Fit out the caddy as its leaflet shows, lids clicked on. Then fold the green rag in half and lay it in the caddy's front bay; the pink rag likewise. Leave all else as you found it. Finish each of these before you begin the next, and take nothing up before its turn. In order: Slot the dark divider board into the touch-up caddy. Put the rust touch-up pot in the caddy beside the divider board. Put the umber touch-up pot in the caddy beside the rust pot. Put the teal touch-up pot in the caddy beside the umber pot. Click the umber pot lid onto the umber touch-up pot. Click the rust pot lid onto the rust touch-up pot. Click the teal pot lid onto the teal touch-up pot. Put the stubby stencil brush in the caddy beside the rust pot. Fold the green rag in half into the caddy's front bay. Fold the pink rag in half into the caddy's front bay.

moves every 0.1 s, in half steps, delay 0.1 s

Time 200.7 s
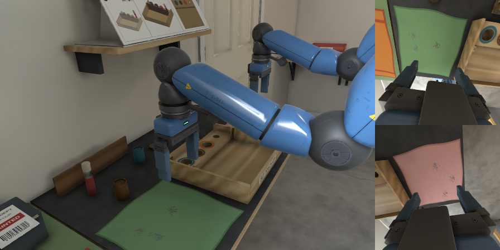C524 R567588507500600500559500581094e622549452 L492588384500600500559500581094e558555347

hold
L510500492503500503500
L526500482506500508500
L544502468509500513500
L560502456510500515500
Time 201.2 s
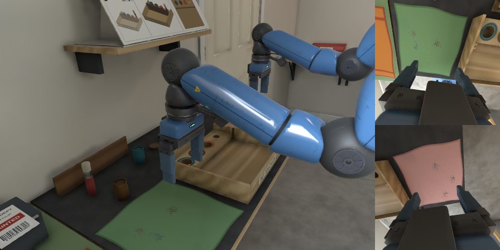C524 R567589507500600500559500581094e622549452 L495589381496600503559500581094e562557345

L570500448510500515500
L570498448509500513500
L560496456506500508500
L544498468503500503500
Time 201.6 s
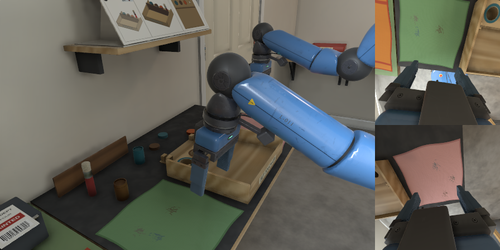C524 R567588507500600500559500581094e622549452 L510589370485598510559500581094e582564334

L526500482502500501500
hold
hold
hold
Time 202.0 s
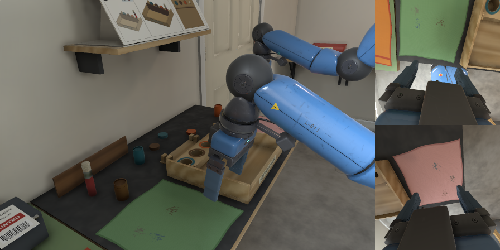C524 R567588507500600500559500581094e622549452 L515588367484598512559500581094e590565330

hold
R501494498 L500494500
R500482500e500484500 L500482500e500484500
R500472500e500470500 L500472500e502470499
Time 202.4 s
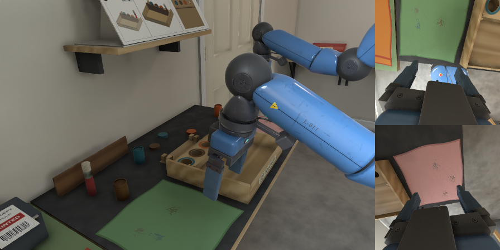C524 R567588507500600500559500581094e622549452 L515587367484598512559500581094e590565330

R502474501e500472500 L500476500e504472499
L502490499e502488499
hold
hold
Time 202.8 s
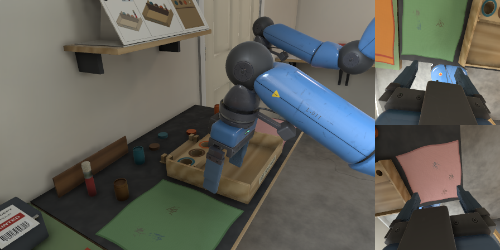C524 R567583507500600500559500581094e622544452 L515583367484598512559500581094e590560330

hold
hold
L500498500 B502499499
B507499496
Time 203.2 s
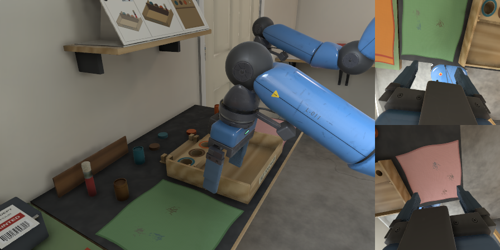C524 R567583507500600500559500581094e622544452 L515583367484598512559500581094e590560330

B512498493
B516496490
B520495488
B525495486
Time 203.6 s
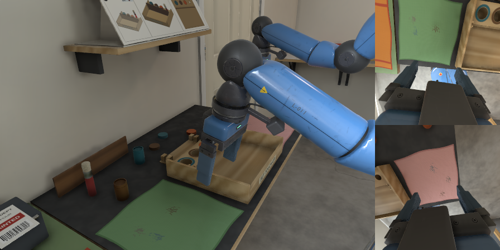C524 R567583513500600500561500579094e621544455 L511583374485598512561499579094e586560335

B528494483
B530493481
B532492481
B534492480
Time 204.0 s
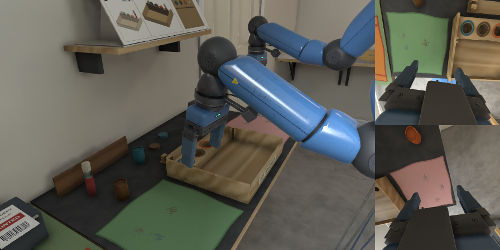C524 R567583526500600500565500576094e617544466 L504583391485598513565500576094e577560347

B535492479
B535492479
B535492479
B534492479
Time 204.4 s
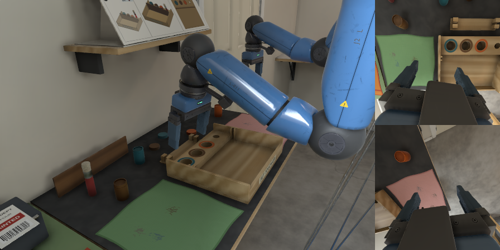C524 R567584544500600500570500572094e614544479 L496583412486598514570500572094e566560363

R501498498 B532493480
B530493482
B528494483
B525494485
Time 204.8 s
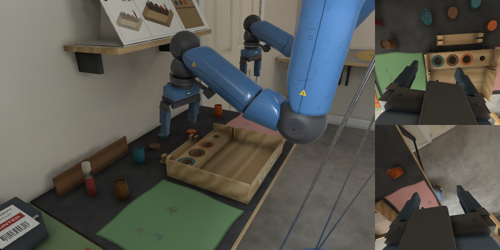C524 R569583559500600500574500567094e612544492 L490583432487598515574500568094e557560379

B521495487
B516496490
B512498493
B508499495
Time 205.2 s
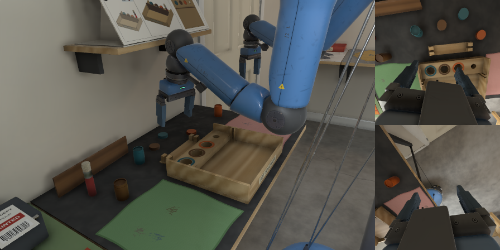C524 R570584568500600500576500565094e611544501 L487584445488598515576500565094e551560390

hold
hold
hold
hold
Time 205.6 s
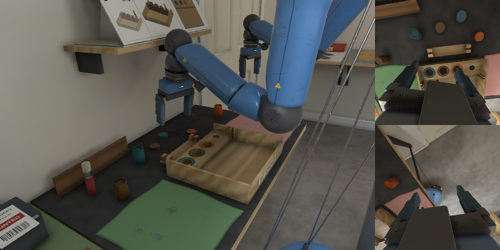C524 R571583569500600500577500564094e611544503 L486583446488598515577500564094e550560392

hold
hold
hold
hold
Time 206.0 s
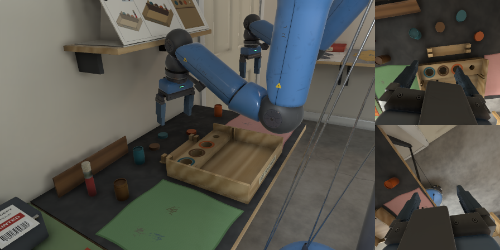C524 R571583569500600500577500564094e611544502 L486583446488598515577500564094e550560392

hold
R501498496500492500500 L497498497501508502460
R500496494502482499500 L490500497500516506460
R498498483502472499500 L477506494501522511460
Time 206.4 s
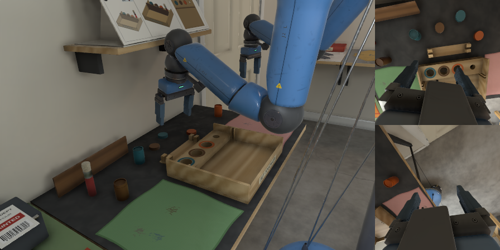C524 R571583569500600500574500567094e611544502 L486583446487598516579500561094e550560392

R498502468502466499500 L462514488503528513500
R497504451502466499500 L452522485503530513500
R494508436502466499500 L448526484502528515460
R494512424502466499500 L445526483504528516473
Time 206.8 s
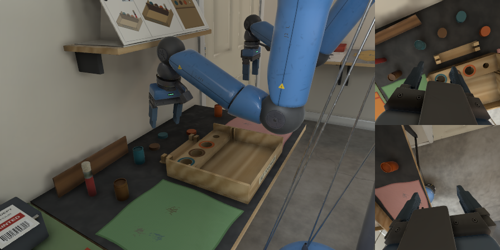C524 R570584560501600503555497584094e612548497 L477587444482596521590508543060e550560392

R494516414502466501500 L443526480507528514500
R493516411502464501500 L441524482505528512500
R492516413502464501500 L440522484503530511500
R492514415502466501500 L436520485504532509500
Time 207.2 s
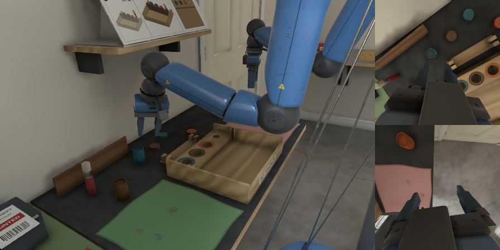C524 R569587542500600505530495595094e617554483 L464593440478593529596515523040e548560392

R493512419502466501500 L433516486502532507500
R492510421502466501500 L431512488500532506500
R494510424502466501500 L428508489498532506500
R495508426502464501500 L426504488497534503500
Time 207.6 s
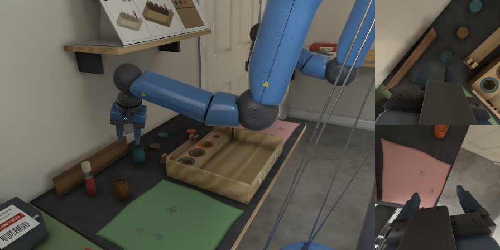C524 R567590524498600507504493600094e623558471 L449597437482592535598520499040e537558394

R495508428500464500500 L425500488494534500500
R493508428500466500500 L426502488493534502500
R494506430502466501500 L434504490495534503500
R495506432502466501500 L446510492497534503500
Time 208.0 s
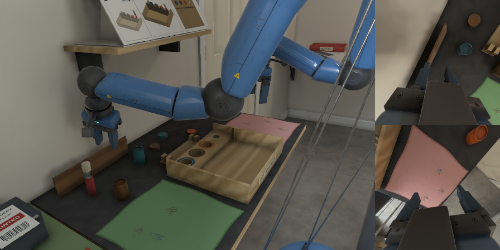C524 R566592507496600508477492597094e630560463 L432598434490593536594520472040e518552397

R495506441502466501500 L460516493497532505500
R497504458500474500500 L476518496499524504500
R499502475500482500500 L490514499501516502500
R499500489499490502500 L498508501501510502500
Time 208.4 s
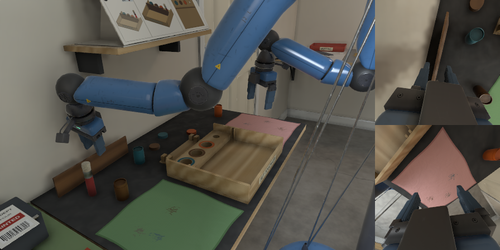C524 R565593496494600508456490589094e636560459 L425601433496593536585522453040e506546398

hold
hold
hold
L500520500500498500500
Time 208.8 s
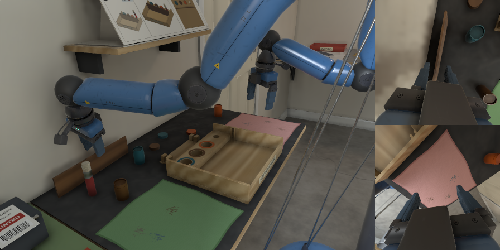C524 R564593495493599508454490588094e637560458 L425602433497593537583523450040e505545398

L500538500500498500460
L502536501
L500526500
L500514500
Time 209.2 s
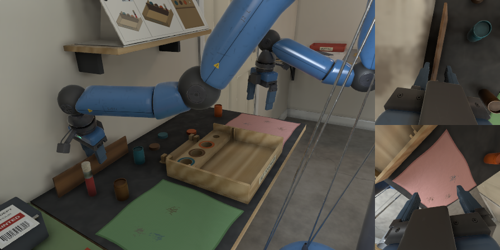C524 R564593495493599508454490588094e637560458 L425609433496593537584523451033e505545398

hold
hold
hold
hold
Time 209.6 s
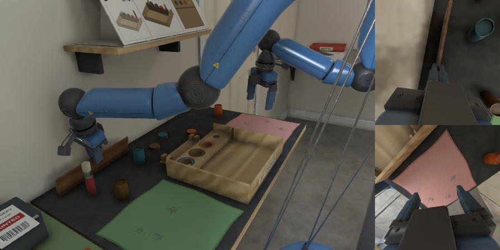C524 R564593495493599508454490588094e637560458 L425610433496593537584523451005e505545398

hold
L511478505502500501500
L527456514504498501500
L550452528509496505500
L572454540513496506500
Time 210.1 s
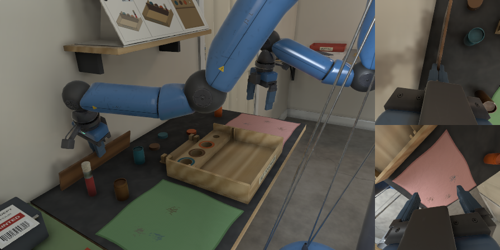C524 R564593495493599508454490588094e637560458 L429604436495592539584525452005e509547398

L583460545514496508500
L587468544514494508500
L591476537512496503500
R500500500 L594480529
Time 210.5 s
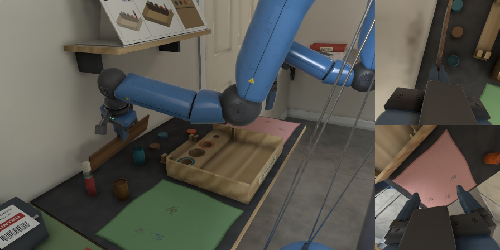C524 R565593495493599508454490588094e637560458 L447596445488587547584534459005e528556396

L598482520501502496500
L602484513498502493500
L604488505494504490500
L606490500491506487500
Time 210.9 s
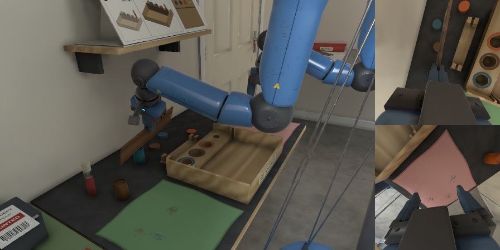C524 R564593495493599508454490588094e637560458 L469592449491588547585531458005e545559393

L605490493487506486500
L604492491485508486500
L605494489486508484500
L605494487484508483500
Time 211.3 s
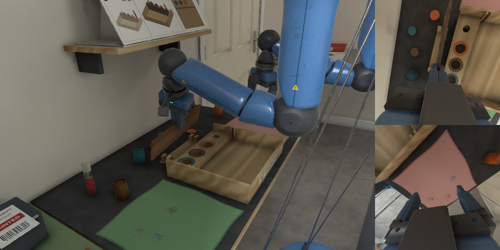C524 R564593495493599508454490588094e637560458 L492590448501592538585519451005e556560388

L605498489484508483500
L598506489486508484500
L573516491489506487500
L545524496492502492500
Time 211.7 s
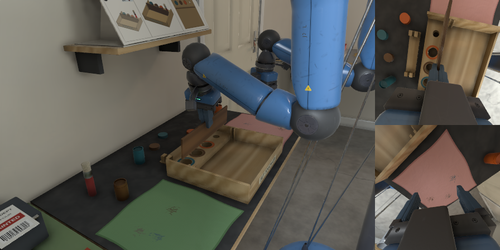C524 R565593495493599508454490588094e637560458 L514590445514595527584503446005e564559381

L519518497
L504506499
hold
hold
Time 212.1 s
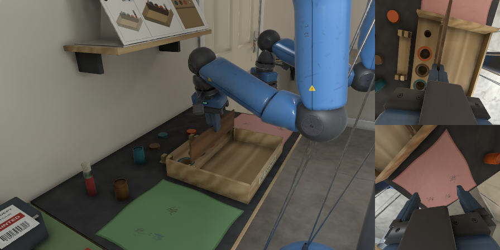C524 R564593495493599508454490588094e637560458 L518593444516596525584500445005e566559379

L500502500
L498506499
L498508499501502498500
L500510500
L500510500500500500500
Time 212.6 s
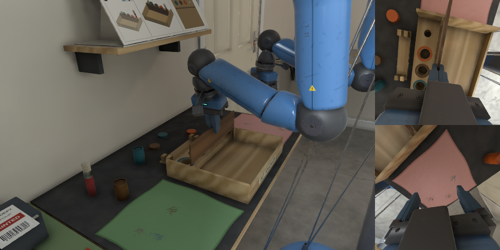C524 R565593495493599508454490588094e637560458 L518594444517595525583500445005e566559379

L500508500
L500504500
L500502500
hold
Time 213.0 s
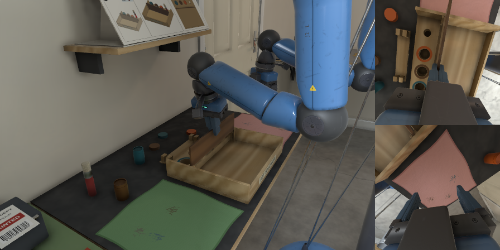C524 R565593495493599508454490588094e637560458 L518596444517595525583499445005e566559379

hold
L500516500
L500534500
L500540500
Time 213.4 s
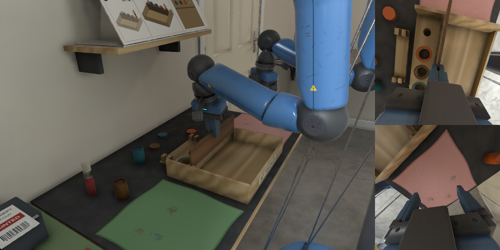C524 R564593495493599508454490588094e637560458 L518599445517595525583499445005e566559378

L500536500
L500528500
L500518500
L500508500
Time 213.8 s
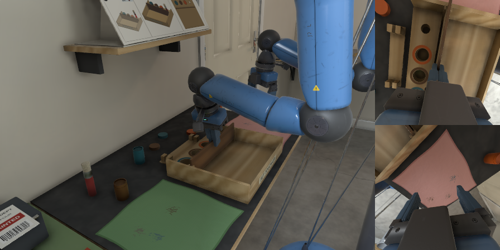C524 R564593495493599508454490588094e637560458 L518606444517595525583499445005e567558377

hold
hold
L499500502500500500515
hold
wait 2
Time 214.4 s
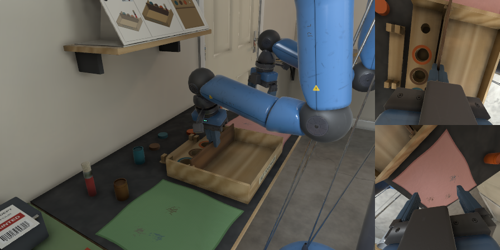C524 R564593495493599508454490588094e637560458 L518607445517595525584499445005e567558377

L500498500
hold
hold
hold
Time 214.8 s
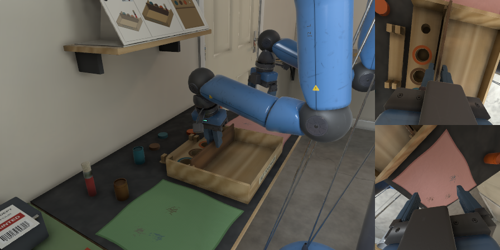C524 R564593495493599508454490588094e637560458 L518607445517595525583500445020e567558377

R494498509501510498468 L497476495496494499500
R487498519499520498500 L491452487492486498500
R480500530498528499500 L477450471490478497500
R474506536498534499500 L463460455488472497500
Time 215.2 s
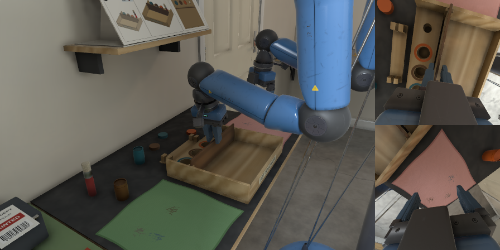C524 R563592497495600508460491591094e634560460 L517601443516596523586498449020e567559378

R470510542499536498500 L453474444490466499500
R470510542497536497500 L449486436489464501500
R469508539496536499500 L446494432491466502500
R469510539498536499500 L447496434491466502500
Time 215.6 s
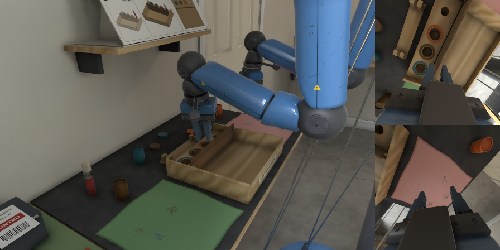C524 R557594506498600507486493599062e625559465 L507595431512597519596494472020e567559382

R470510542498536499500 L452498433491464502500
R468508541498536499500 L454498434493464502500
R468508541498536499500 L458498435495464503500
R468508541498536501500 L463496438495464503500
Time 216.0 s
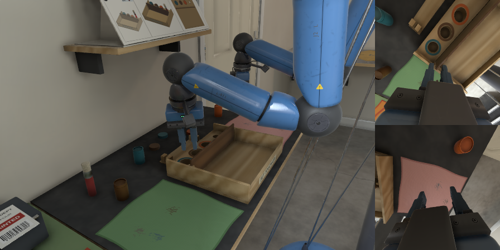C524 R550597515501600505514495599062e616556471 L496594417506598516600494499020e566559385

R468506541499536502500 L467496439497462503500
R468504541499536502500 L469496438497462503500
R466504543498536501500 L473496439497464503500
R466506541498536501500 L475496439499464504500
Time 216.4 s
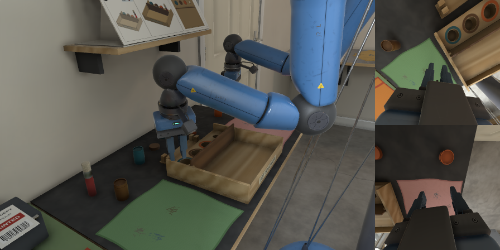C524 R543598524501600503541497591062e607553478 L489593403499599515596496528020e565559388

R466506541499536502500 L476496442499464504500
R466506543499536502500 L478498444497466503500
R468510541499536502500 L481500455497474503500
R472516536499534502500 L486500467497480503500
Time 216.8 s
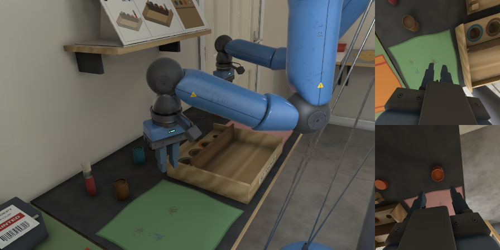C524 R535600534501600501565499576062e599547486 L483593390493599513585499552020e563560390

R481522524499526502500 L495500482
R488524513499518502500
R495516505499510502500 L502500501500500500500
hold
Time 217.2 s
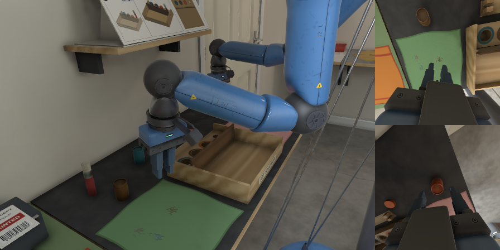C524 R530605540500600500579500561062e594542491 L482593385490599512580501560020e562560390

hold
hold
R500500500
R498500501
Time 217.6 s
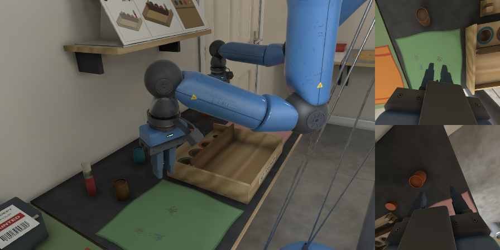C524 R530605540500600500580500560062e594542491 L482593386490599512580501560020e562560390

R483492502507500504500
R466484501514500510500
R448482500521500516500
R440486500524500517500
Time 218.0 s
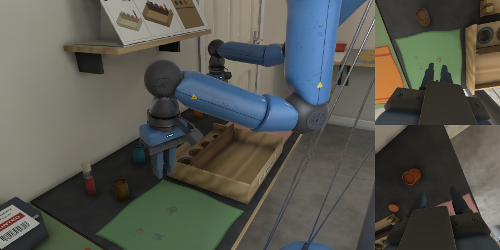C524 R526604540496600505580500560062e593542490 L482593386491599512580501560020e562560390

R452502500519500513500
R469516500512500509500
R485514500507500506500
R496504501
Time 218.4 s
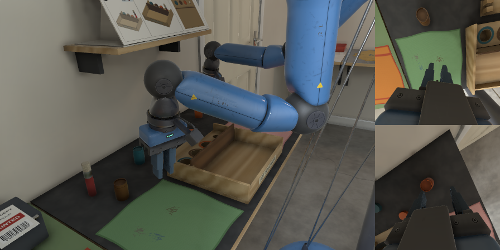C524 R516604540486597519580500560062e592543487 L482593386491599512580501560020e562560390

hold
hold
R492494500500494500500
R482488499500488500500
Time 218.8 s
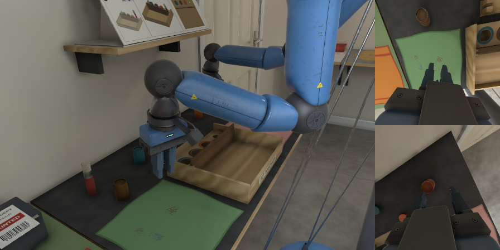C524 R515605540485597520580500560062e592543486 L482593386491599512580501560020e562560390

R471490500500482500500
R467496499500480500500
R471504500500484500500
R484510500500490500500
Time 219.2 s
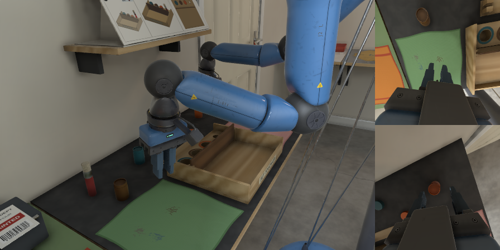C524 R510603540483597518572500569062e588540488 L482593386491599512580501560020e562560390

R494508498500494500500
R498502499
hold
hold
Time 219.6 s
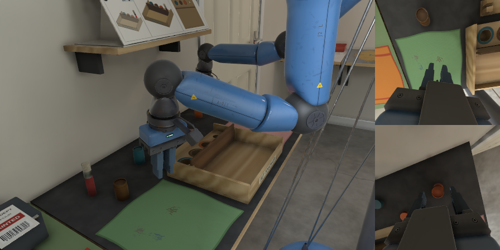C524 R507605540482597517568500573062e586538489 L482593386491599512580501560020e562560390

R500520500
R500540500500500500460
R500542500500500500460
R500530500500500500460
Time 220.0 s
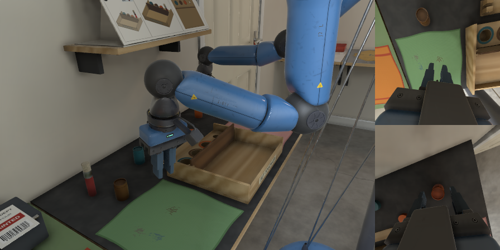C524 R507609540482597517568500573062e585537489 L482593386491599512580501560020e562560390

R500516500
R500504500500500500460
R500500500500500500465
hold
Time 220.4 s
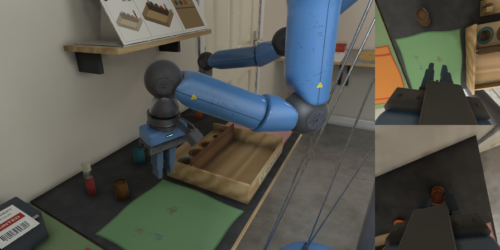C524 R507613540482597517568500573034e584535490 L482593386491599512580501560020e562560390

hold
hold
R500484484500496500500
R502468463500490500500
R503468436500480500500
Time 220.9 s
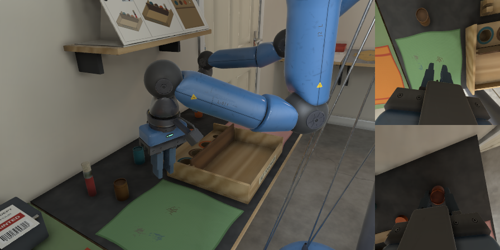C524 R507611538482597517567500575034e585537489 L482593386491599512580501560020e562560390

R505476412500474500500
R506482402500472500500
R506488402498470499500
R504490402498470499500
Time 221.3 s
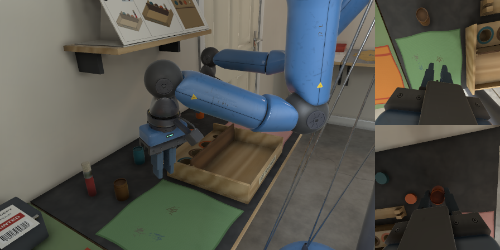C524 R508606519479597513551500586034e592546479 L482593386491599512580501560020e562560390

R504490402500470500500
R504490400500470500500
R504488400498470499500
R504488402498470499500
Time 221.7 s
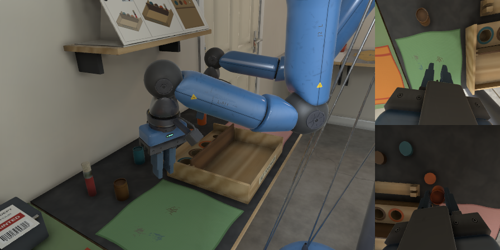C524 R509604497476597508530500596034e599551470 L482593386491599512580501560020e562560390

R506488402500470500500
R504488402500472500500
R504488402498472499500
R503492404498470499500
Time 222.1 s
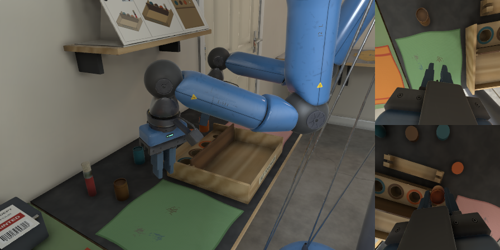C524 R510601475475597502508500600034e603553463 L482593386491599512580501560020e562560390

R506500408500472500500
R504510433500480500500
R500518461500488500500
R500514484
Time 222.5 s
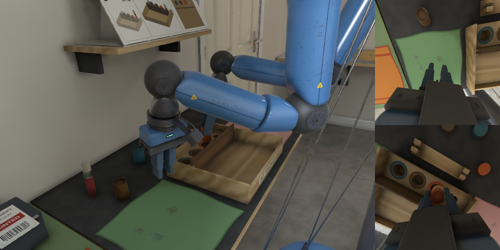C524 R511602457476597498489499599034e605554458 L482593386491599512580501560020e562560390

hold
R500500500
hold
R500500500
R500502500
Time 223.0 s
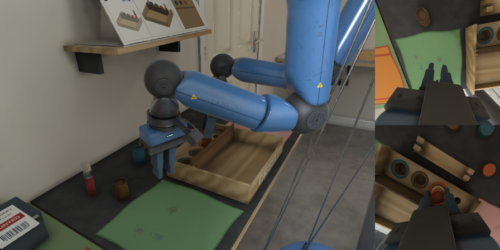C524 R511603456476597497488500599034e605554458 L482593386491599512580501560020e562560390

R499506502
R499510502
R500512500
R500520500
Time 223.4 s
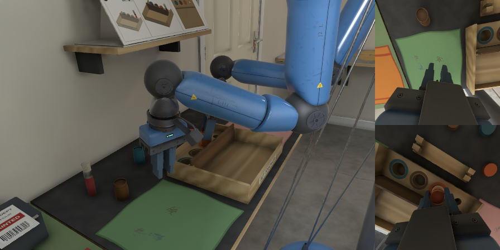C524 R511605456476597498488500599034e605554458 L482593386491599512580501560020e562560390

R500526500
R500522500
R500516500
hold
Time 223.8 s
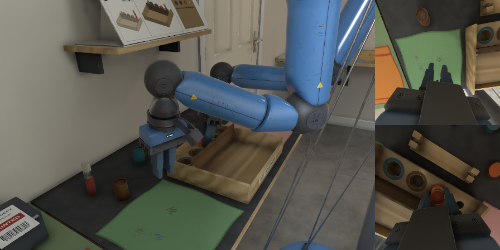C524 R511610456476597498489500599034e605554458 L482593386491599512580501560020e562560390

R502504499
hold
hold
R502502501500500500513
R502500501
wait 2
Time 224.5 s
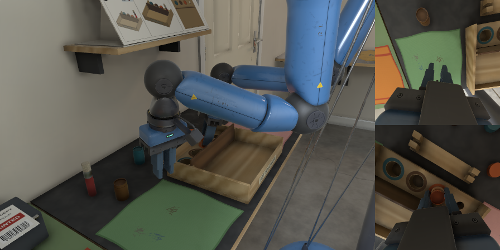C524 R511610456475597497489500599034e605554458 L482593386491599512580501560020e562560390

hold
hold
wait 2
R504474501497492495500 L481498509498500499540
R512448503494484490500 L459500520495500497540
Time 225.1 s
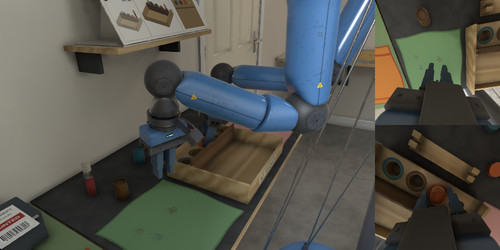C524 R511610456475597498489500599047e605554458 L482593386491599512580501560020e562560390

R527438516497478489500 L438506529493500494540
R545440533499472487500 L424514535493500494535
R566456547505468489500 L419516540491500494500
R578476556510468494500 L421516541491500494500
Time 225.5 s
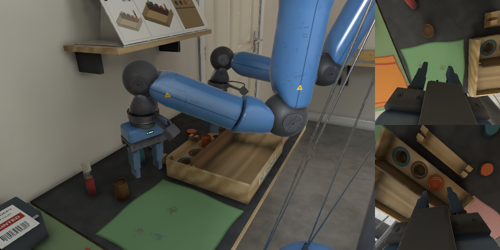C524 R517598460484598492473503596047e605554460 L469594391494600507580500560056e549560389

R585490562511470497500 L426524536493500494500
R584494564512470495500 L436534530493500494500
R583496562512468495500 L459540520
R581496559512468495500 L481538507
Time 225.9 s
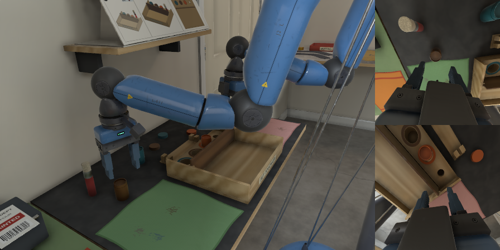C524 R534594473489599496451497587047e617558462 L453600400500600501580500560062e531557391

R579496559512468495500 L496522501
R578496556512466495500
R576496556512466495500
R569496552512470495500
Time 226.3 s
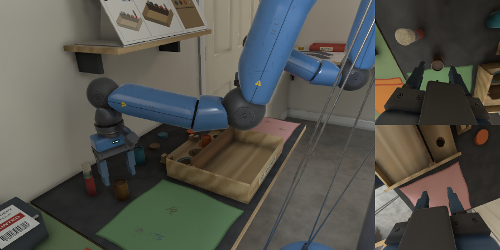C524 R552593486492600502430493571047e629560461 L450605401500600500580500560062e529556392

R555498542509476496500
R538500529507482498500
R519500515
hold
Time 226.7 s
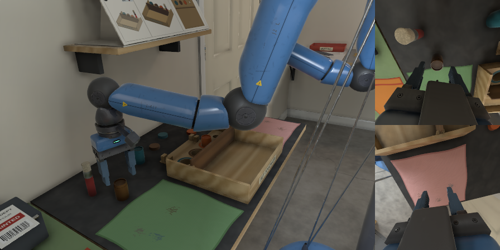C524 R564593495493600507418490556047e636560458 L450605401500600501580500560062e529557392

L500500500
hold
L500504500
L500522500
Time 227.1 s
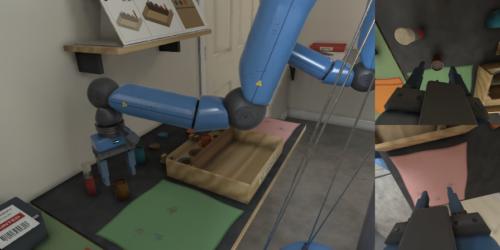C524 R564593495493599508418490556047e637560458 L450605401500600501580500560062e529557392

L499540502498500499460
L498540501500500500460
L498530499500500500460
L500516500
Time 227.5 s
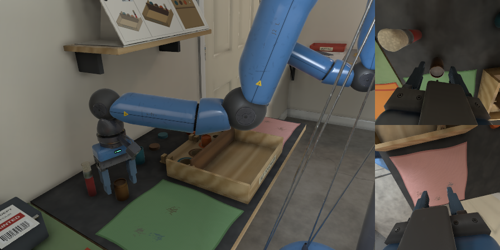C524 R564593495493599508418490556047e637560458 L450613401500600500580500560062e529557392

L502504501500500500460
L500498500500500500460
L500498500500500500490
L500498500500500500490
L500500500500500500490
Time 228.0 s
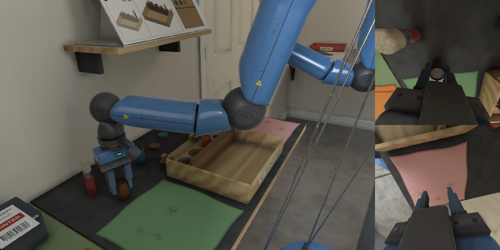C524 R564593495493599508418490556047e637560458 L450614401500600500580500560035e529557392

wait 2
L507474506
L517450513501500502500
R502498501 L539444531503500503500
L561446550505500503500
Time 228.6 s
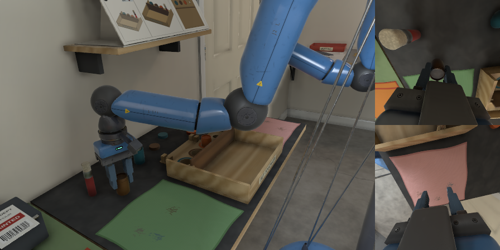C524 R564593495493599508418490556047e637560458 L451609402499600500580500560035e531557392

L573456559505500503500
L578468563505500503500
L580474563506500502500
L580478563504500501500
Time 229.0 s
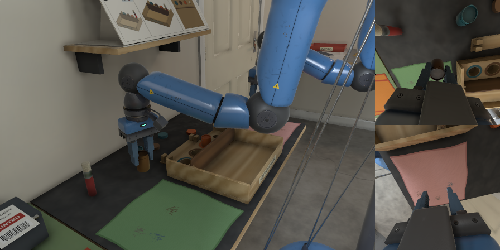C524 R565593496493599508418490556047e637560458 L466599415496600504580501560035e544559392

L580480565
L582482566499500498500
L582488564495500495500
L582496564496500493500
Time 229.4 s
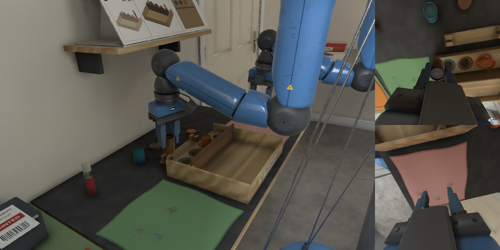C524 R564593496493599508418490556047e637560458 L484594429495600504580501560035e554560389

L575518560496500493500
L565540551495500495500
L542550530
L517546513501500498500
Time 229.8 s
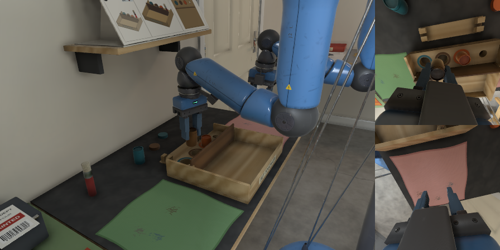C524 R565593496493599508418490556047e637560458 L500598441499600500580501560035e556560387

L505528503
L500510500
hold
hold
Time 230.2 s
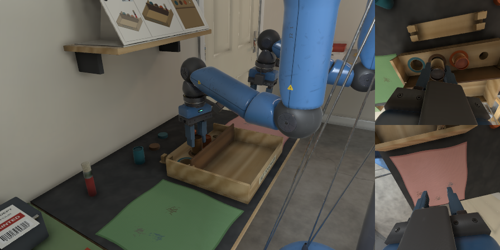C524 R564593496493599508418490556047e637560458 L503604443500600500580500560035e557560386

L500502500
L500506500
L500510500
L500514500
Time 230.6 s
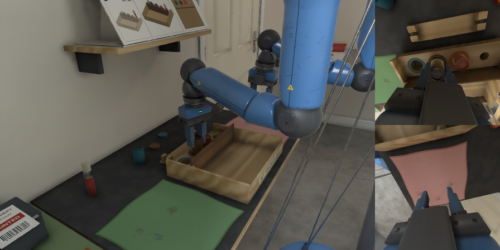C524 R565593496493599508418490556047e637560458 L503605443500600500580500560035e557560386

L502520501
L502524501
L500522500
L500516500
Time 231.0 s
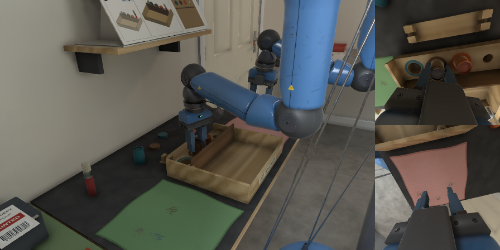C524 R564593496493599508418490556047e637560458 L503610443500600500580500560035e558560386

L500508500
hold
hold
L501500498500500500512
hold
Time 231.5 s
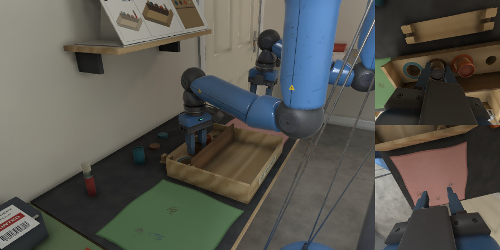C524 R565593495493599508418490556047e637560458 L503611443500600500580500560035e558560385

L500498500
hold
hold
hold
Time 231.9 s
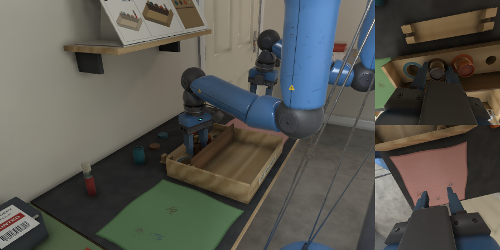C524 R565593496493599508418490556047e637560458 L503611443500600500580500560047e558560385

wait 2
L497476505498500499500
L487454511499500498516
L458456524
L427472532500500500500
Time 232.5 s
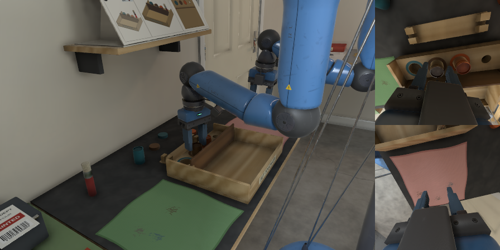C524 R565592495493599508418490556047e637560458 L501606444501600500580500560047e556560388

L407484521
L399490504
L398492495501500502500
R501500498 L397494491
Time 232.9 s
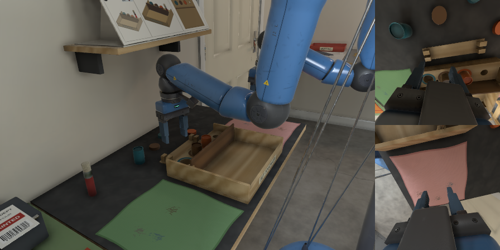C524 R564593496493599508418490556047e637560458 L483602448501600500580499560063e543559399

L399500489
L405506491
L429516493
L460522495
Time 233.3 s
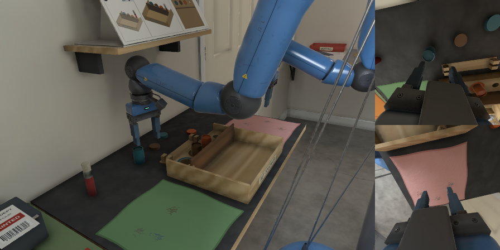C524 R565593495493599508418490556047e637560458 L460602446500600500580499560063e528555405

L484516498
hold
hold
L500500500
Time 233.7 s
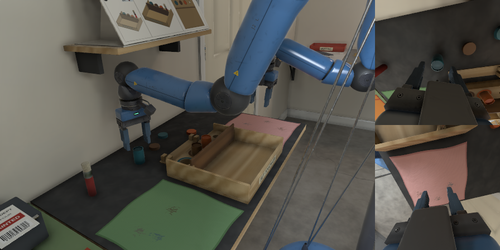C524 R564593495493599508418490556047e637560458 L455605446500600500580500560063e524553406

hold
L499504502
L499522502
L499538502500500500460
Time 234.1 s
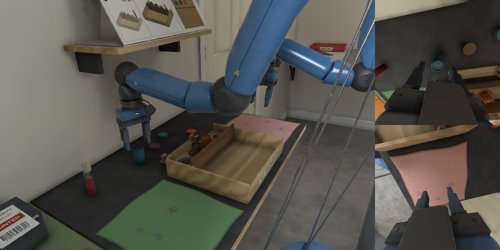C524 R564593495493599508418490556047e637560458 L455606446500600500580500560063e524553406

L500540500500500500460
L500530500500500500460
L500516500
hold
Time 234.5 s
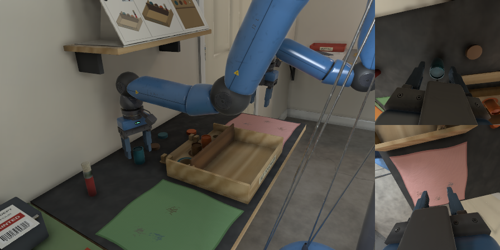C524 R564593495493599508418490556047e637560458 L455614446500600500580500560063e524553406

L500500500500500500460
L500498500500500500464
hold
hold
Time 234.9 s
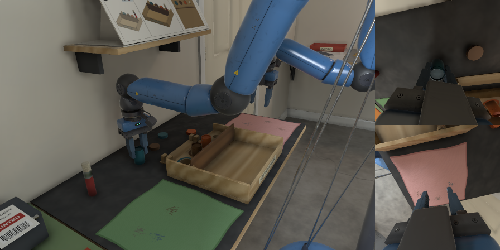C524 R564593495493599508418490556047e637560458 L454614446500600500580500560034e524553406

hold
L507478496
L519458493
L544454483
L567458473
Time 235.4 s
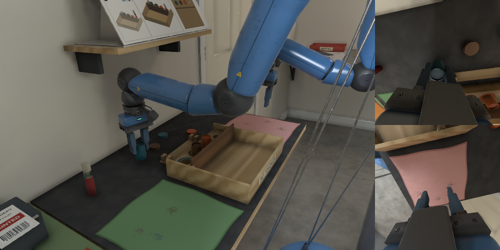C524 R564593496493599508418490556047e637560458 L457609445500600500580500560034e526554405

L580466466
L585474463
L587480461
L587482463
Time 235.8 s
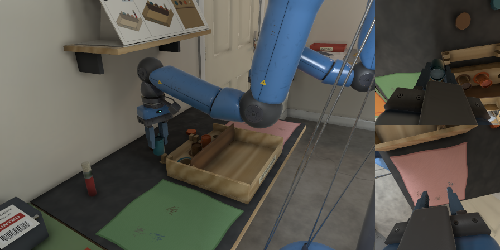C524 R565593495493599508418490556047e637560458 L475601438499600500580500560034e540559398

L584492465
L577504467
L551520479
L523530492
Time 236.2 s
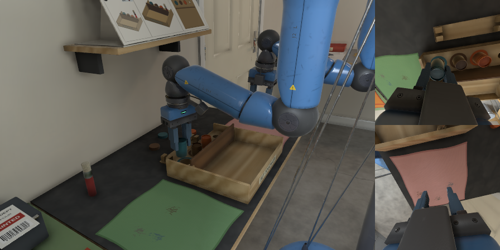C524 R565593495493599508418490556047e637560458 L492601430500600500580500560034e556560388

L507522498
hold
hold
hold
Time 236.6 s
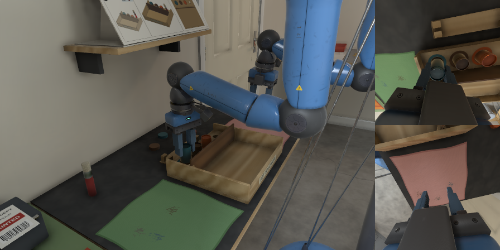C524 R564593496493599508418490556047e637560458 L494605430500600500580500560034e559560386

L501502498
L501504498
L500508500
L499514502
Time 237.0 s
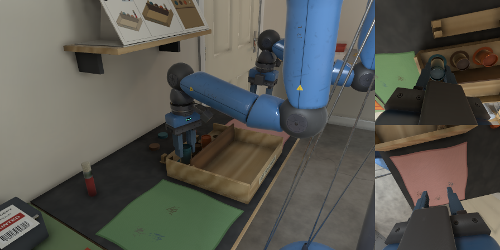C524 R565593495493599508418490556047e637560458 L494605429500600500580500560034e559560386

L500520500
L500524500
L500522500
L500516500
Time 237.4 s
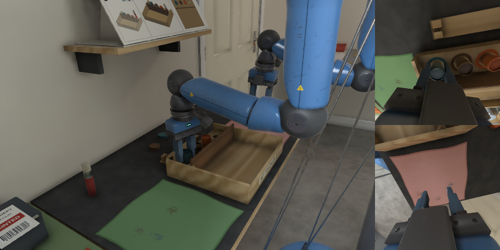C524 R564593495493599508418490556047e637560458 L494610430500600500580500560034e560560385

L500508500
hold
hold
L500500500500500500513
hold
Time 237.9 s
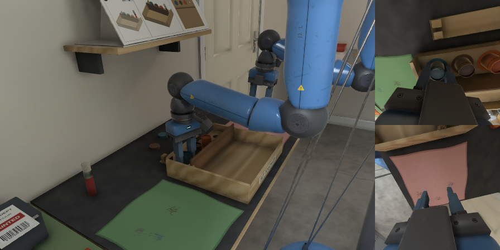C524 R565593495493599508418490556047e637560458 L494611430500600500580500560034e560560385

L500498500
hold
hold
hold
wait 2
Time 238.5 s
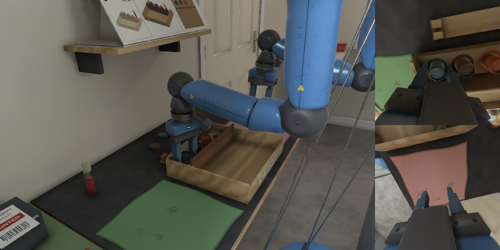C524 R564593495493599508418490556047e637560458 L494611430500600500580500560047e560560385

L497474505
L490452514499500498515
L472460542
L452478570
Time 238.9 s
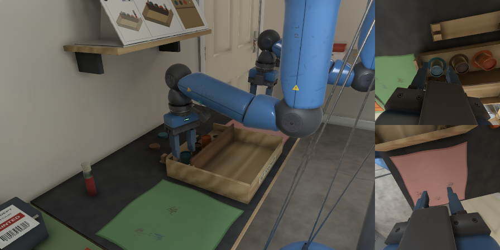C524 R565593495493599508418490556047e637560458 L492605432501600500580500560047e558560387

L443498582500500500500
L440512585501500502500
L440516583
L441516581
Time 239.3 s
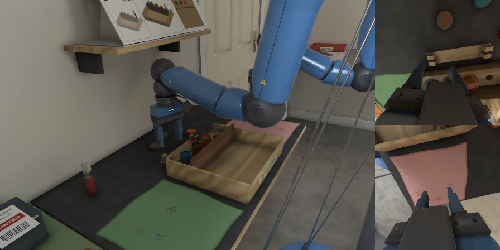C524 R564593496493599508418490556047e637560458 L479605450500600500580500560062e542559399

L439518579
L442522576
L459530553
L476532529
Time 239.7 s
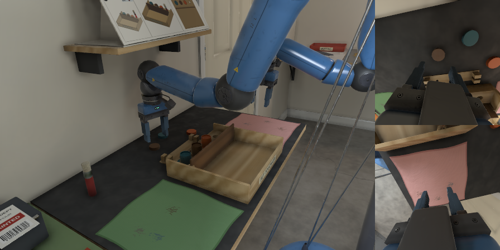C524 R564593495493599508418490556047e637560458 L467610467500600500580500560062e527553413

L491520512
L499506502
hold
hold
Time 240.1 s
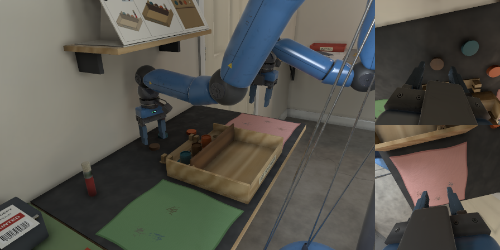C524 R564593495493599508418490556047e637560458 L465614470500600500580500560062e524550416

L498518499
L498536499500500500460
L498534499500500500460
L500524500500500500460
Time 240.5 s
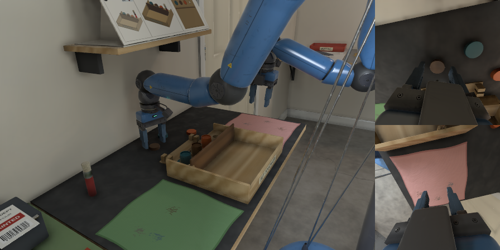C524 R564593496493599508418490556047e637560458 L465619469500600500580500560062e524550416

L500512500
L500502500500500500460
L501500498500500500490
L501500498500500500490
L500500500500500500490
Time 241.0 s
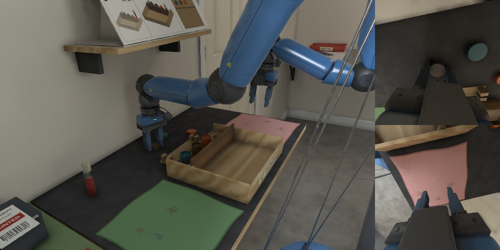C524 R564593495493599508418490556047e637560458 L464621469500600500580500560038e523550417

hold
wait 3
L505474497
L515446490
L538438475
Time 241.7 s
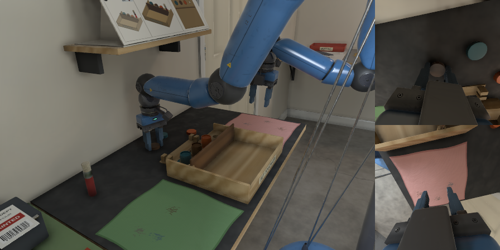C524 R564593496493599508418490556047e637560458 L465619469500600500580500560038e524550416

L561440458
L574450448
L582462441
L585468440
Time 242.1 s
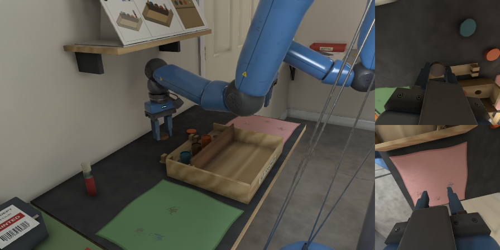C524 R564593496493599508418490556047e637560458 L476606461499600500580500560038e535556407

L584470442
L584478442
L581490445
L557512459
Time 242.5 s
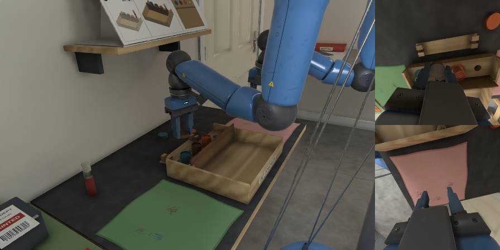C524 R564593496493599508418490556047e637560458 L494600449499600500580500560038e550560394

L529528479
L512522493
hold
hold
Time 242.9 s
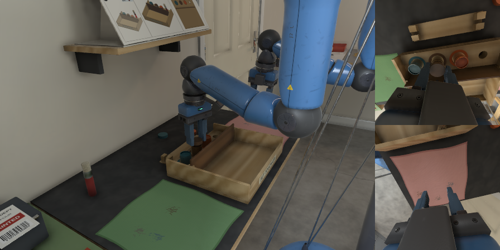C524 R565593495493599508418490556047e637560458 L503603443500600500580500560038e557560386

L500500500
hold
L500504500
L500506500
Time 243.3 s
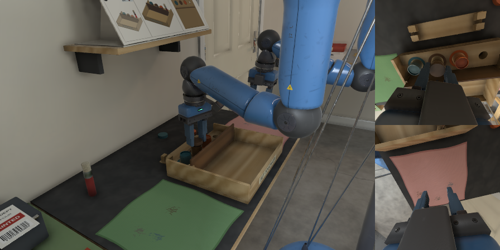C524 R564593495493599508418490556047e637560458 L503604443500600500580500560038e557560386

L500510500
L500512500
L500514500
L500516500
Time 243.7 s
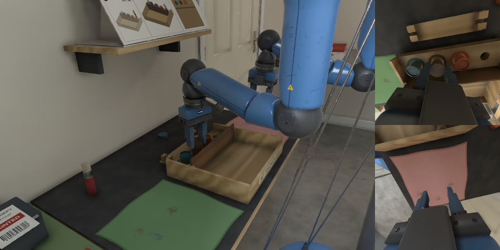C524 R564593495493599508418490556047e637560458 L503606443500600500580500560038e557560386

L500518500
L500524500
L500524500
hold
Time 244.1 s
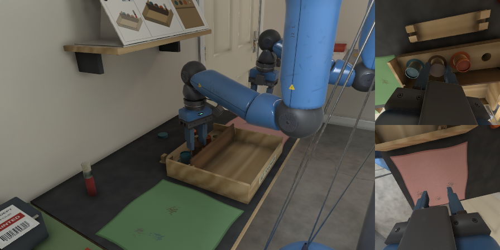C524 R565592495493599508418490556047e637560458 L503607443499600500580500560038e557560386

hold
L500512500
L500502500
L500492500
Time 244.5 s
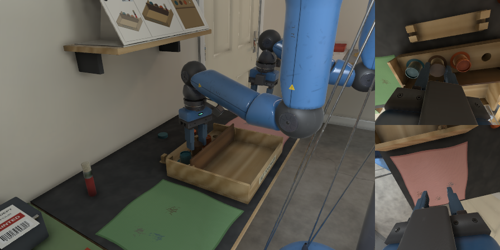C524 R565593495493599508418490556047e637560458 L503607443499600500580500560038e557560386

L500484500
hold
hold
hold
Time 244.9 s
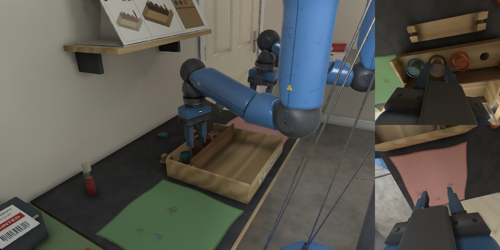C524 R564593496493599508418490556047e637560458 L503605443500600500580500560038e557560386

L500498500
hold
L500506500
L500514500500500500511
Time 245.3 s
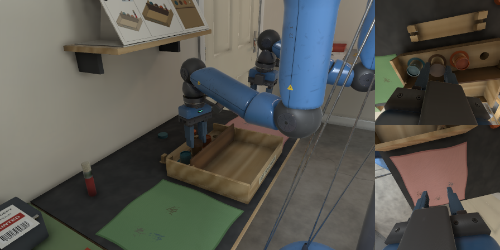C524 R564593495493599508418490556047e637560458 L503605443500600500580500560038e557560386

L500512500
hold
L500502500
hold
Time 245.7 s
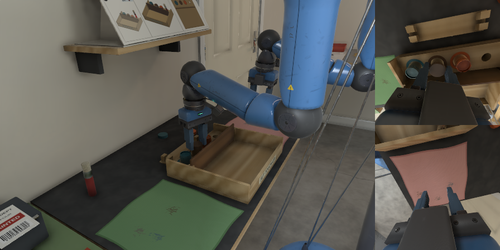C524 R565593495493599508418490556047e637560458 L503607443500600500580500560049e557560386

hold
hold
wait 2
L499480510
L500464525500500500513
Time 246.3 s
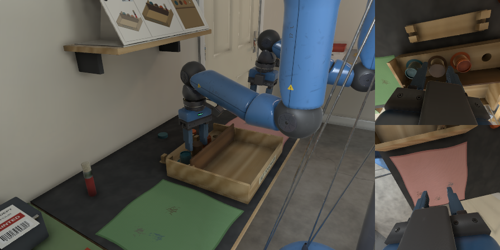C524 R564593495493599508418490556047e637560458 L503607443500600500580500560049e557560386

L496470553
L493486579
L493498594
L493506595
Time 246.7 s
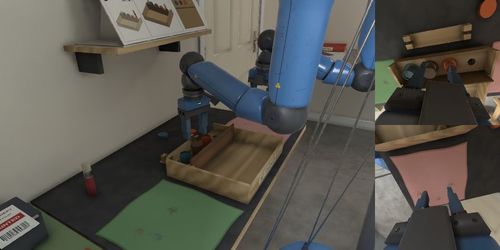C524 R565593495493599508418490556047e637560458 L502602454500600500580500560062e551560393

L493510594
L493510594
L494510592
L494512592
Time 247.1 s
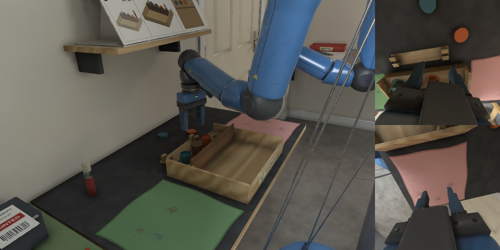C524 R564593496493599508418490556047e637560458 L500604475500600499580500560062e542557409

L495522588
L494532577
L495538550
L498536522
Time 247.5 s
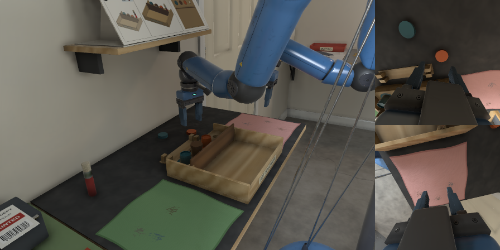C524 R564593496493599508418490556047e637560458 L499609494500600499580500560062e536551424

L501522504
hold
L501500498
hold
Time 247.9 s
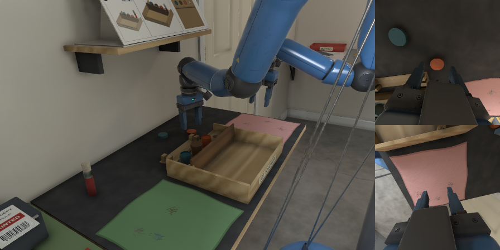C524 R564593495493599508418490556047e637560458 L499614497500600500580500560062e535550426

L500502500
L500518500
L498532499500500500460
L498532499500500500460
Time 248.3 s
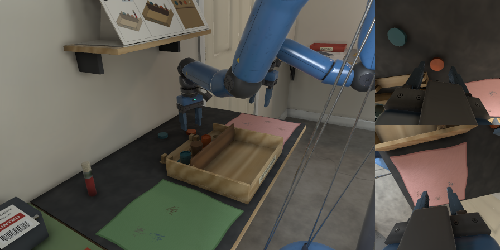C524 R564593496493599508418490556047e637560458 L499615497500600500580500560062e535550426

L500524500500500500460
L500512500
L500504500502500501460
L500500500502500501460
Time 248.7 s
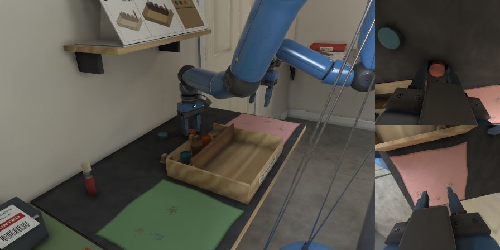C524 R564593495493599508418490556047e637560458 L499621497500600500580500560041e535549427

hold
hold
hold
L502476494
L506450487
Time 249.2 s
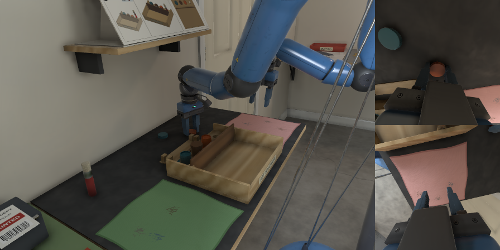C524 R564593495493599508418490556047e637560458 L499621497500600500580500560038e535549427

L512438464
L519438437
L526450420
L528462410
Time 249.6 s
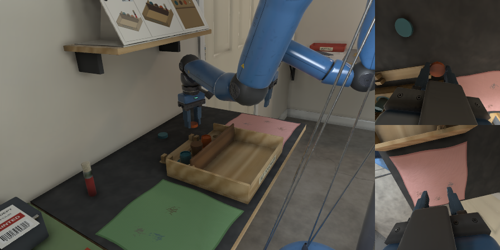C524 R564593496493599508418490556047e637560458 L501609490500600501580500560038e539554418

L529468408
L529470408
L529478408
L525490414
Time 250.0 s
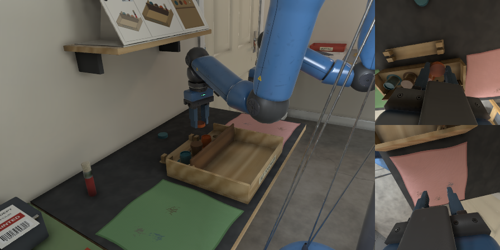C524 R564593495493599508418490556047e637560458 L507601470500600501580500560038e547559402

L518512441
L510528470
L503522488
hold
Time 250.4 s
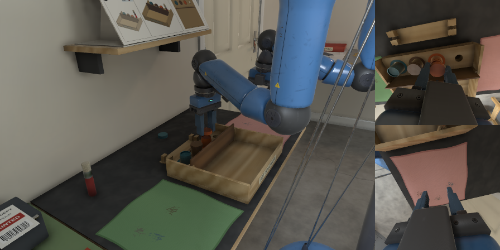C524 R565593495493599508418490556047e637560458 L512602456500600501580500560038e553560390

L500502500
hold
hold
L500502500
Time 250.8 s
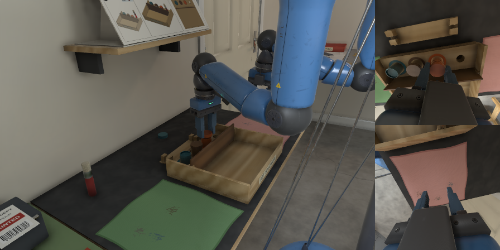C524 R564593496493599508418490556047e637560458 L511604456500600500580500560038e554560390

L499506502
L499510502
L500512500
L500514500
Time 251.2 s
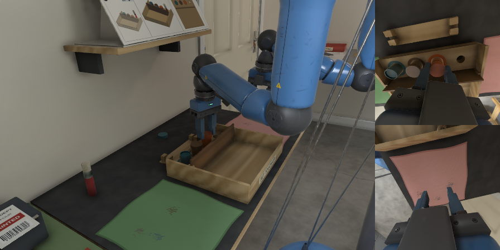C524 R564593495493599508418490556047e637560458 L511605456500600500580500560038e554560390

L500516500
L501518498
L501524498
L500524500
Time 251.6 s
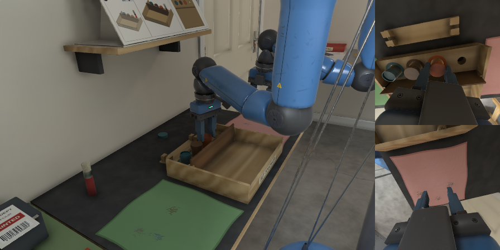C524 R565593495493599508418490556047e637560458 L511607456500600501580500560038e554560390

hold
hold
L501512498
L501502498
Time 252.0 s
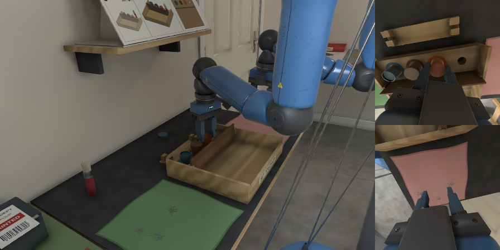C524 R565593495493599508418490556047e637560458 L511607456499600501580500560038e554560390

L501492498
L500484500
L500486500
hold
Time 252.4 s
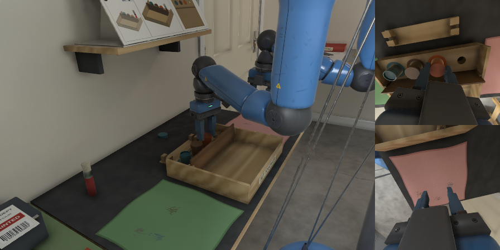C524 R564593496493599508418490556047e637560458 L511606457500600500580500560038e554560390

hold
hold
L500506500
L500512500500500500511
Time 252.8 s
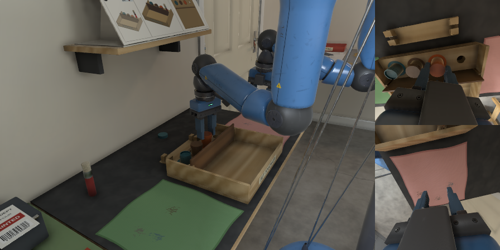C524 R565593495493599508418490556047e637560458 L511605456500600500580500560038e554560390

L500512500
hold
hold
L500502500
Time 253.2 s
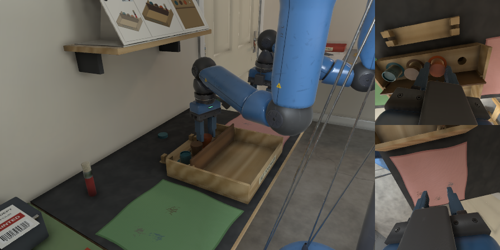C524 R564593495493599508418490556047e637560458 L511607456500600500580500560048e554560390

hold
hold
hold
hold
L494480507
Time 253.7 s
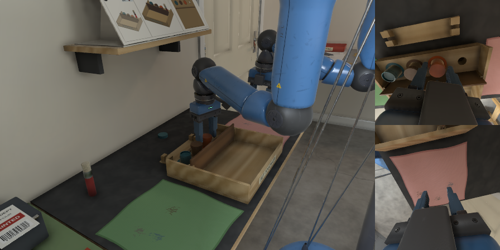C524 R564593495493599508418490556047e637560458 L511607456500600500580500560049e554560390

L481464516500498500513
L460470535500494500500
L440486554498492499500
L429498562498492499500
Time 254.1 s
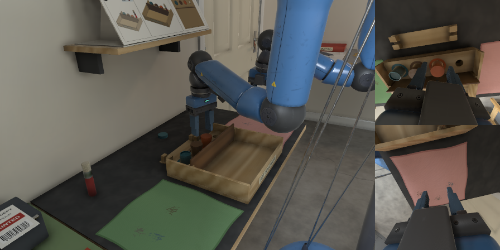C524 R565593495493599508418490556047e637560458 L507602460500600501579500562059e550560395

L429506564500492500500
L429510564502492501500
L429510562502490501500
L429510562499490502500
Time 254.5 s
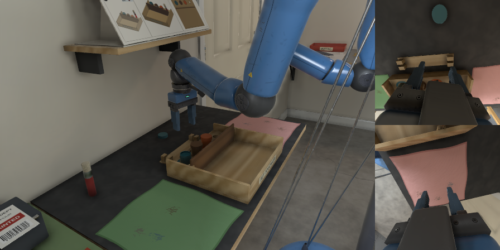C524 R564593496493599508418490556047e637560458 L491603474501600500575500566062e538556411

L429512562499492502500
L434522559502492501500
L443532551502492501500
L462538533
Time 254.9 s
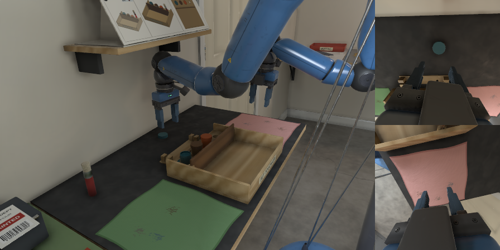C524 R564593495493599508418490556047e637560458 L476607488501600500570500571062e525547425

L483536516
L497522503
L500506500
hold
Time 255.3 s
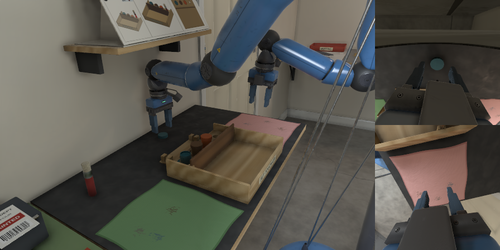C524 R564593496493599508418490556047e637560458 L470614493500600500569500573062e520542431

hold
L500518500
L500534500500498500460
L501532498500498500460
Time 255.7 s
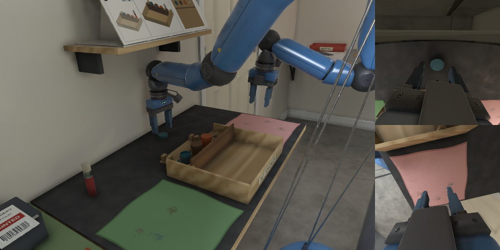C524 R564593495493599508418490556047e637560458 L470615493500600500569500573062e520542432

L500524500500500500460
L500514500
hold
L502500499500500500460
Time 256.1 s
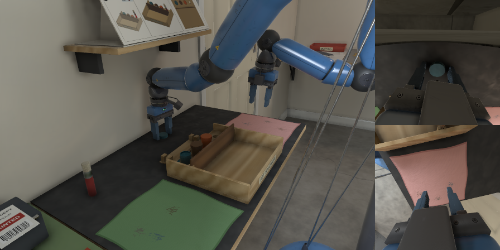C524 R564593496493599508418490556047e637560458 L470621493500600500568500573049e519540433

L502498499500500500462
L500498500
hold
hold
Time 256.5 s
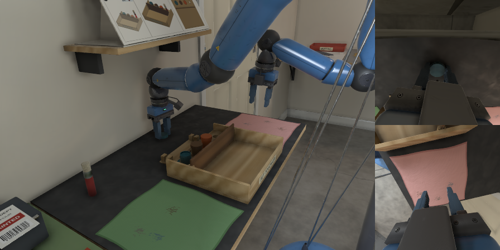C524 R564593495493599508418490556047e637560458 L470621492500600500568500573038e519541433

hold
L503476495
L507452483
L516444457
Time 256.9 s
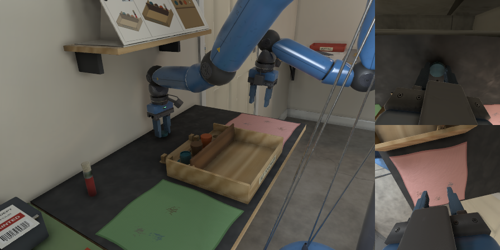C524 R564593496493599508418490556047e637560458 L471617492500600500568500573038e520542432

L527448431
L531458415500500500500
L535470410
L536478406
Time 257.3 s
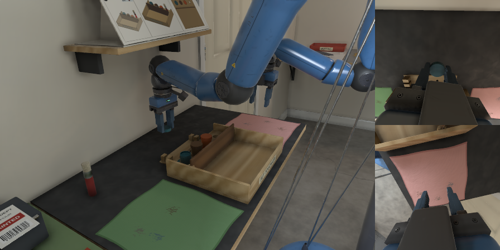C524 R564593495493599508418490556047e637560458 L476607477499600501568500573038e528551419

L536480406
L536478406
L536478406
L536480406
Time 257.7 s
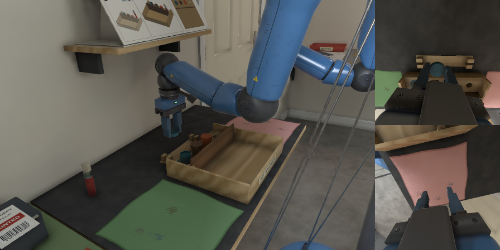C524 R564593496493599508418490556047e637560458 L484602456500600501568500573038e540558403

L536482406
L536490406
L532502413
L523518438
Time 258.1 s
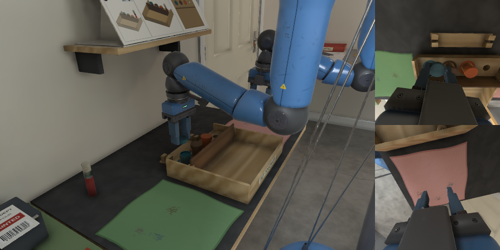C524 R564593495493599508418490556047e637560458 L492599436500600501568500573038e552560391

L513530468
L503522488
hold
L500500500
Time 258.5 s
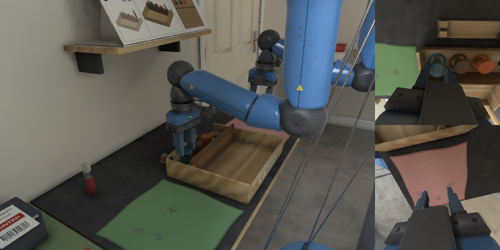C524 R565593495493599508418490556047e637560458 L494604429500600500568500573038e559560386

hold
hold
hold
L500502500
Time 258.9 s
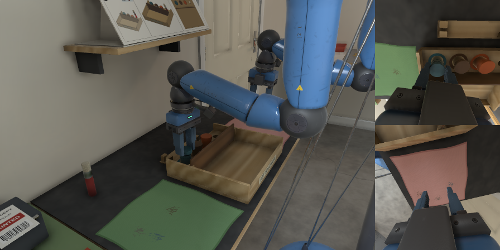C524 R565593495493599508418490556047e637560458 L494604429500600500568500573038e559560386

L499506502
L500508500
L500510500
L500514500
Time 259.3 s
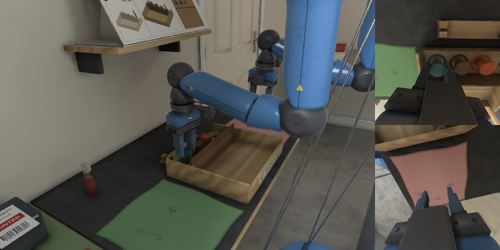C524 R564593496493599508418490556047e637560458 L494605429500600500568500573038e559560386

L500516500
L500518500
L500522500
L501524498
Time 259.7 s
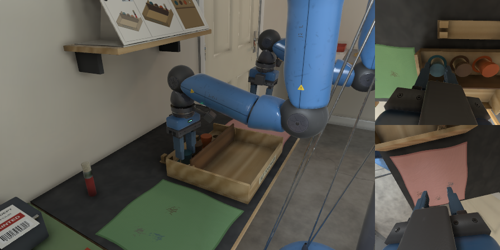C524 R565593495493599508418490556047e637560458 L494607430500600500568500573038e560560385

hold
hold
L501512498
L501500498
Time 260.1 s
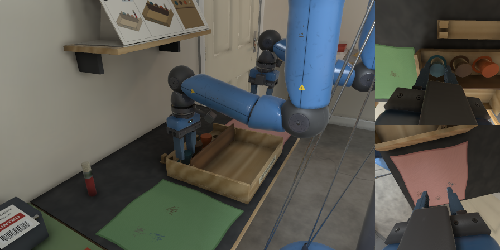C524 R565593495493599508418490556047e637560458 L494607430499600501568500573038e560560385

L500490500
L500484500
L500486500
hold
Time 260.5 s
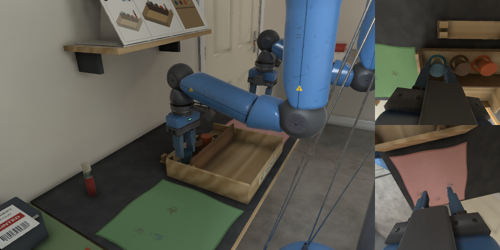C524 R564593496493599508418490556047e637560458 L494605429500600500568500573038e560560385

hold
hold
L500506500
L500512500500500500511
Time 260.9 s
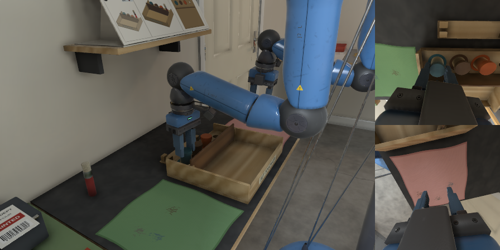C524 R564593495493599508418490556047e637560458 L494605430500600500568500573038e559560386

L500512500
hold
hold
L501500498
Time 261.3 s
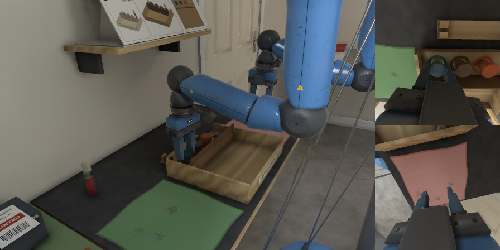C524 R564593495493599508418490556047e637560458 L494607430500600500568500573043e560560385

hold
L500500500
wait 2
L498476499
L489454495502500501500
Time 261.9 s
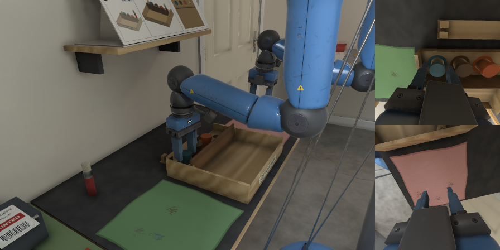C524 R564593495493599508418490556047e637560458 L494607429500600500568500573049e560560385

L462454481505500503500
L436466468507500506500
L422488460506500508500
L416510457508500508500
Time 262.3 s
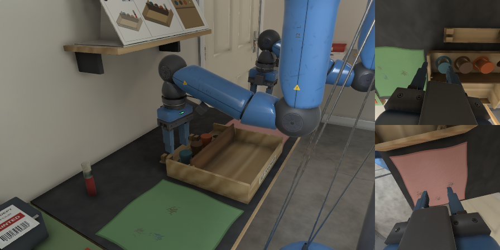C524 R565593496493599508418490556047e637560458 L486598426498600504568499573049e556560388

L414518456507500506500
L415518454503500505500
L415512454
L415508454498500499500
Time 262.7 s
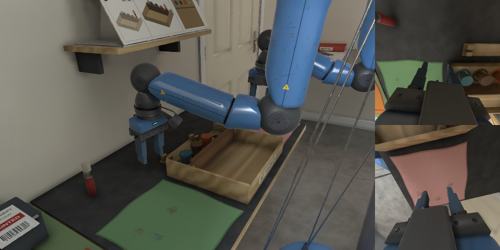C524 R564593495493599508418490556047e637560458 L467601416493599509568498573049e547560391

L416504452495500497500
L416500450491500494500
L417502453491500494500
L425508457491500494500
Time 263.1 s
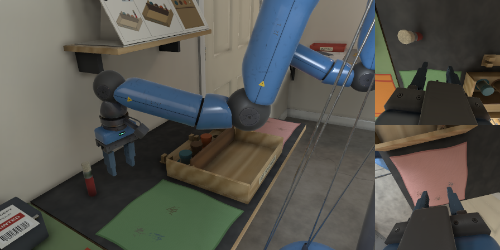C524 R564593495493599508418490556047e637560458 L449602405496600506569499573049e529556392

L447516467493500496500
L468522481494500498500
L488514492
hold
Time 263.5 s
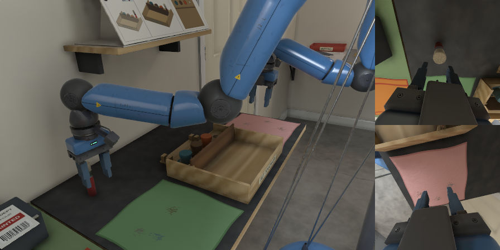C524 R564593495493599508418490556047e637560458 L436606398501600500569499573049e516551392

L502500501
hold
L499502502
L489508511
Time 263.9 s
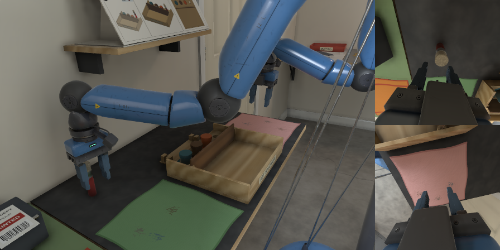C524 R565593495493599508418490556047e637560458 L436606398500600500569500573049e515551392

L478516521
L474520526
L474518526500500500460
L478512521500500500460
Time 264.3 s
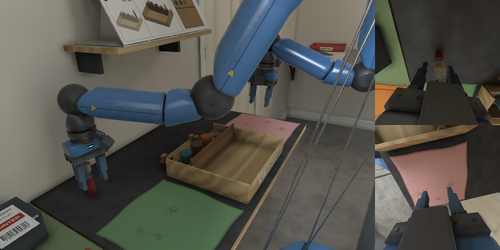C524 R564593495493599508418490556047e637560458 L432609402500600500569500573049e511549393

L483504516500500500460
L492500508501500502460
L499500502502500501470
L502500499500500500500
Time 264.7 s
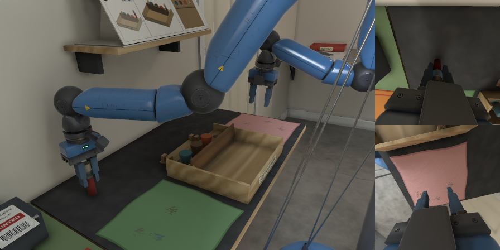C524 R564593496493599508418490556047e637560458 L428611405500600500569500573022e507547395

hold
L500500500
hold
hold
L513484514503500503500
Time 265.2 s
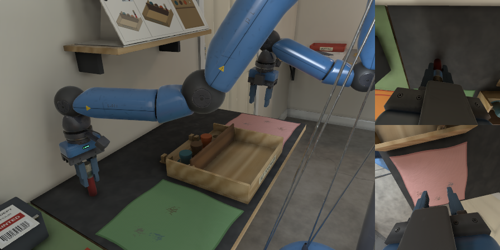C524 R564593495493599508418490556047e637560458 L428611405500600500569500573021e507547395

L528468533507500506500
L548468552510500509500
L564476569514500510500
L572484578516500510500
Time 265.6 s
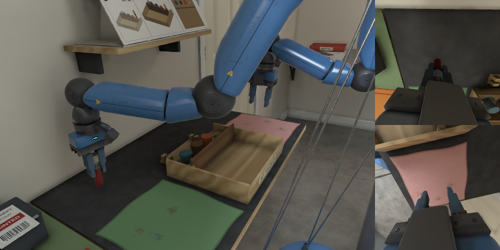C524 R564593495493599508418490556047e637560458 L434606412496600504569500573021e515551396

L574488580515500512500
L574490578513500512500
L575490576514500510500
L578490573511502507500
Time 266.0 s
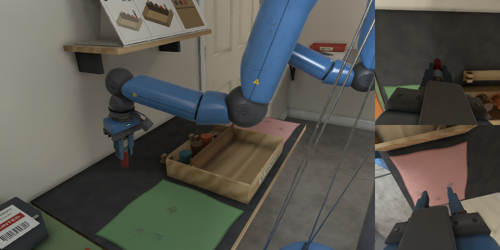C524 R565593496493599508418490556047e637560458 L450603429486598515569499573021e533557396

L581492568507502504500
L584492564504500501500
L587490561501500498500
L590492558497500495500
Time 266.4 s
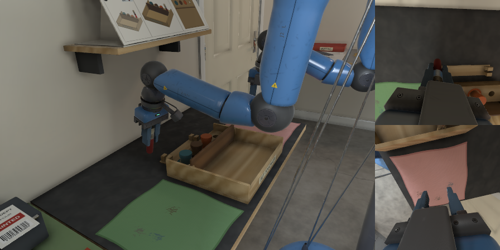C524 R564593495493599508418490556047e637560458 L468601445482596520569497572021e546560394

L593492554494500492500
L595492548490500491500
L595492546489500489500
L598492545487500488500
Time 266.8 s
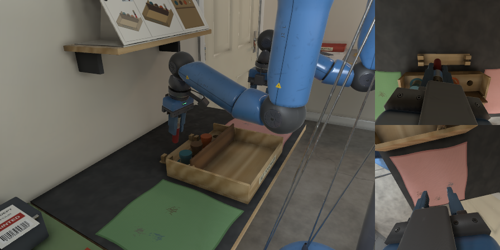C524 R564593495493599508418490556047e637560458 L489599457486598516569498573021e551560392

L598492543487500486500
L598496543487500486500
L592502542487500488500
L568514531488500491500
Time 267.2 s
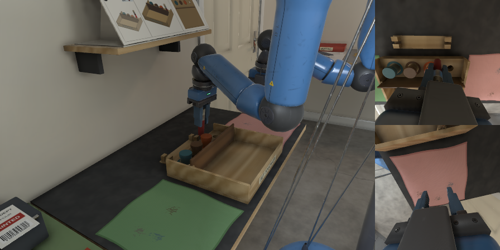C524 R564593495493599508418490556047e637560458 L510597466495600506568499573021e551560395

L542524520494500492500
L519518507
hold
L500500500
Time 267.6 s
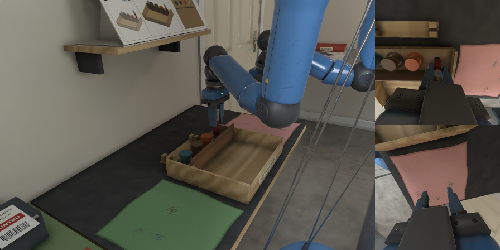C524 R565593496493599508418490556047e637560458 L521601471500600500568500573021e551560398

hold
hold
hold
L500500500
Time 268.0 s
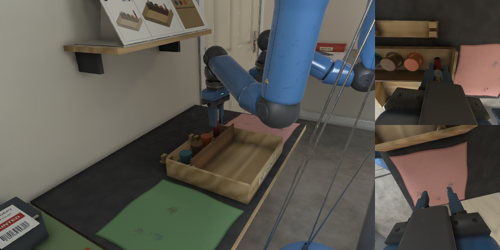C524 R564593495493599508418490556047e637560458 L521601471500600501568500573021e551560398

L501502498
L501508498
L500514500
L500520500
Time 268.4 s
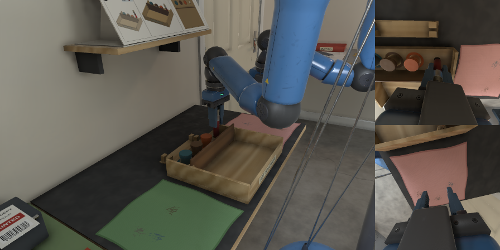C524 R564593495493599508418490556047e637560458 L521602471500600501568500573021e551560398

L500524500
L500522500
L500516500
L500508500
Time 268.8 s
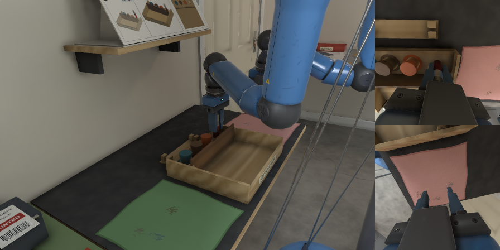C524 R564593496493599508418490556047e637560458 L521607471500600500568500573021e551560397

hold
hold
L500500500500500500512
L500498500
hold
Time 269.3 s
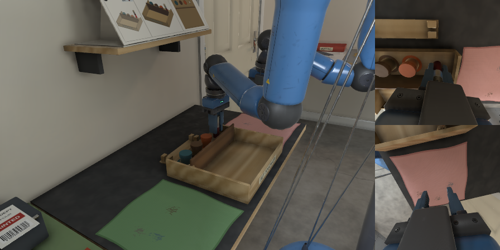C524 R564593495493599508418490556047e637560458 L521608471500600500568500573021e551560397

hold
hold
L500498500
hold
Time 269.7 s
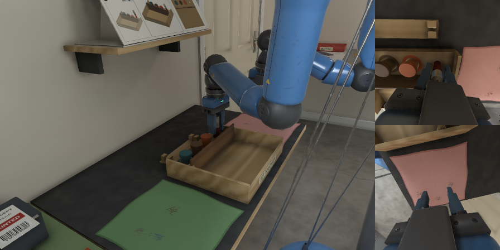C524 R564593495493599508418490556047e637560458 L521608471500600501568500573033e551560397

hold
hold
hold
L503474497
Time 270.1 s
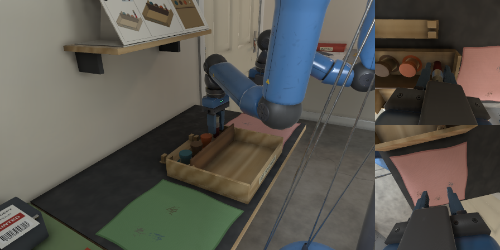C524 R564593495493599508418490556047e637560458 L521608471500600501568500573033e551560397

L511452491
L535454470501500502500
L554466453505500505500
L554476454
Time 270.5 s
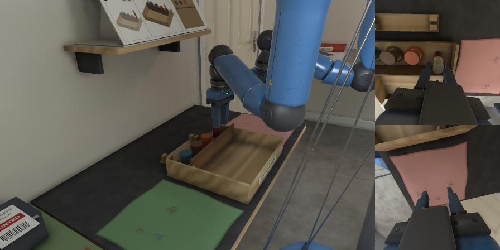C524 R564593496493599508418490556047e637560458 L526599467498600502568500573033e552560394

L541484470503500503500
L523492485502500501500
hold
hold
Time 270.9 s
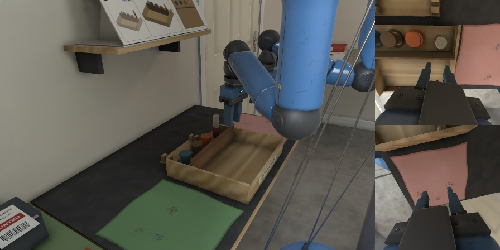C524 R565593495493599508418490556047e637560458 L534596461496600504568499573033e556560384

hold
B499500501
B493503509
B481508523
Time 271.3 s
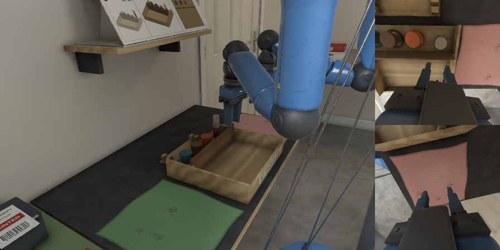C524 R564593495493599508417490555047e637560458 L533596461497600504568499573033e556560384

B469513539
B459516550
B454518556
B453518557
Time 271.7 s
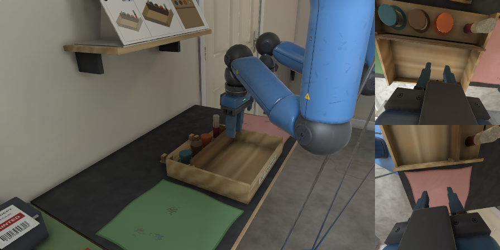C524 R558593474493600506411491545047e635560449 L532596436497600503558499581033e563560367

B458516552
B467512542
B479508528
B491503512
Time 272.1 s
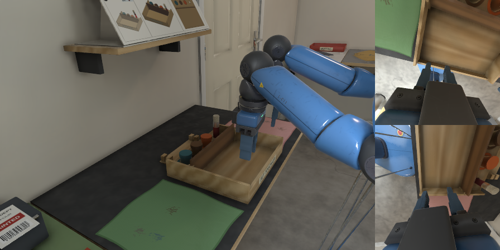C524 R557592447491599506405490531047e636560433 L536596406496600504546499589033e577560341

hold
hold
hold
L501500498
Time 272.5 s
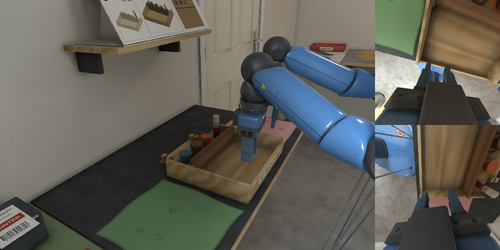C524 R556593448492599505405490530047e636560432 L536596406496600503545499589033e579560338

hold
hold
hold
hold
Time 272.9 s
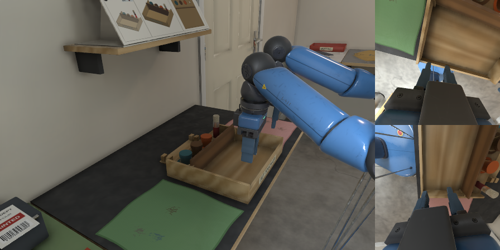C524 R556592447491599506405490530047e636560432 L536596405496600503545499589033e579560338

hold
L488498491500510500519
L475498479500520500500
L463502469500528500500
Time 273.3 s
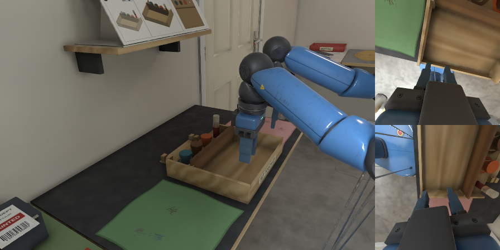C524 R556593447491599505405490530047e636560432 L534596404496600503550499587033e579560338

R497498497500500500505 L454508465500534500500
R481496485500502500500 L450512464498536499500
R465492470499506498500 L450512464498536499500
R446494454499510498500 L450512462498536499500
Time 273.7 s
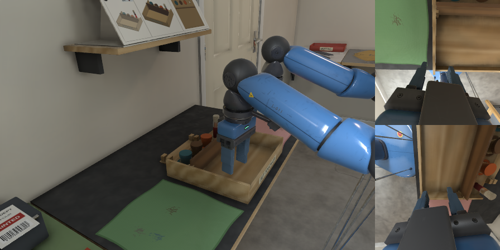C524 R554592444492599506405490531047e634560432 L524598396498600504570499571052e580560339

R431498442497510497500 L448512461498536499500
R426498436497512497500 L448510461498538499500
R426498436497512497500 L450510462498538499500
R426498436497512497500 L450512462498536501500
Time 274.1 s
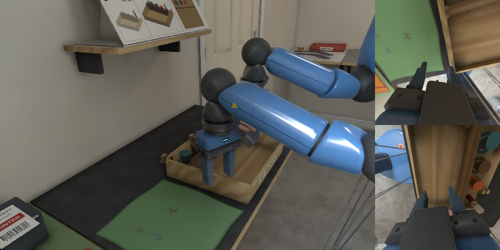C524 R539592432495600504408493540052e620559432 L513601387500600503587498549052e578560341

R426498436497512497500 L450510462498536501500
R426498436497510497500 L451510460498536499500
R426500436496510499500 L449510459500536500500
R426502436496512499500 L447510459499538502500
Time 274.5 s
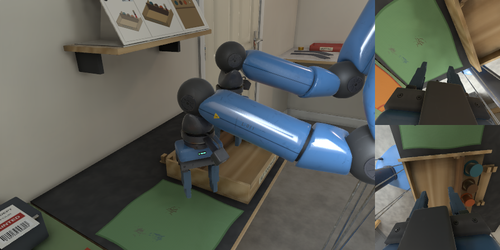C524 R522591418498600503412497547052e602553427 L502603379501600502597498523052e573560344

R428508437496512499500 L446508461498538501500
R433526442496510499500 L449508459498536501500
R443548451498508499500 L447508459499536502500
R462570465498506499500 L447506459499538502500
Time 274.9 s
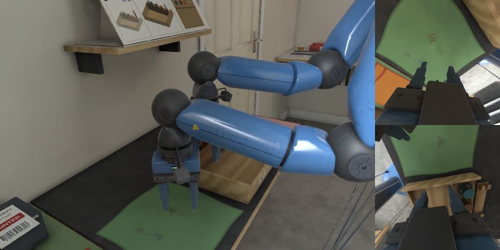C524 R506596404500600501416500555052e586544421 L490605369501600501600499495052e566559345

R478582482498504499500 L447506459498538501500
R491572494 L447508459498536501500
R498550499 L449508459499536502500
R502526501 L452512462499536502500
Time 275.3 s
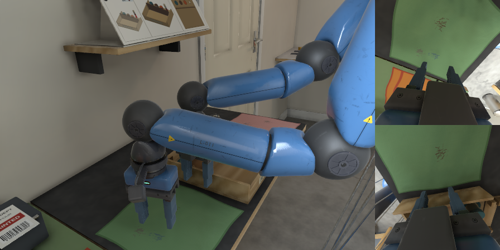C524 R502611400501600500418501557052e578538418 L478607360501600500594499467052e557558346

R502508501 L457520466499534502500
L469524475499528502500
L483524487499520502500
L495516497498510501500
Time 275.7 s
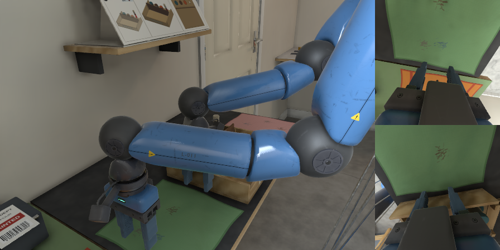C524 R502614400500600500418500557052e578538418 L470612354501600500584500446052e549556345

hold
hold
L500498500
hold
hold
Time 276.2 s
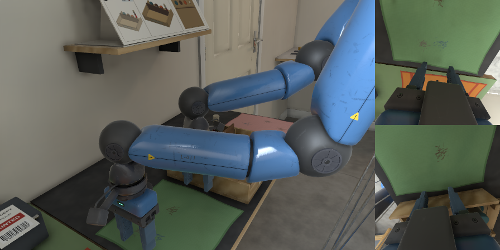C524 R502614401500600500418500557052e578538418 L470613353500600499582500443052e549556345

R500514500499502502500 L501516498502504501500
R501528498499504502500 L501530496502506501500
R501530498 L503532497
R498524499 L501524498
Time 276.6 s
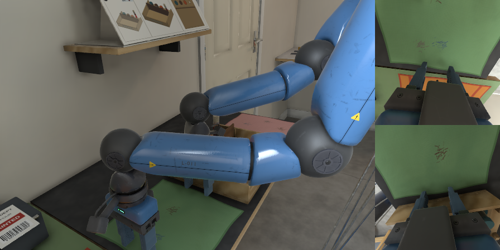C524 R502618400500600500419500558052e578537418 L470618353500600500581500441052e549556345

R500518500 L500518500
R500512500500500500495 L500510500500498500495
R500508500 L500506500
R502506501500500500490 L500506500500500500490
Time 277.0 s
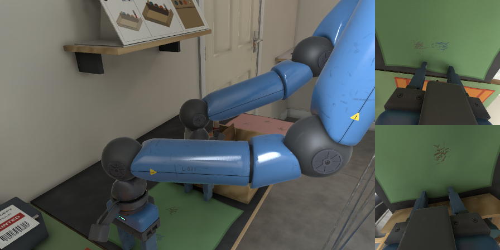C524 R502621400500600500419500558052e575535417 L470621353500600500581500442052e549556345

R500508500500498500500
R500508500500498500490 L500506500500498500490
R500506500500500500490
R499508502500500500490 L499506502500500500490
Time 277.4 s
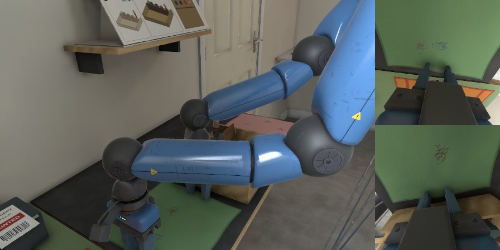C524 R502621400499600500418500557034e575535417 L470621352500600500582500442037e549556345

hold
R501508502500500500490 L499506502502498501490
R501508502500498500490 L498506501502498499490
R501508502501498498490 L498506501501500498491
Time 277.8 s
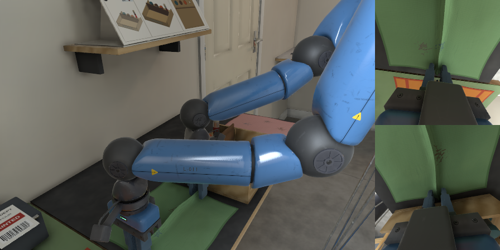C524 R502621400499600499418500557020e575535417 L470621353500600500582500443018e549556345

R501508502501500498490 L498506501500500500491
R502508501500500500495 L500506500500498500495
R502508501500500500495 L500506500500498500495
L500506500500500500500
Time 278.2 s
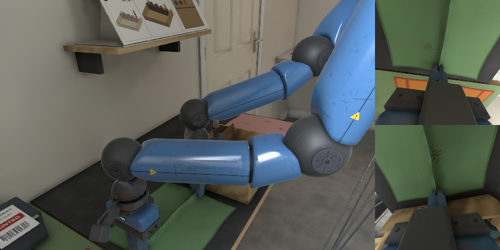C524 R502621400499600499418500557003e575535417 L470621353500600500582500443003e549556345

hold
hold
R502482501 L500482500
R501456502502500501500 L500456500
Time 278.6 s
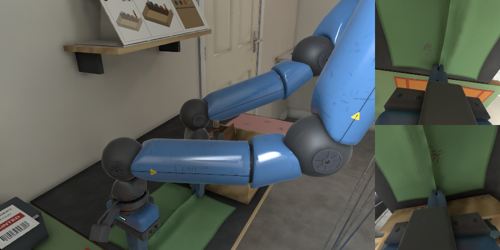C524 R502621400500600499418500557003e575535417 L470621353500600500582500443003e549556345

R498434501505500505500 L498432501505500505500
R499420502508500510500 L499418502507500512500
R499404504510500515500 L499404502510500515500
R497394505512500518500 L498394501512500516500
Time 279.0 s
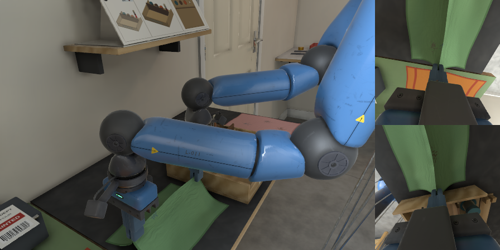C524 R501605400494600503418493557003e582540418 L469605353494600504582507443003e551556344

R495390505514500518500 L493390502514500518500
R497396510514500516500 L495396509514500518500
R514414533511500513500 L514416531510500515500
R534438557509500511500 L534440557508500510500
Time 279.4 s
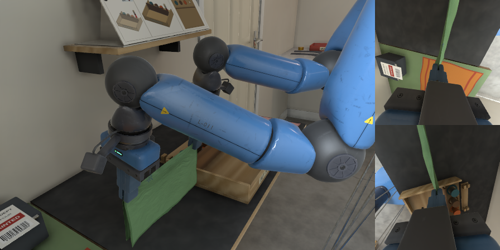C524 R501582402480597513420477555003e587544417 L469582355480597514580524445003e553557343

R553468581506500508500 L553468579505498505500
R562490593 L563488590
R564500594502498501500 L564498592501500502500
R560502591 L563502590
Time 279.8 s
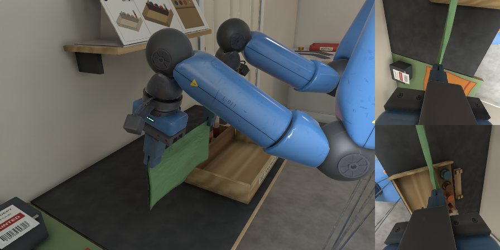C524 R513576420475596515421471554003e597551423 L480576372476596516579529446003e561559345

R560502591502500501500 L563504590
R560502591 L563502590502498501500
R562502591502500501500 L563500590
R562502591504500501500 L565502590502500501500
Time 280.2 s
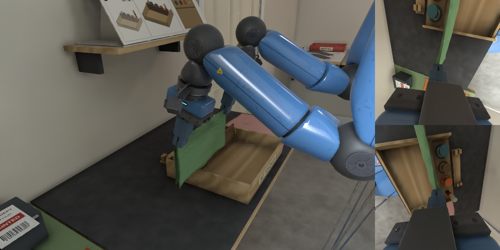C524 R526576440474595516421470553003e611556431 L494576392475595517579530447003e568560347

R562504591 L565504590
R558510586 L558510586
R536530568501500498500 L536530568
R512550547 L514552547499500498500
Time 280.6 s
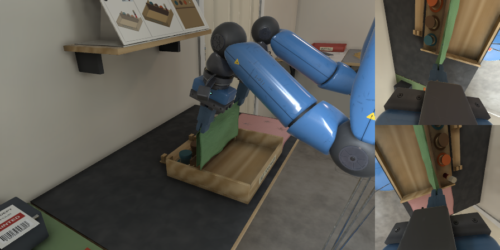C524 R539578459474595516421469553003e622559434 L507577411474595517579531447003e570560349

R495558528 L494562529
R489558511 L488560513502500501500
R513550491503500503500 L511552491505500505500
R543540472506500508500 L541544472504500507500
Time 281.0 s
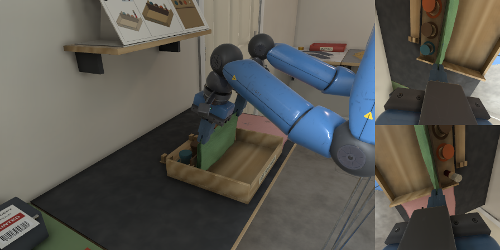C524 R538591465474595517421470553003e626559435 L507590416475595518579531447003e571560349

R558536462506500510500 L556538463506500510500
R557538464506500510500 L558538462506498510500
R548542467506500508500 L550544468506500508500
R538548473506500508500 L538548473506500508500
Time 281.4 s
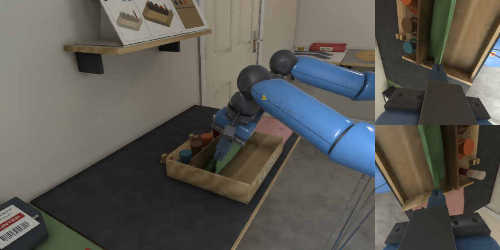C524 R550600457468593521423462551003e644560430 L519599408468592521577538449003e582560335

R533550478504500507500 L531552477504500507500
R530550481504500507500 L530552481504500507500
R526546482504500507500 L526546482505500505500
R523540485505500505500 L523540485505500505500
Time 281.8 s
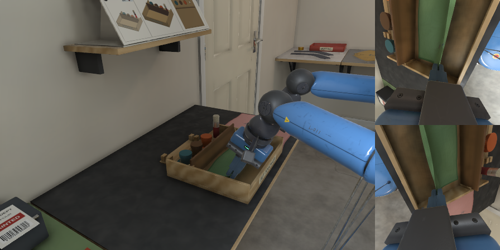C524 R557611452463590524425456549003e657558429 L526610404463590524575544450003e589557322

R512524493 L513522491
L503508497
R500500500
hold
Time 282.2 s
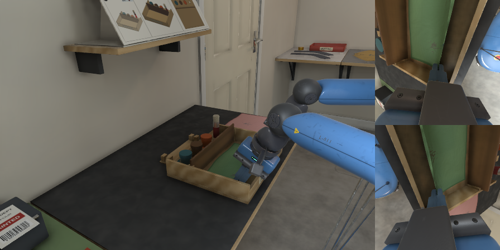C524 R559615450461589526426454549003e662557430 L528615402462589526574546451003e591556318

hold
R500502500499500502517 L500500500500500500517
L500502500
R500502500
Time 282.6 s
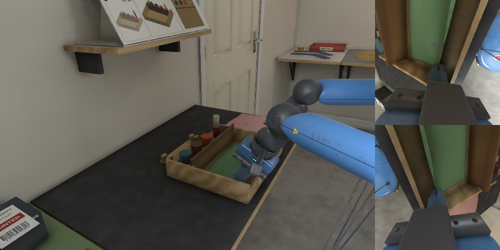C524 R559615450461588525426453549003e662556430 L528615402462589526574546451003e591556318

R500498500499500498500 L500498500
R503486497496500493500 L505486497495500495500
R508470494492500490500 L510470494492500490500
R510460494491500487500 L510458494492500485500
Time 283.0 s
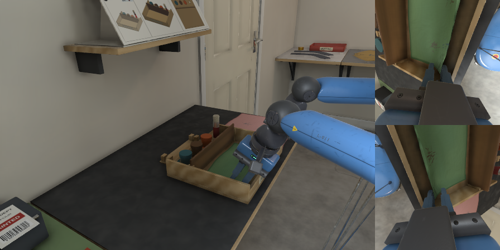C524 R560613450464590523425457550020e661557430 L529613402464590524575543450020e590556318

R507452496490500483500 L508452494490500483500
R502440499489500480500 L501440498486500482500
R495434503487500480500 L495434503484500481500
R493444504488500482500 L492444506488500482500
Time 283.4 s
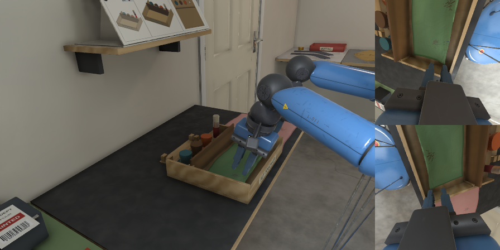C524 R561601449476596516420471553020e655558429 L530601401476596516580529447020e588558324

R495460505493500488500 L493462504493500488500
R497480503495500495500 L498480501495500495500
R500494500499500498500
L502498501500500500500
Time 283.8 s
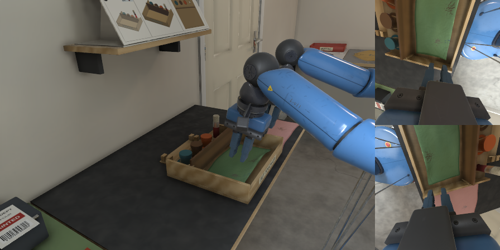C524 R560594450483598510418480554020e646560430 L529594402483598511582520446020e583559333

L500500500
R501500504500500500532 L499498504500500500532
R507500527 L505492520
R516500554497500497500 L512486540499500498500
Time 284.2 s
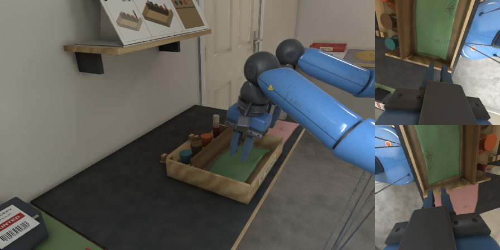C524 R561594451483598511418480554020e646560430 L529593402483598511582520446021e583559333

R526504580495502495500 L522492566497500495500
R530510595496502493500 L526502586495502495500
R532514602498500493500 L528510595496502493500
R534516604498500493500 L528514595496500493500
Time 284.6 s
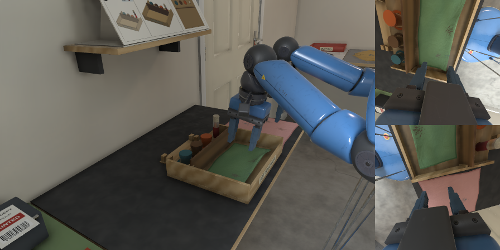C524 R566596469487599507418485555052e642560429 L534592418487599509582516445052e576560343

R534514603496502493500 L529514593498500493500
R532514602496502493500 L529512593498502493500
R532514602498500493500 L529512593498502493500
R534514604498500493500 L529512593497500495500
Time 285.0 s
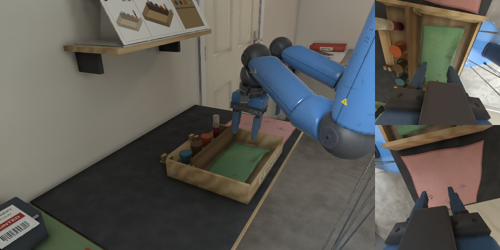C524 R574599492492600504418491556052e634560434 L540596439492599506582510444052e570558360

R534516604498502493500 L529514593497500495500
R532520602498502493500 L529514593496502493500
R530532595498500493500 L529516593498502493500
R527544584498500493500 L527522590498500493500
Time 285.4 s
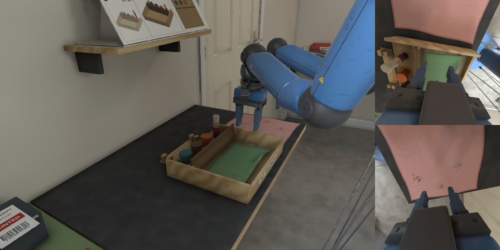C524 R581603514497600501418497557052e627558446 L546599460496600502582504443052e568552379

R516550554 L526538580497500495500
R508546525501500498500 L520552565499500496500
R502528507 L512552539
L504542516
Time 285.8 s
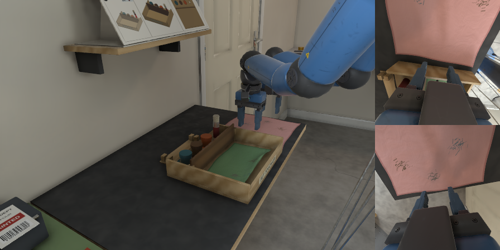C524 R585614525500600499418500557052e624556455 L552608476500600500582500443052e566541397

L499526502
hold
hold
hold
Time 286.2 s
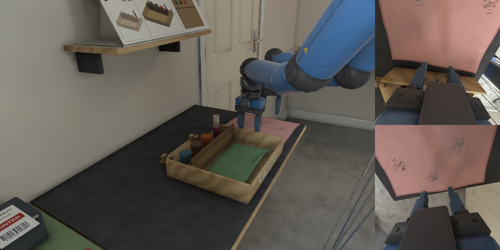C524 R584614525500600500418500557052e624556455 L552613477500600501582500443052e566539400

R499514502500504500500 L499518502498504499500
R498528501501506498500 L497534503498506499500
R498530501 L498532501
R499524502 L500524500
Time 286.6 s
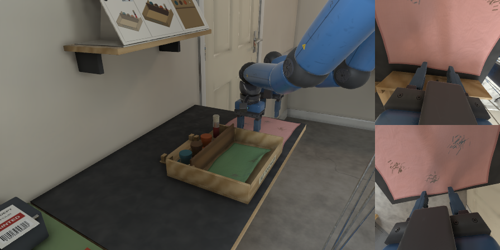C524 R584618525500600500419500559052e623556455 L552618477500600500581500441052e566537402

R500518500 L500518500
R501510498500498500495 L500510500500498500495
R501506498 L500506500
R500508500500500500490 L500506500500500500490
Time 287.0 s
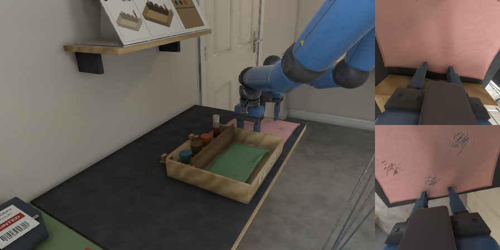C524 R584621525500600500419500558051e623556456 L552621477500600500581500442052e565535404

L500506500500500500500
R500508500498498499491 L500506500500498500490
L500506500500498500492
R501508498500500500492 L501506498500500500490
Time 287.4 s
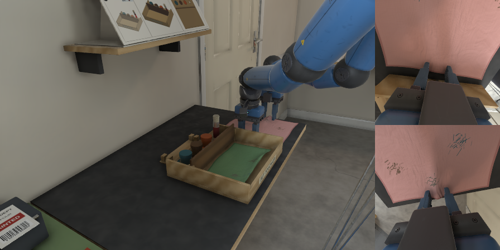C524 R584621525500600500418500558034e623556456 L552621478500600500582500442036e565534404

R501508498500500500500 L501506498500500500490
R501508498498500499490 L500506500498500499490
R501508498498498499490 L498506499498500499490
R500508500500498500491 L498506499500498500490
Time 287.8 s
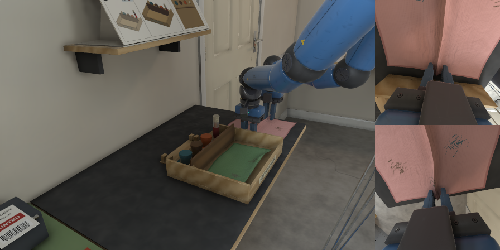C524 R584621525500600500418500558018e623556456 L552621478500600500582500442017e565534404

R500508500500500500491 L499506498500498500492
R502508501500500500495 L501506498500500500493
R500508500
R500508500
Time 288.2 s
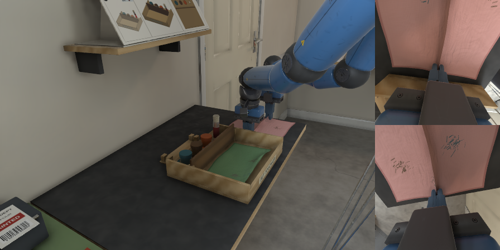C524 R584621525500600500418500557003e623556456 L552621478500600500582500443004e565535404

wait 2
R500484500 L500484500
R500460500 L500458500
R498438501503500505500 L498436501503500505495
R498424499506500510500 L498426499506500510500
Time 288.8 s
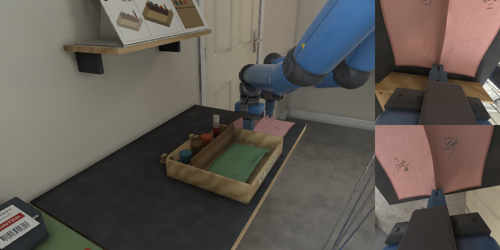C524 R584617525500600500418500557003e623556455 L551617478500600500582500443003e566537402

R498410499509500513500 L498410499508500515500
R495400503512500516500 L496398501512500518500
R495396505512500518500 L493396502512500518500
R493400502512500518500 L492400500512500518500
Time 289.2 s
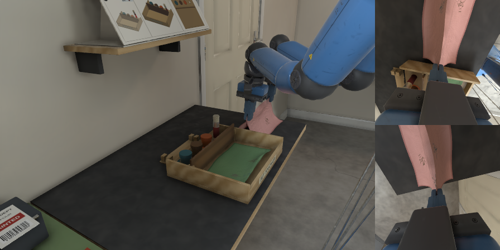C524 R583597525490599507418488557003e625557452 L551597478490599507581512443002e569543395

R481410485510500515500 L481408485510500517500
R469424463509500513500 L471424463508500515500
R455454438506498510500 L455454436506498510500
R445486419 L446486417
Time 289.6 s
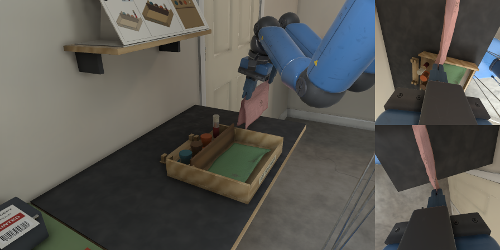C524 R579578522479596515421474555003e626558450 L547578475479596515579526445002e570546390

R441500412 L442500410
R443500412 L442500410501498502500
R442502414501500502500 L444500410
R443502412501498502500 L445502413
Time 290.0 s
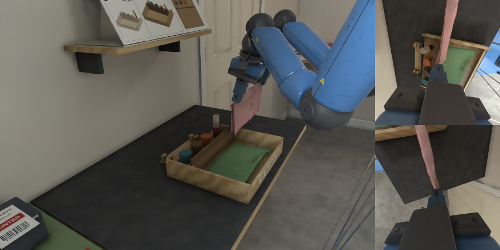C524 R567576503477596516421472554003e627559442 L535576456477596517579529446002e568553376

R443500412 L445502413499500502500
R443500412499498502500 L444500410499498504500
R443502412 L444500410
R442502414499500502500 L445502413499498502500
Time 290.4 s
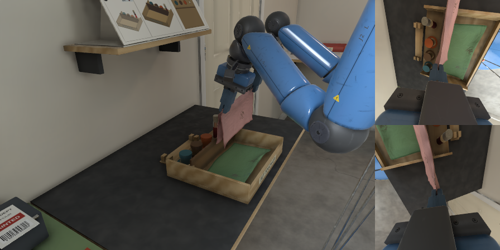C524 R554576484475595517421470553003e628559437 L522576436475595517579530447002e567557362

R443508420 L445508419
R446516432 L448516430
R452532464498498499500 L454532465498500499500
R459548497 L462546496
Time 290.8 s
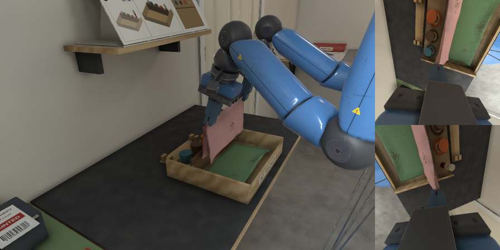C524 R542578466475595517421469553003e624559435 L510578418475595517579530447002e569559352

R477554508 L479552507
R502552501501500502500 L500550500503500505500
R529544485504500507500 L527544485504500507500
R548538469506500510500 L548536469506500508500
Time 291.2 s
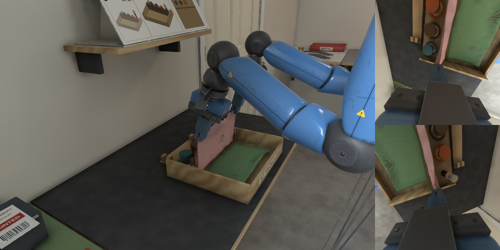C524 R537589466475595517420470553003e625559435 L505589417474595516579530447002e570559350

R553536465506500508500 L554534463506500508500
R551538466506500508500 L551540464506500508500
R543544472504500507500 L543544472506500508500
R537546477504500507500 L535546476504500507500
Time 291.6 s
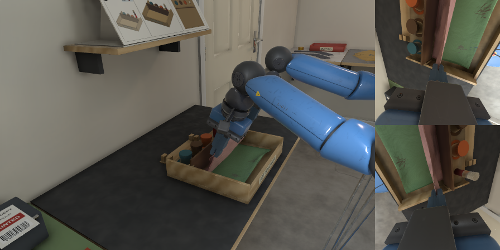C524 R548597458469593521423462551003e642560431 L516597410469593520577537449002e581560336

R532548480504500507500 L530548479504500507500
R528548483504500507500 L530548481504500507500
R525544484505500505500 L525542484505500505500
R520536487503500505500 L520536487505500505500
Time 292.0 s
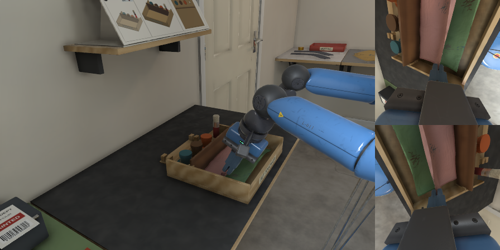C524 R555608454464590524425457550003e655558429 L523608405464590523575543450002e588558324

R510522492 L510522492
hold
hold
hold
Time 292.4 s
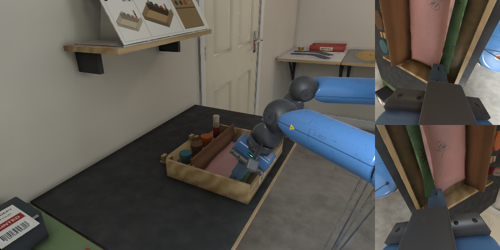C524 R558613452462589525426454549003e659557430 L526613404461589525574546451002e590556320

hold
R500500500502500501517 L501502498500500500518
R500502500
R500502500500500500500 L500502500
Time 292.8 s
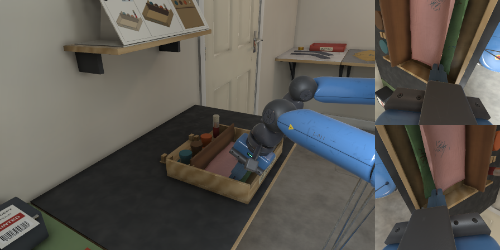C524 R557613452462589525426454549003e659557430 L526613404462589525574546451002e590557320

R502498499498500499500 L500498500
R507480496496500493500 L505480497496500493500
R512462493491500487540 L513460491491500487540
R513444491491500487500 L515444490491500487540
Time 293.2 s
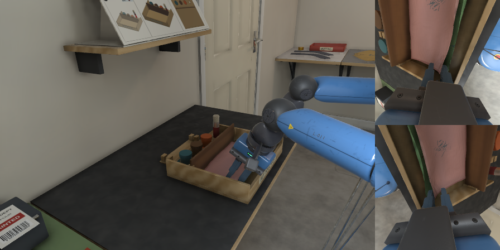C524 R558612451464590524425456550020e659557430 L527612403464590524575544450020e590557321

R515432490494500490500 L515434490494500490500
R515416490 L515418490
R515408490 L517408490
R513422491 L515420492499500502500
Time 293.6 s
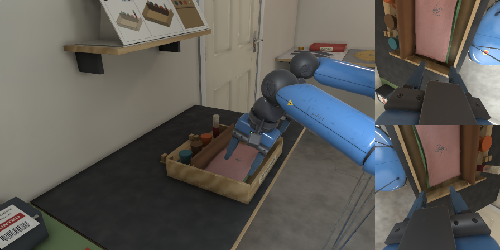C524 R561597449470593520422464551060e657558430 L530597401470593520578536449060e589557322

R508444494501500502500 L509444496
R503470497 L502472499
hold
hold
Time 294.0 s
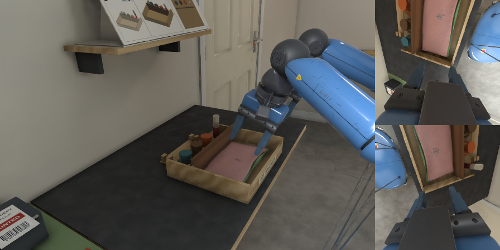C524 R564584448469593520423463551060e656558430 L532584400469593520577537449060e588557323

L500500500
hold
hold
hold
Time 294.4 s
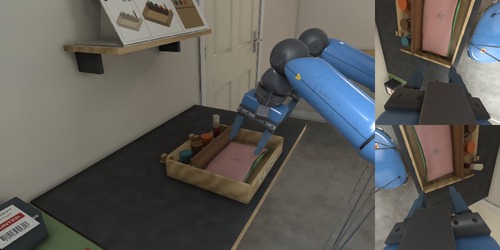C524 R563584448469593520423463551060e656558430 L532584400469593520577537449060e587557323

hold
hold
hold
hold
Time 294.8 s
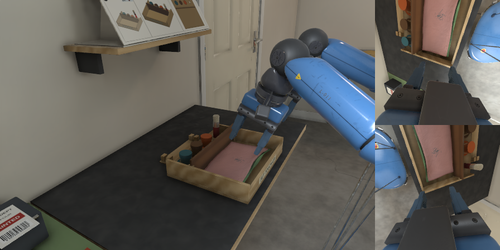C524 R563584448469593520423463551060e656558430 L532584400469593520577537449060e587557323

done
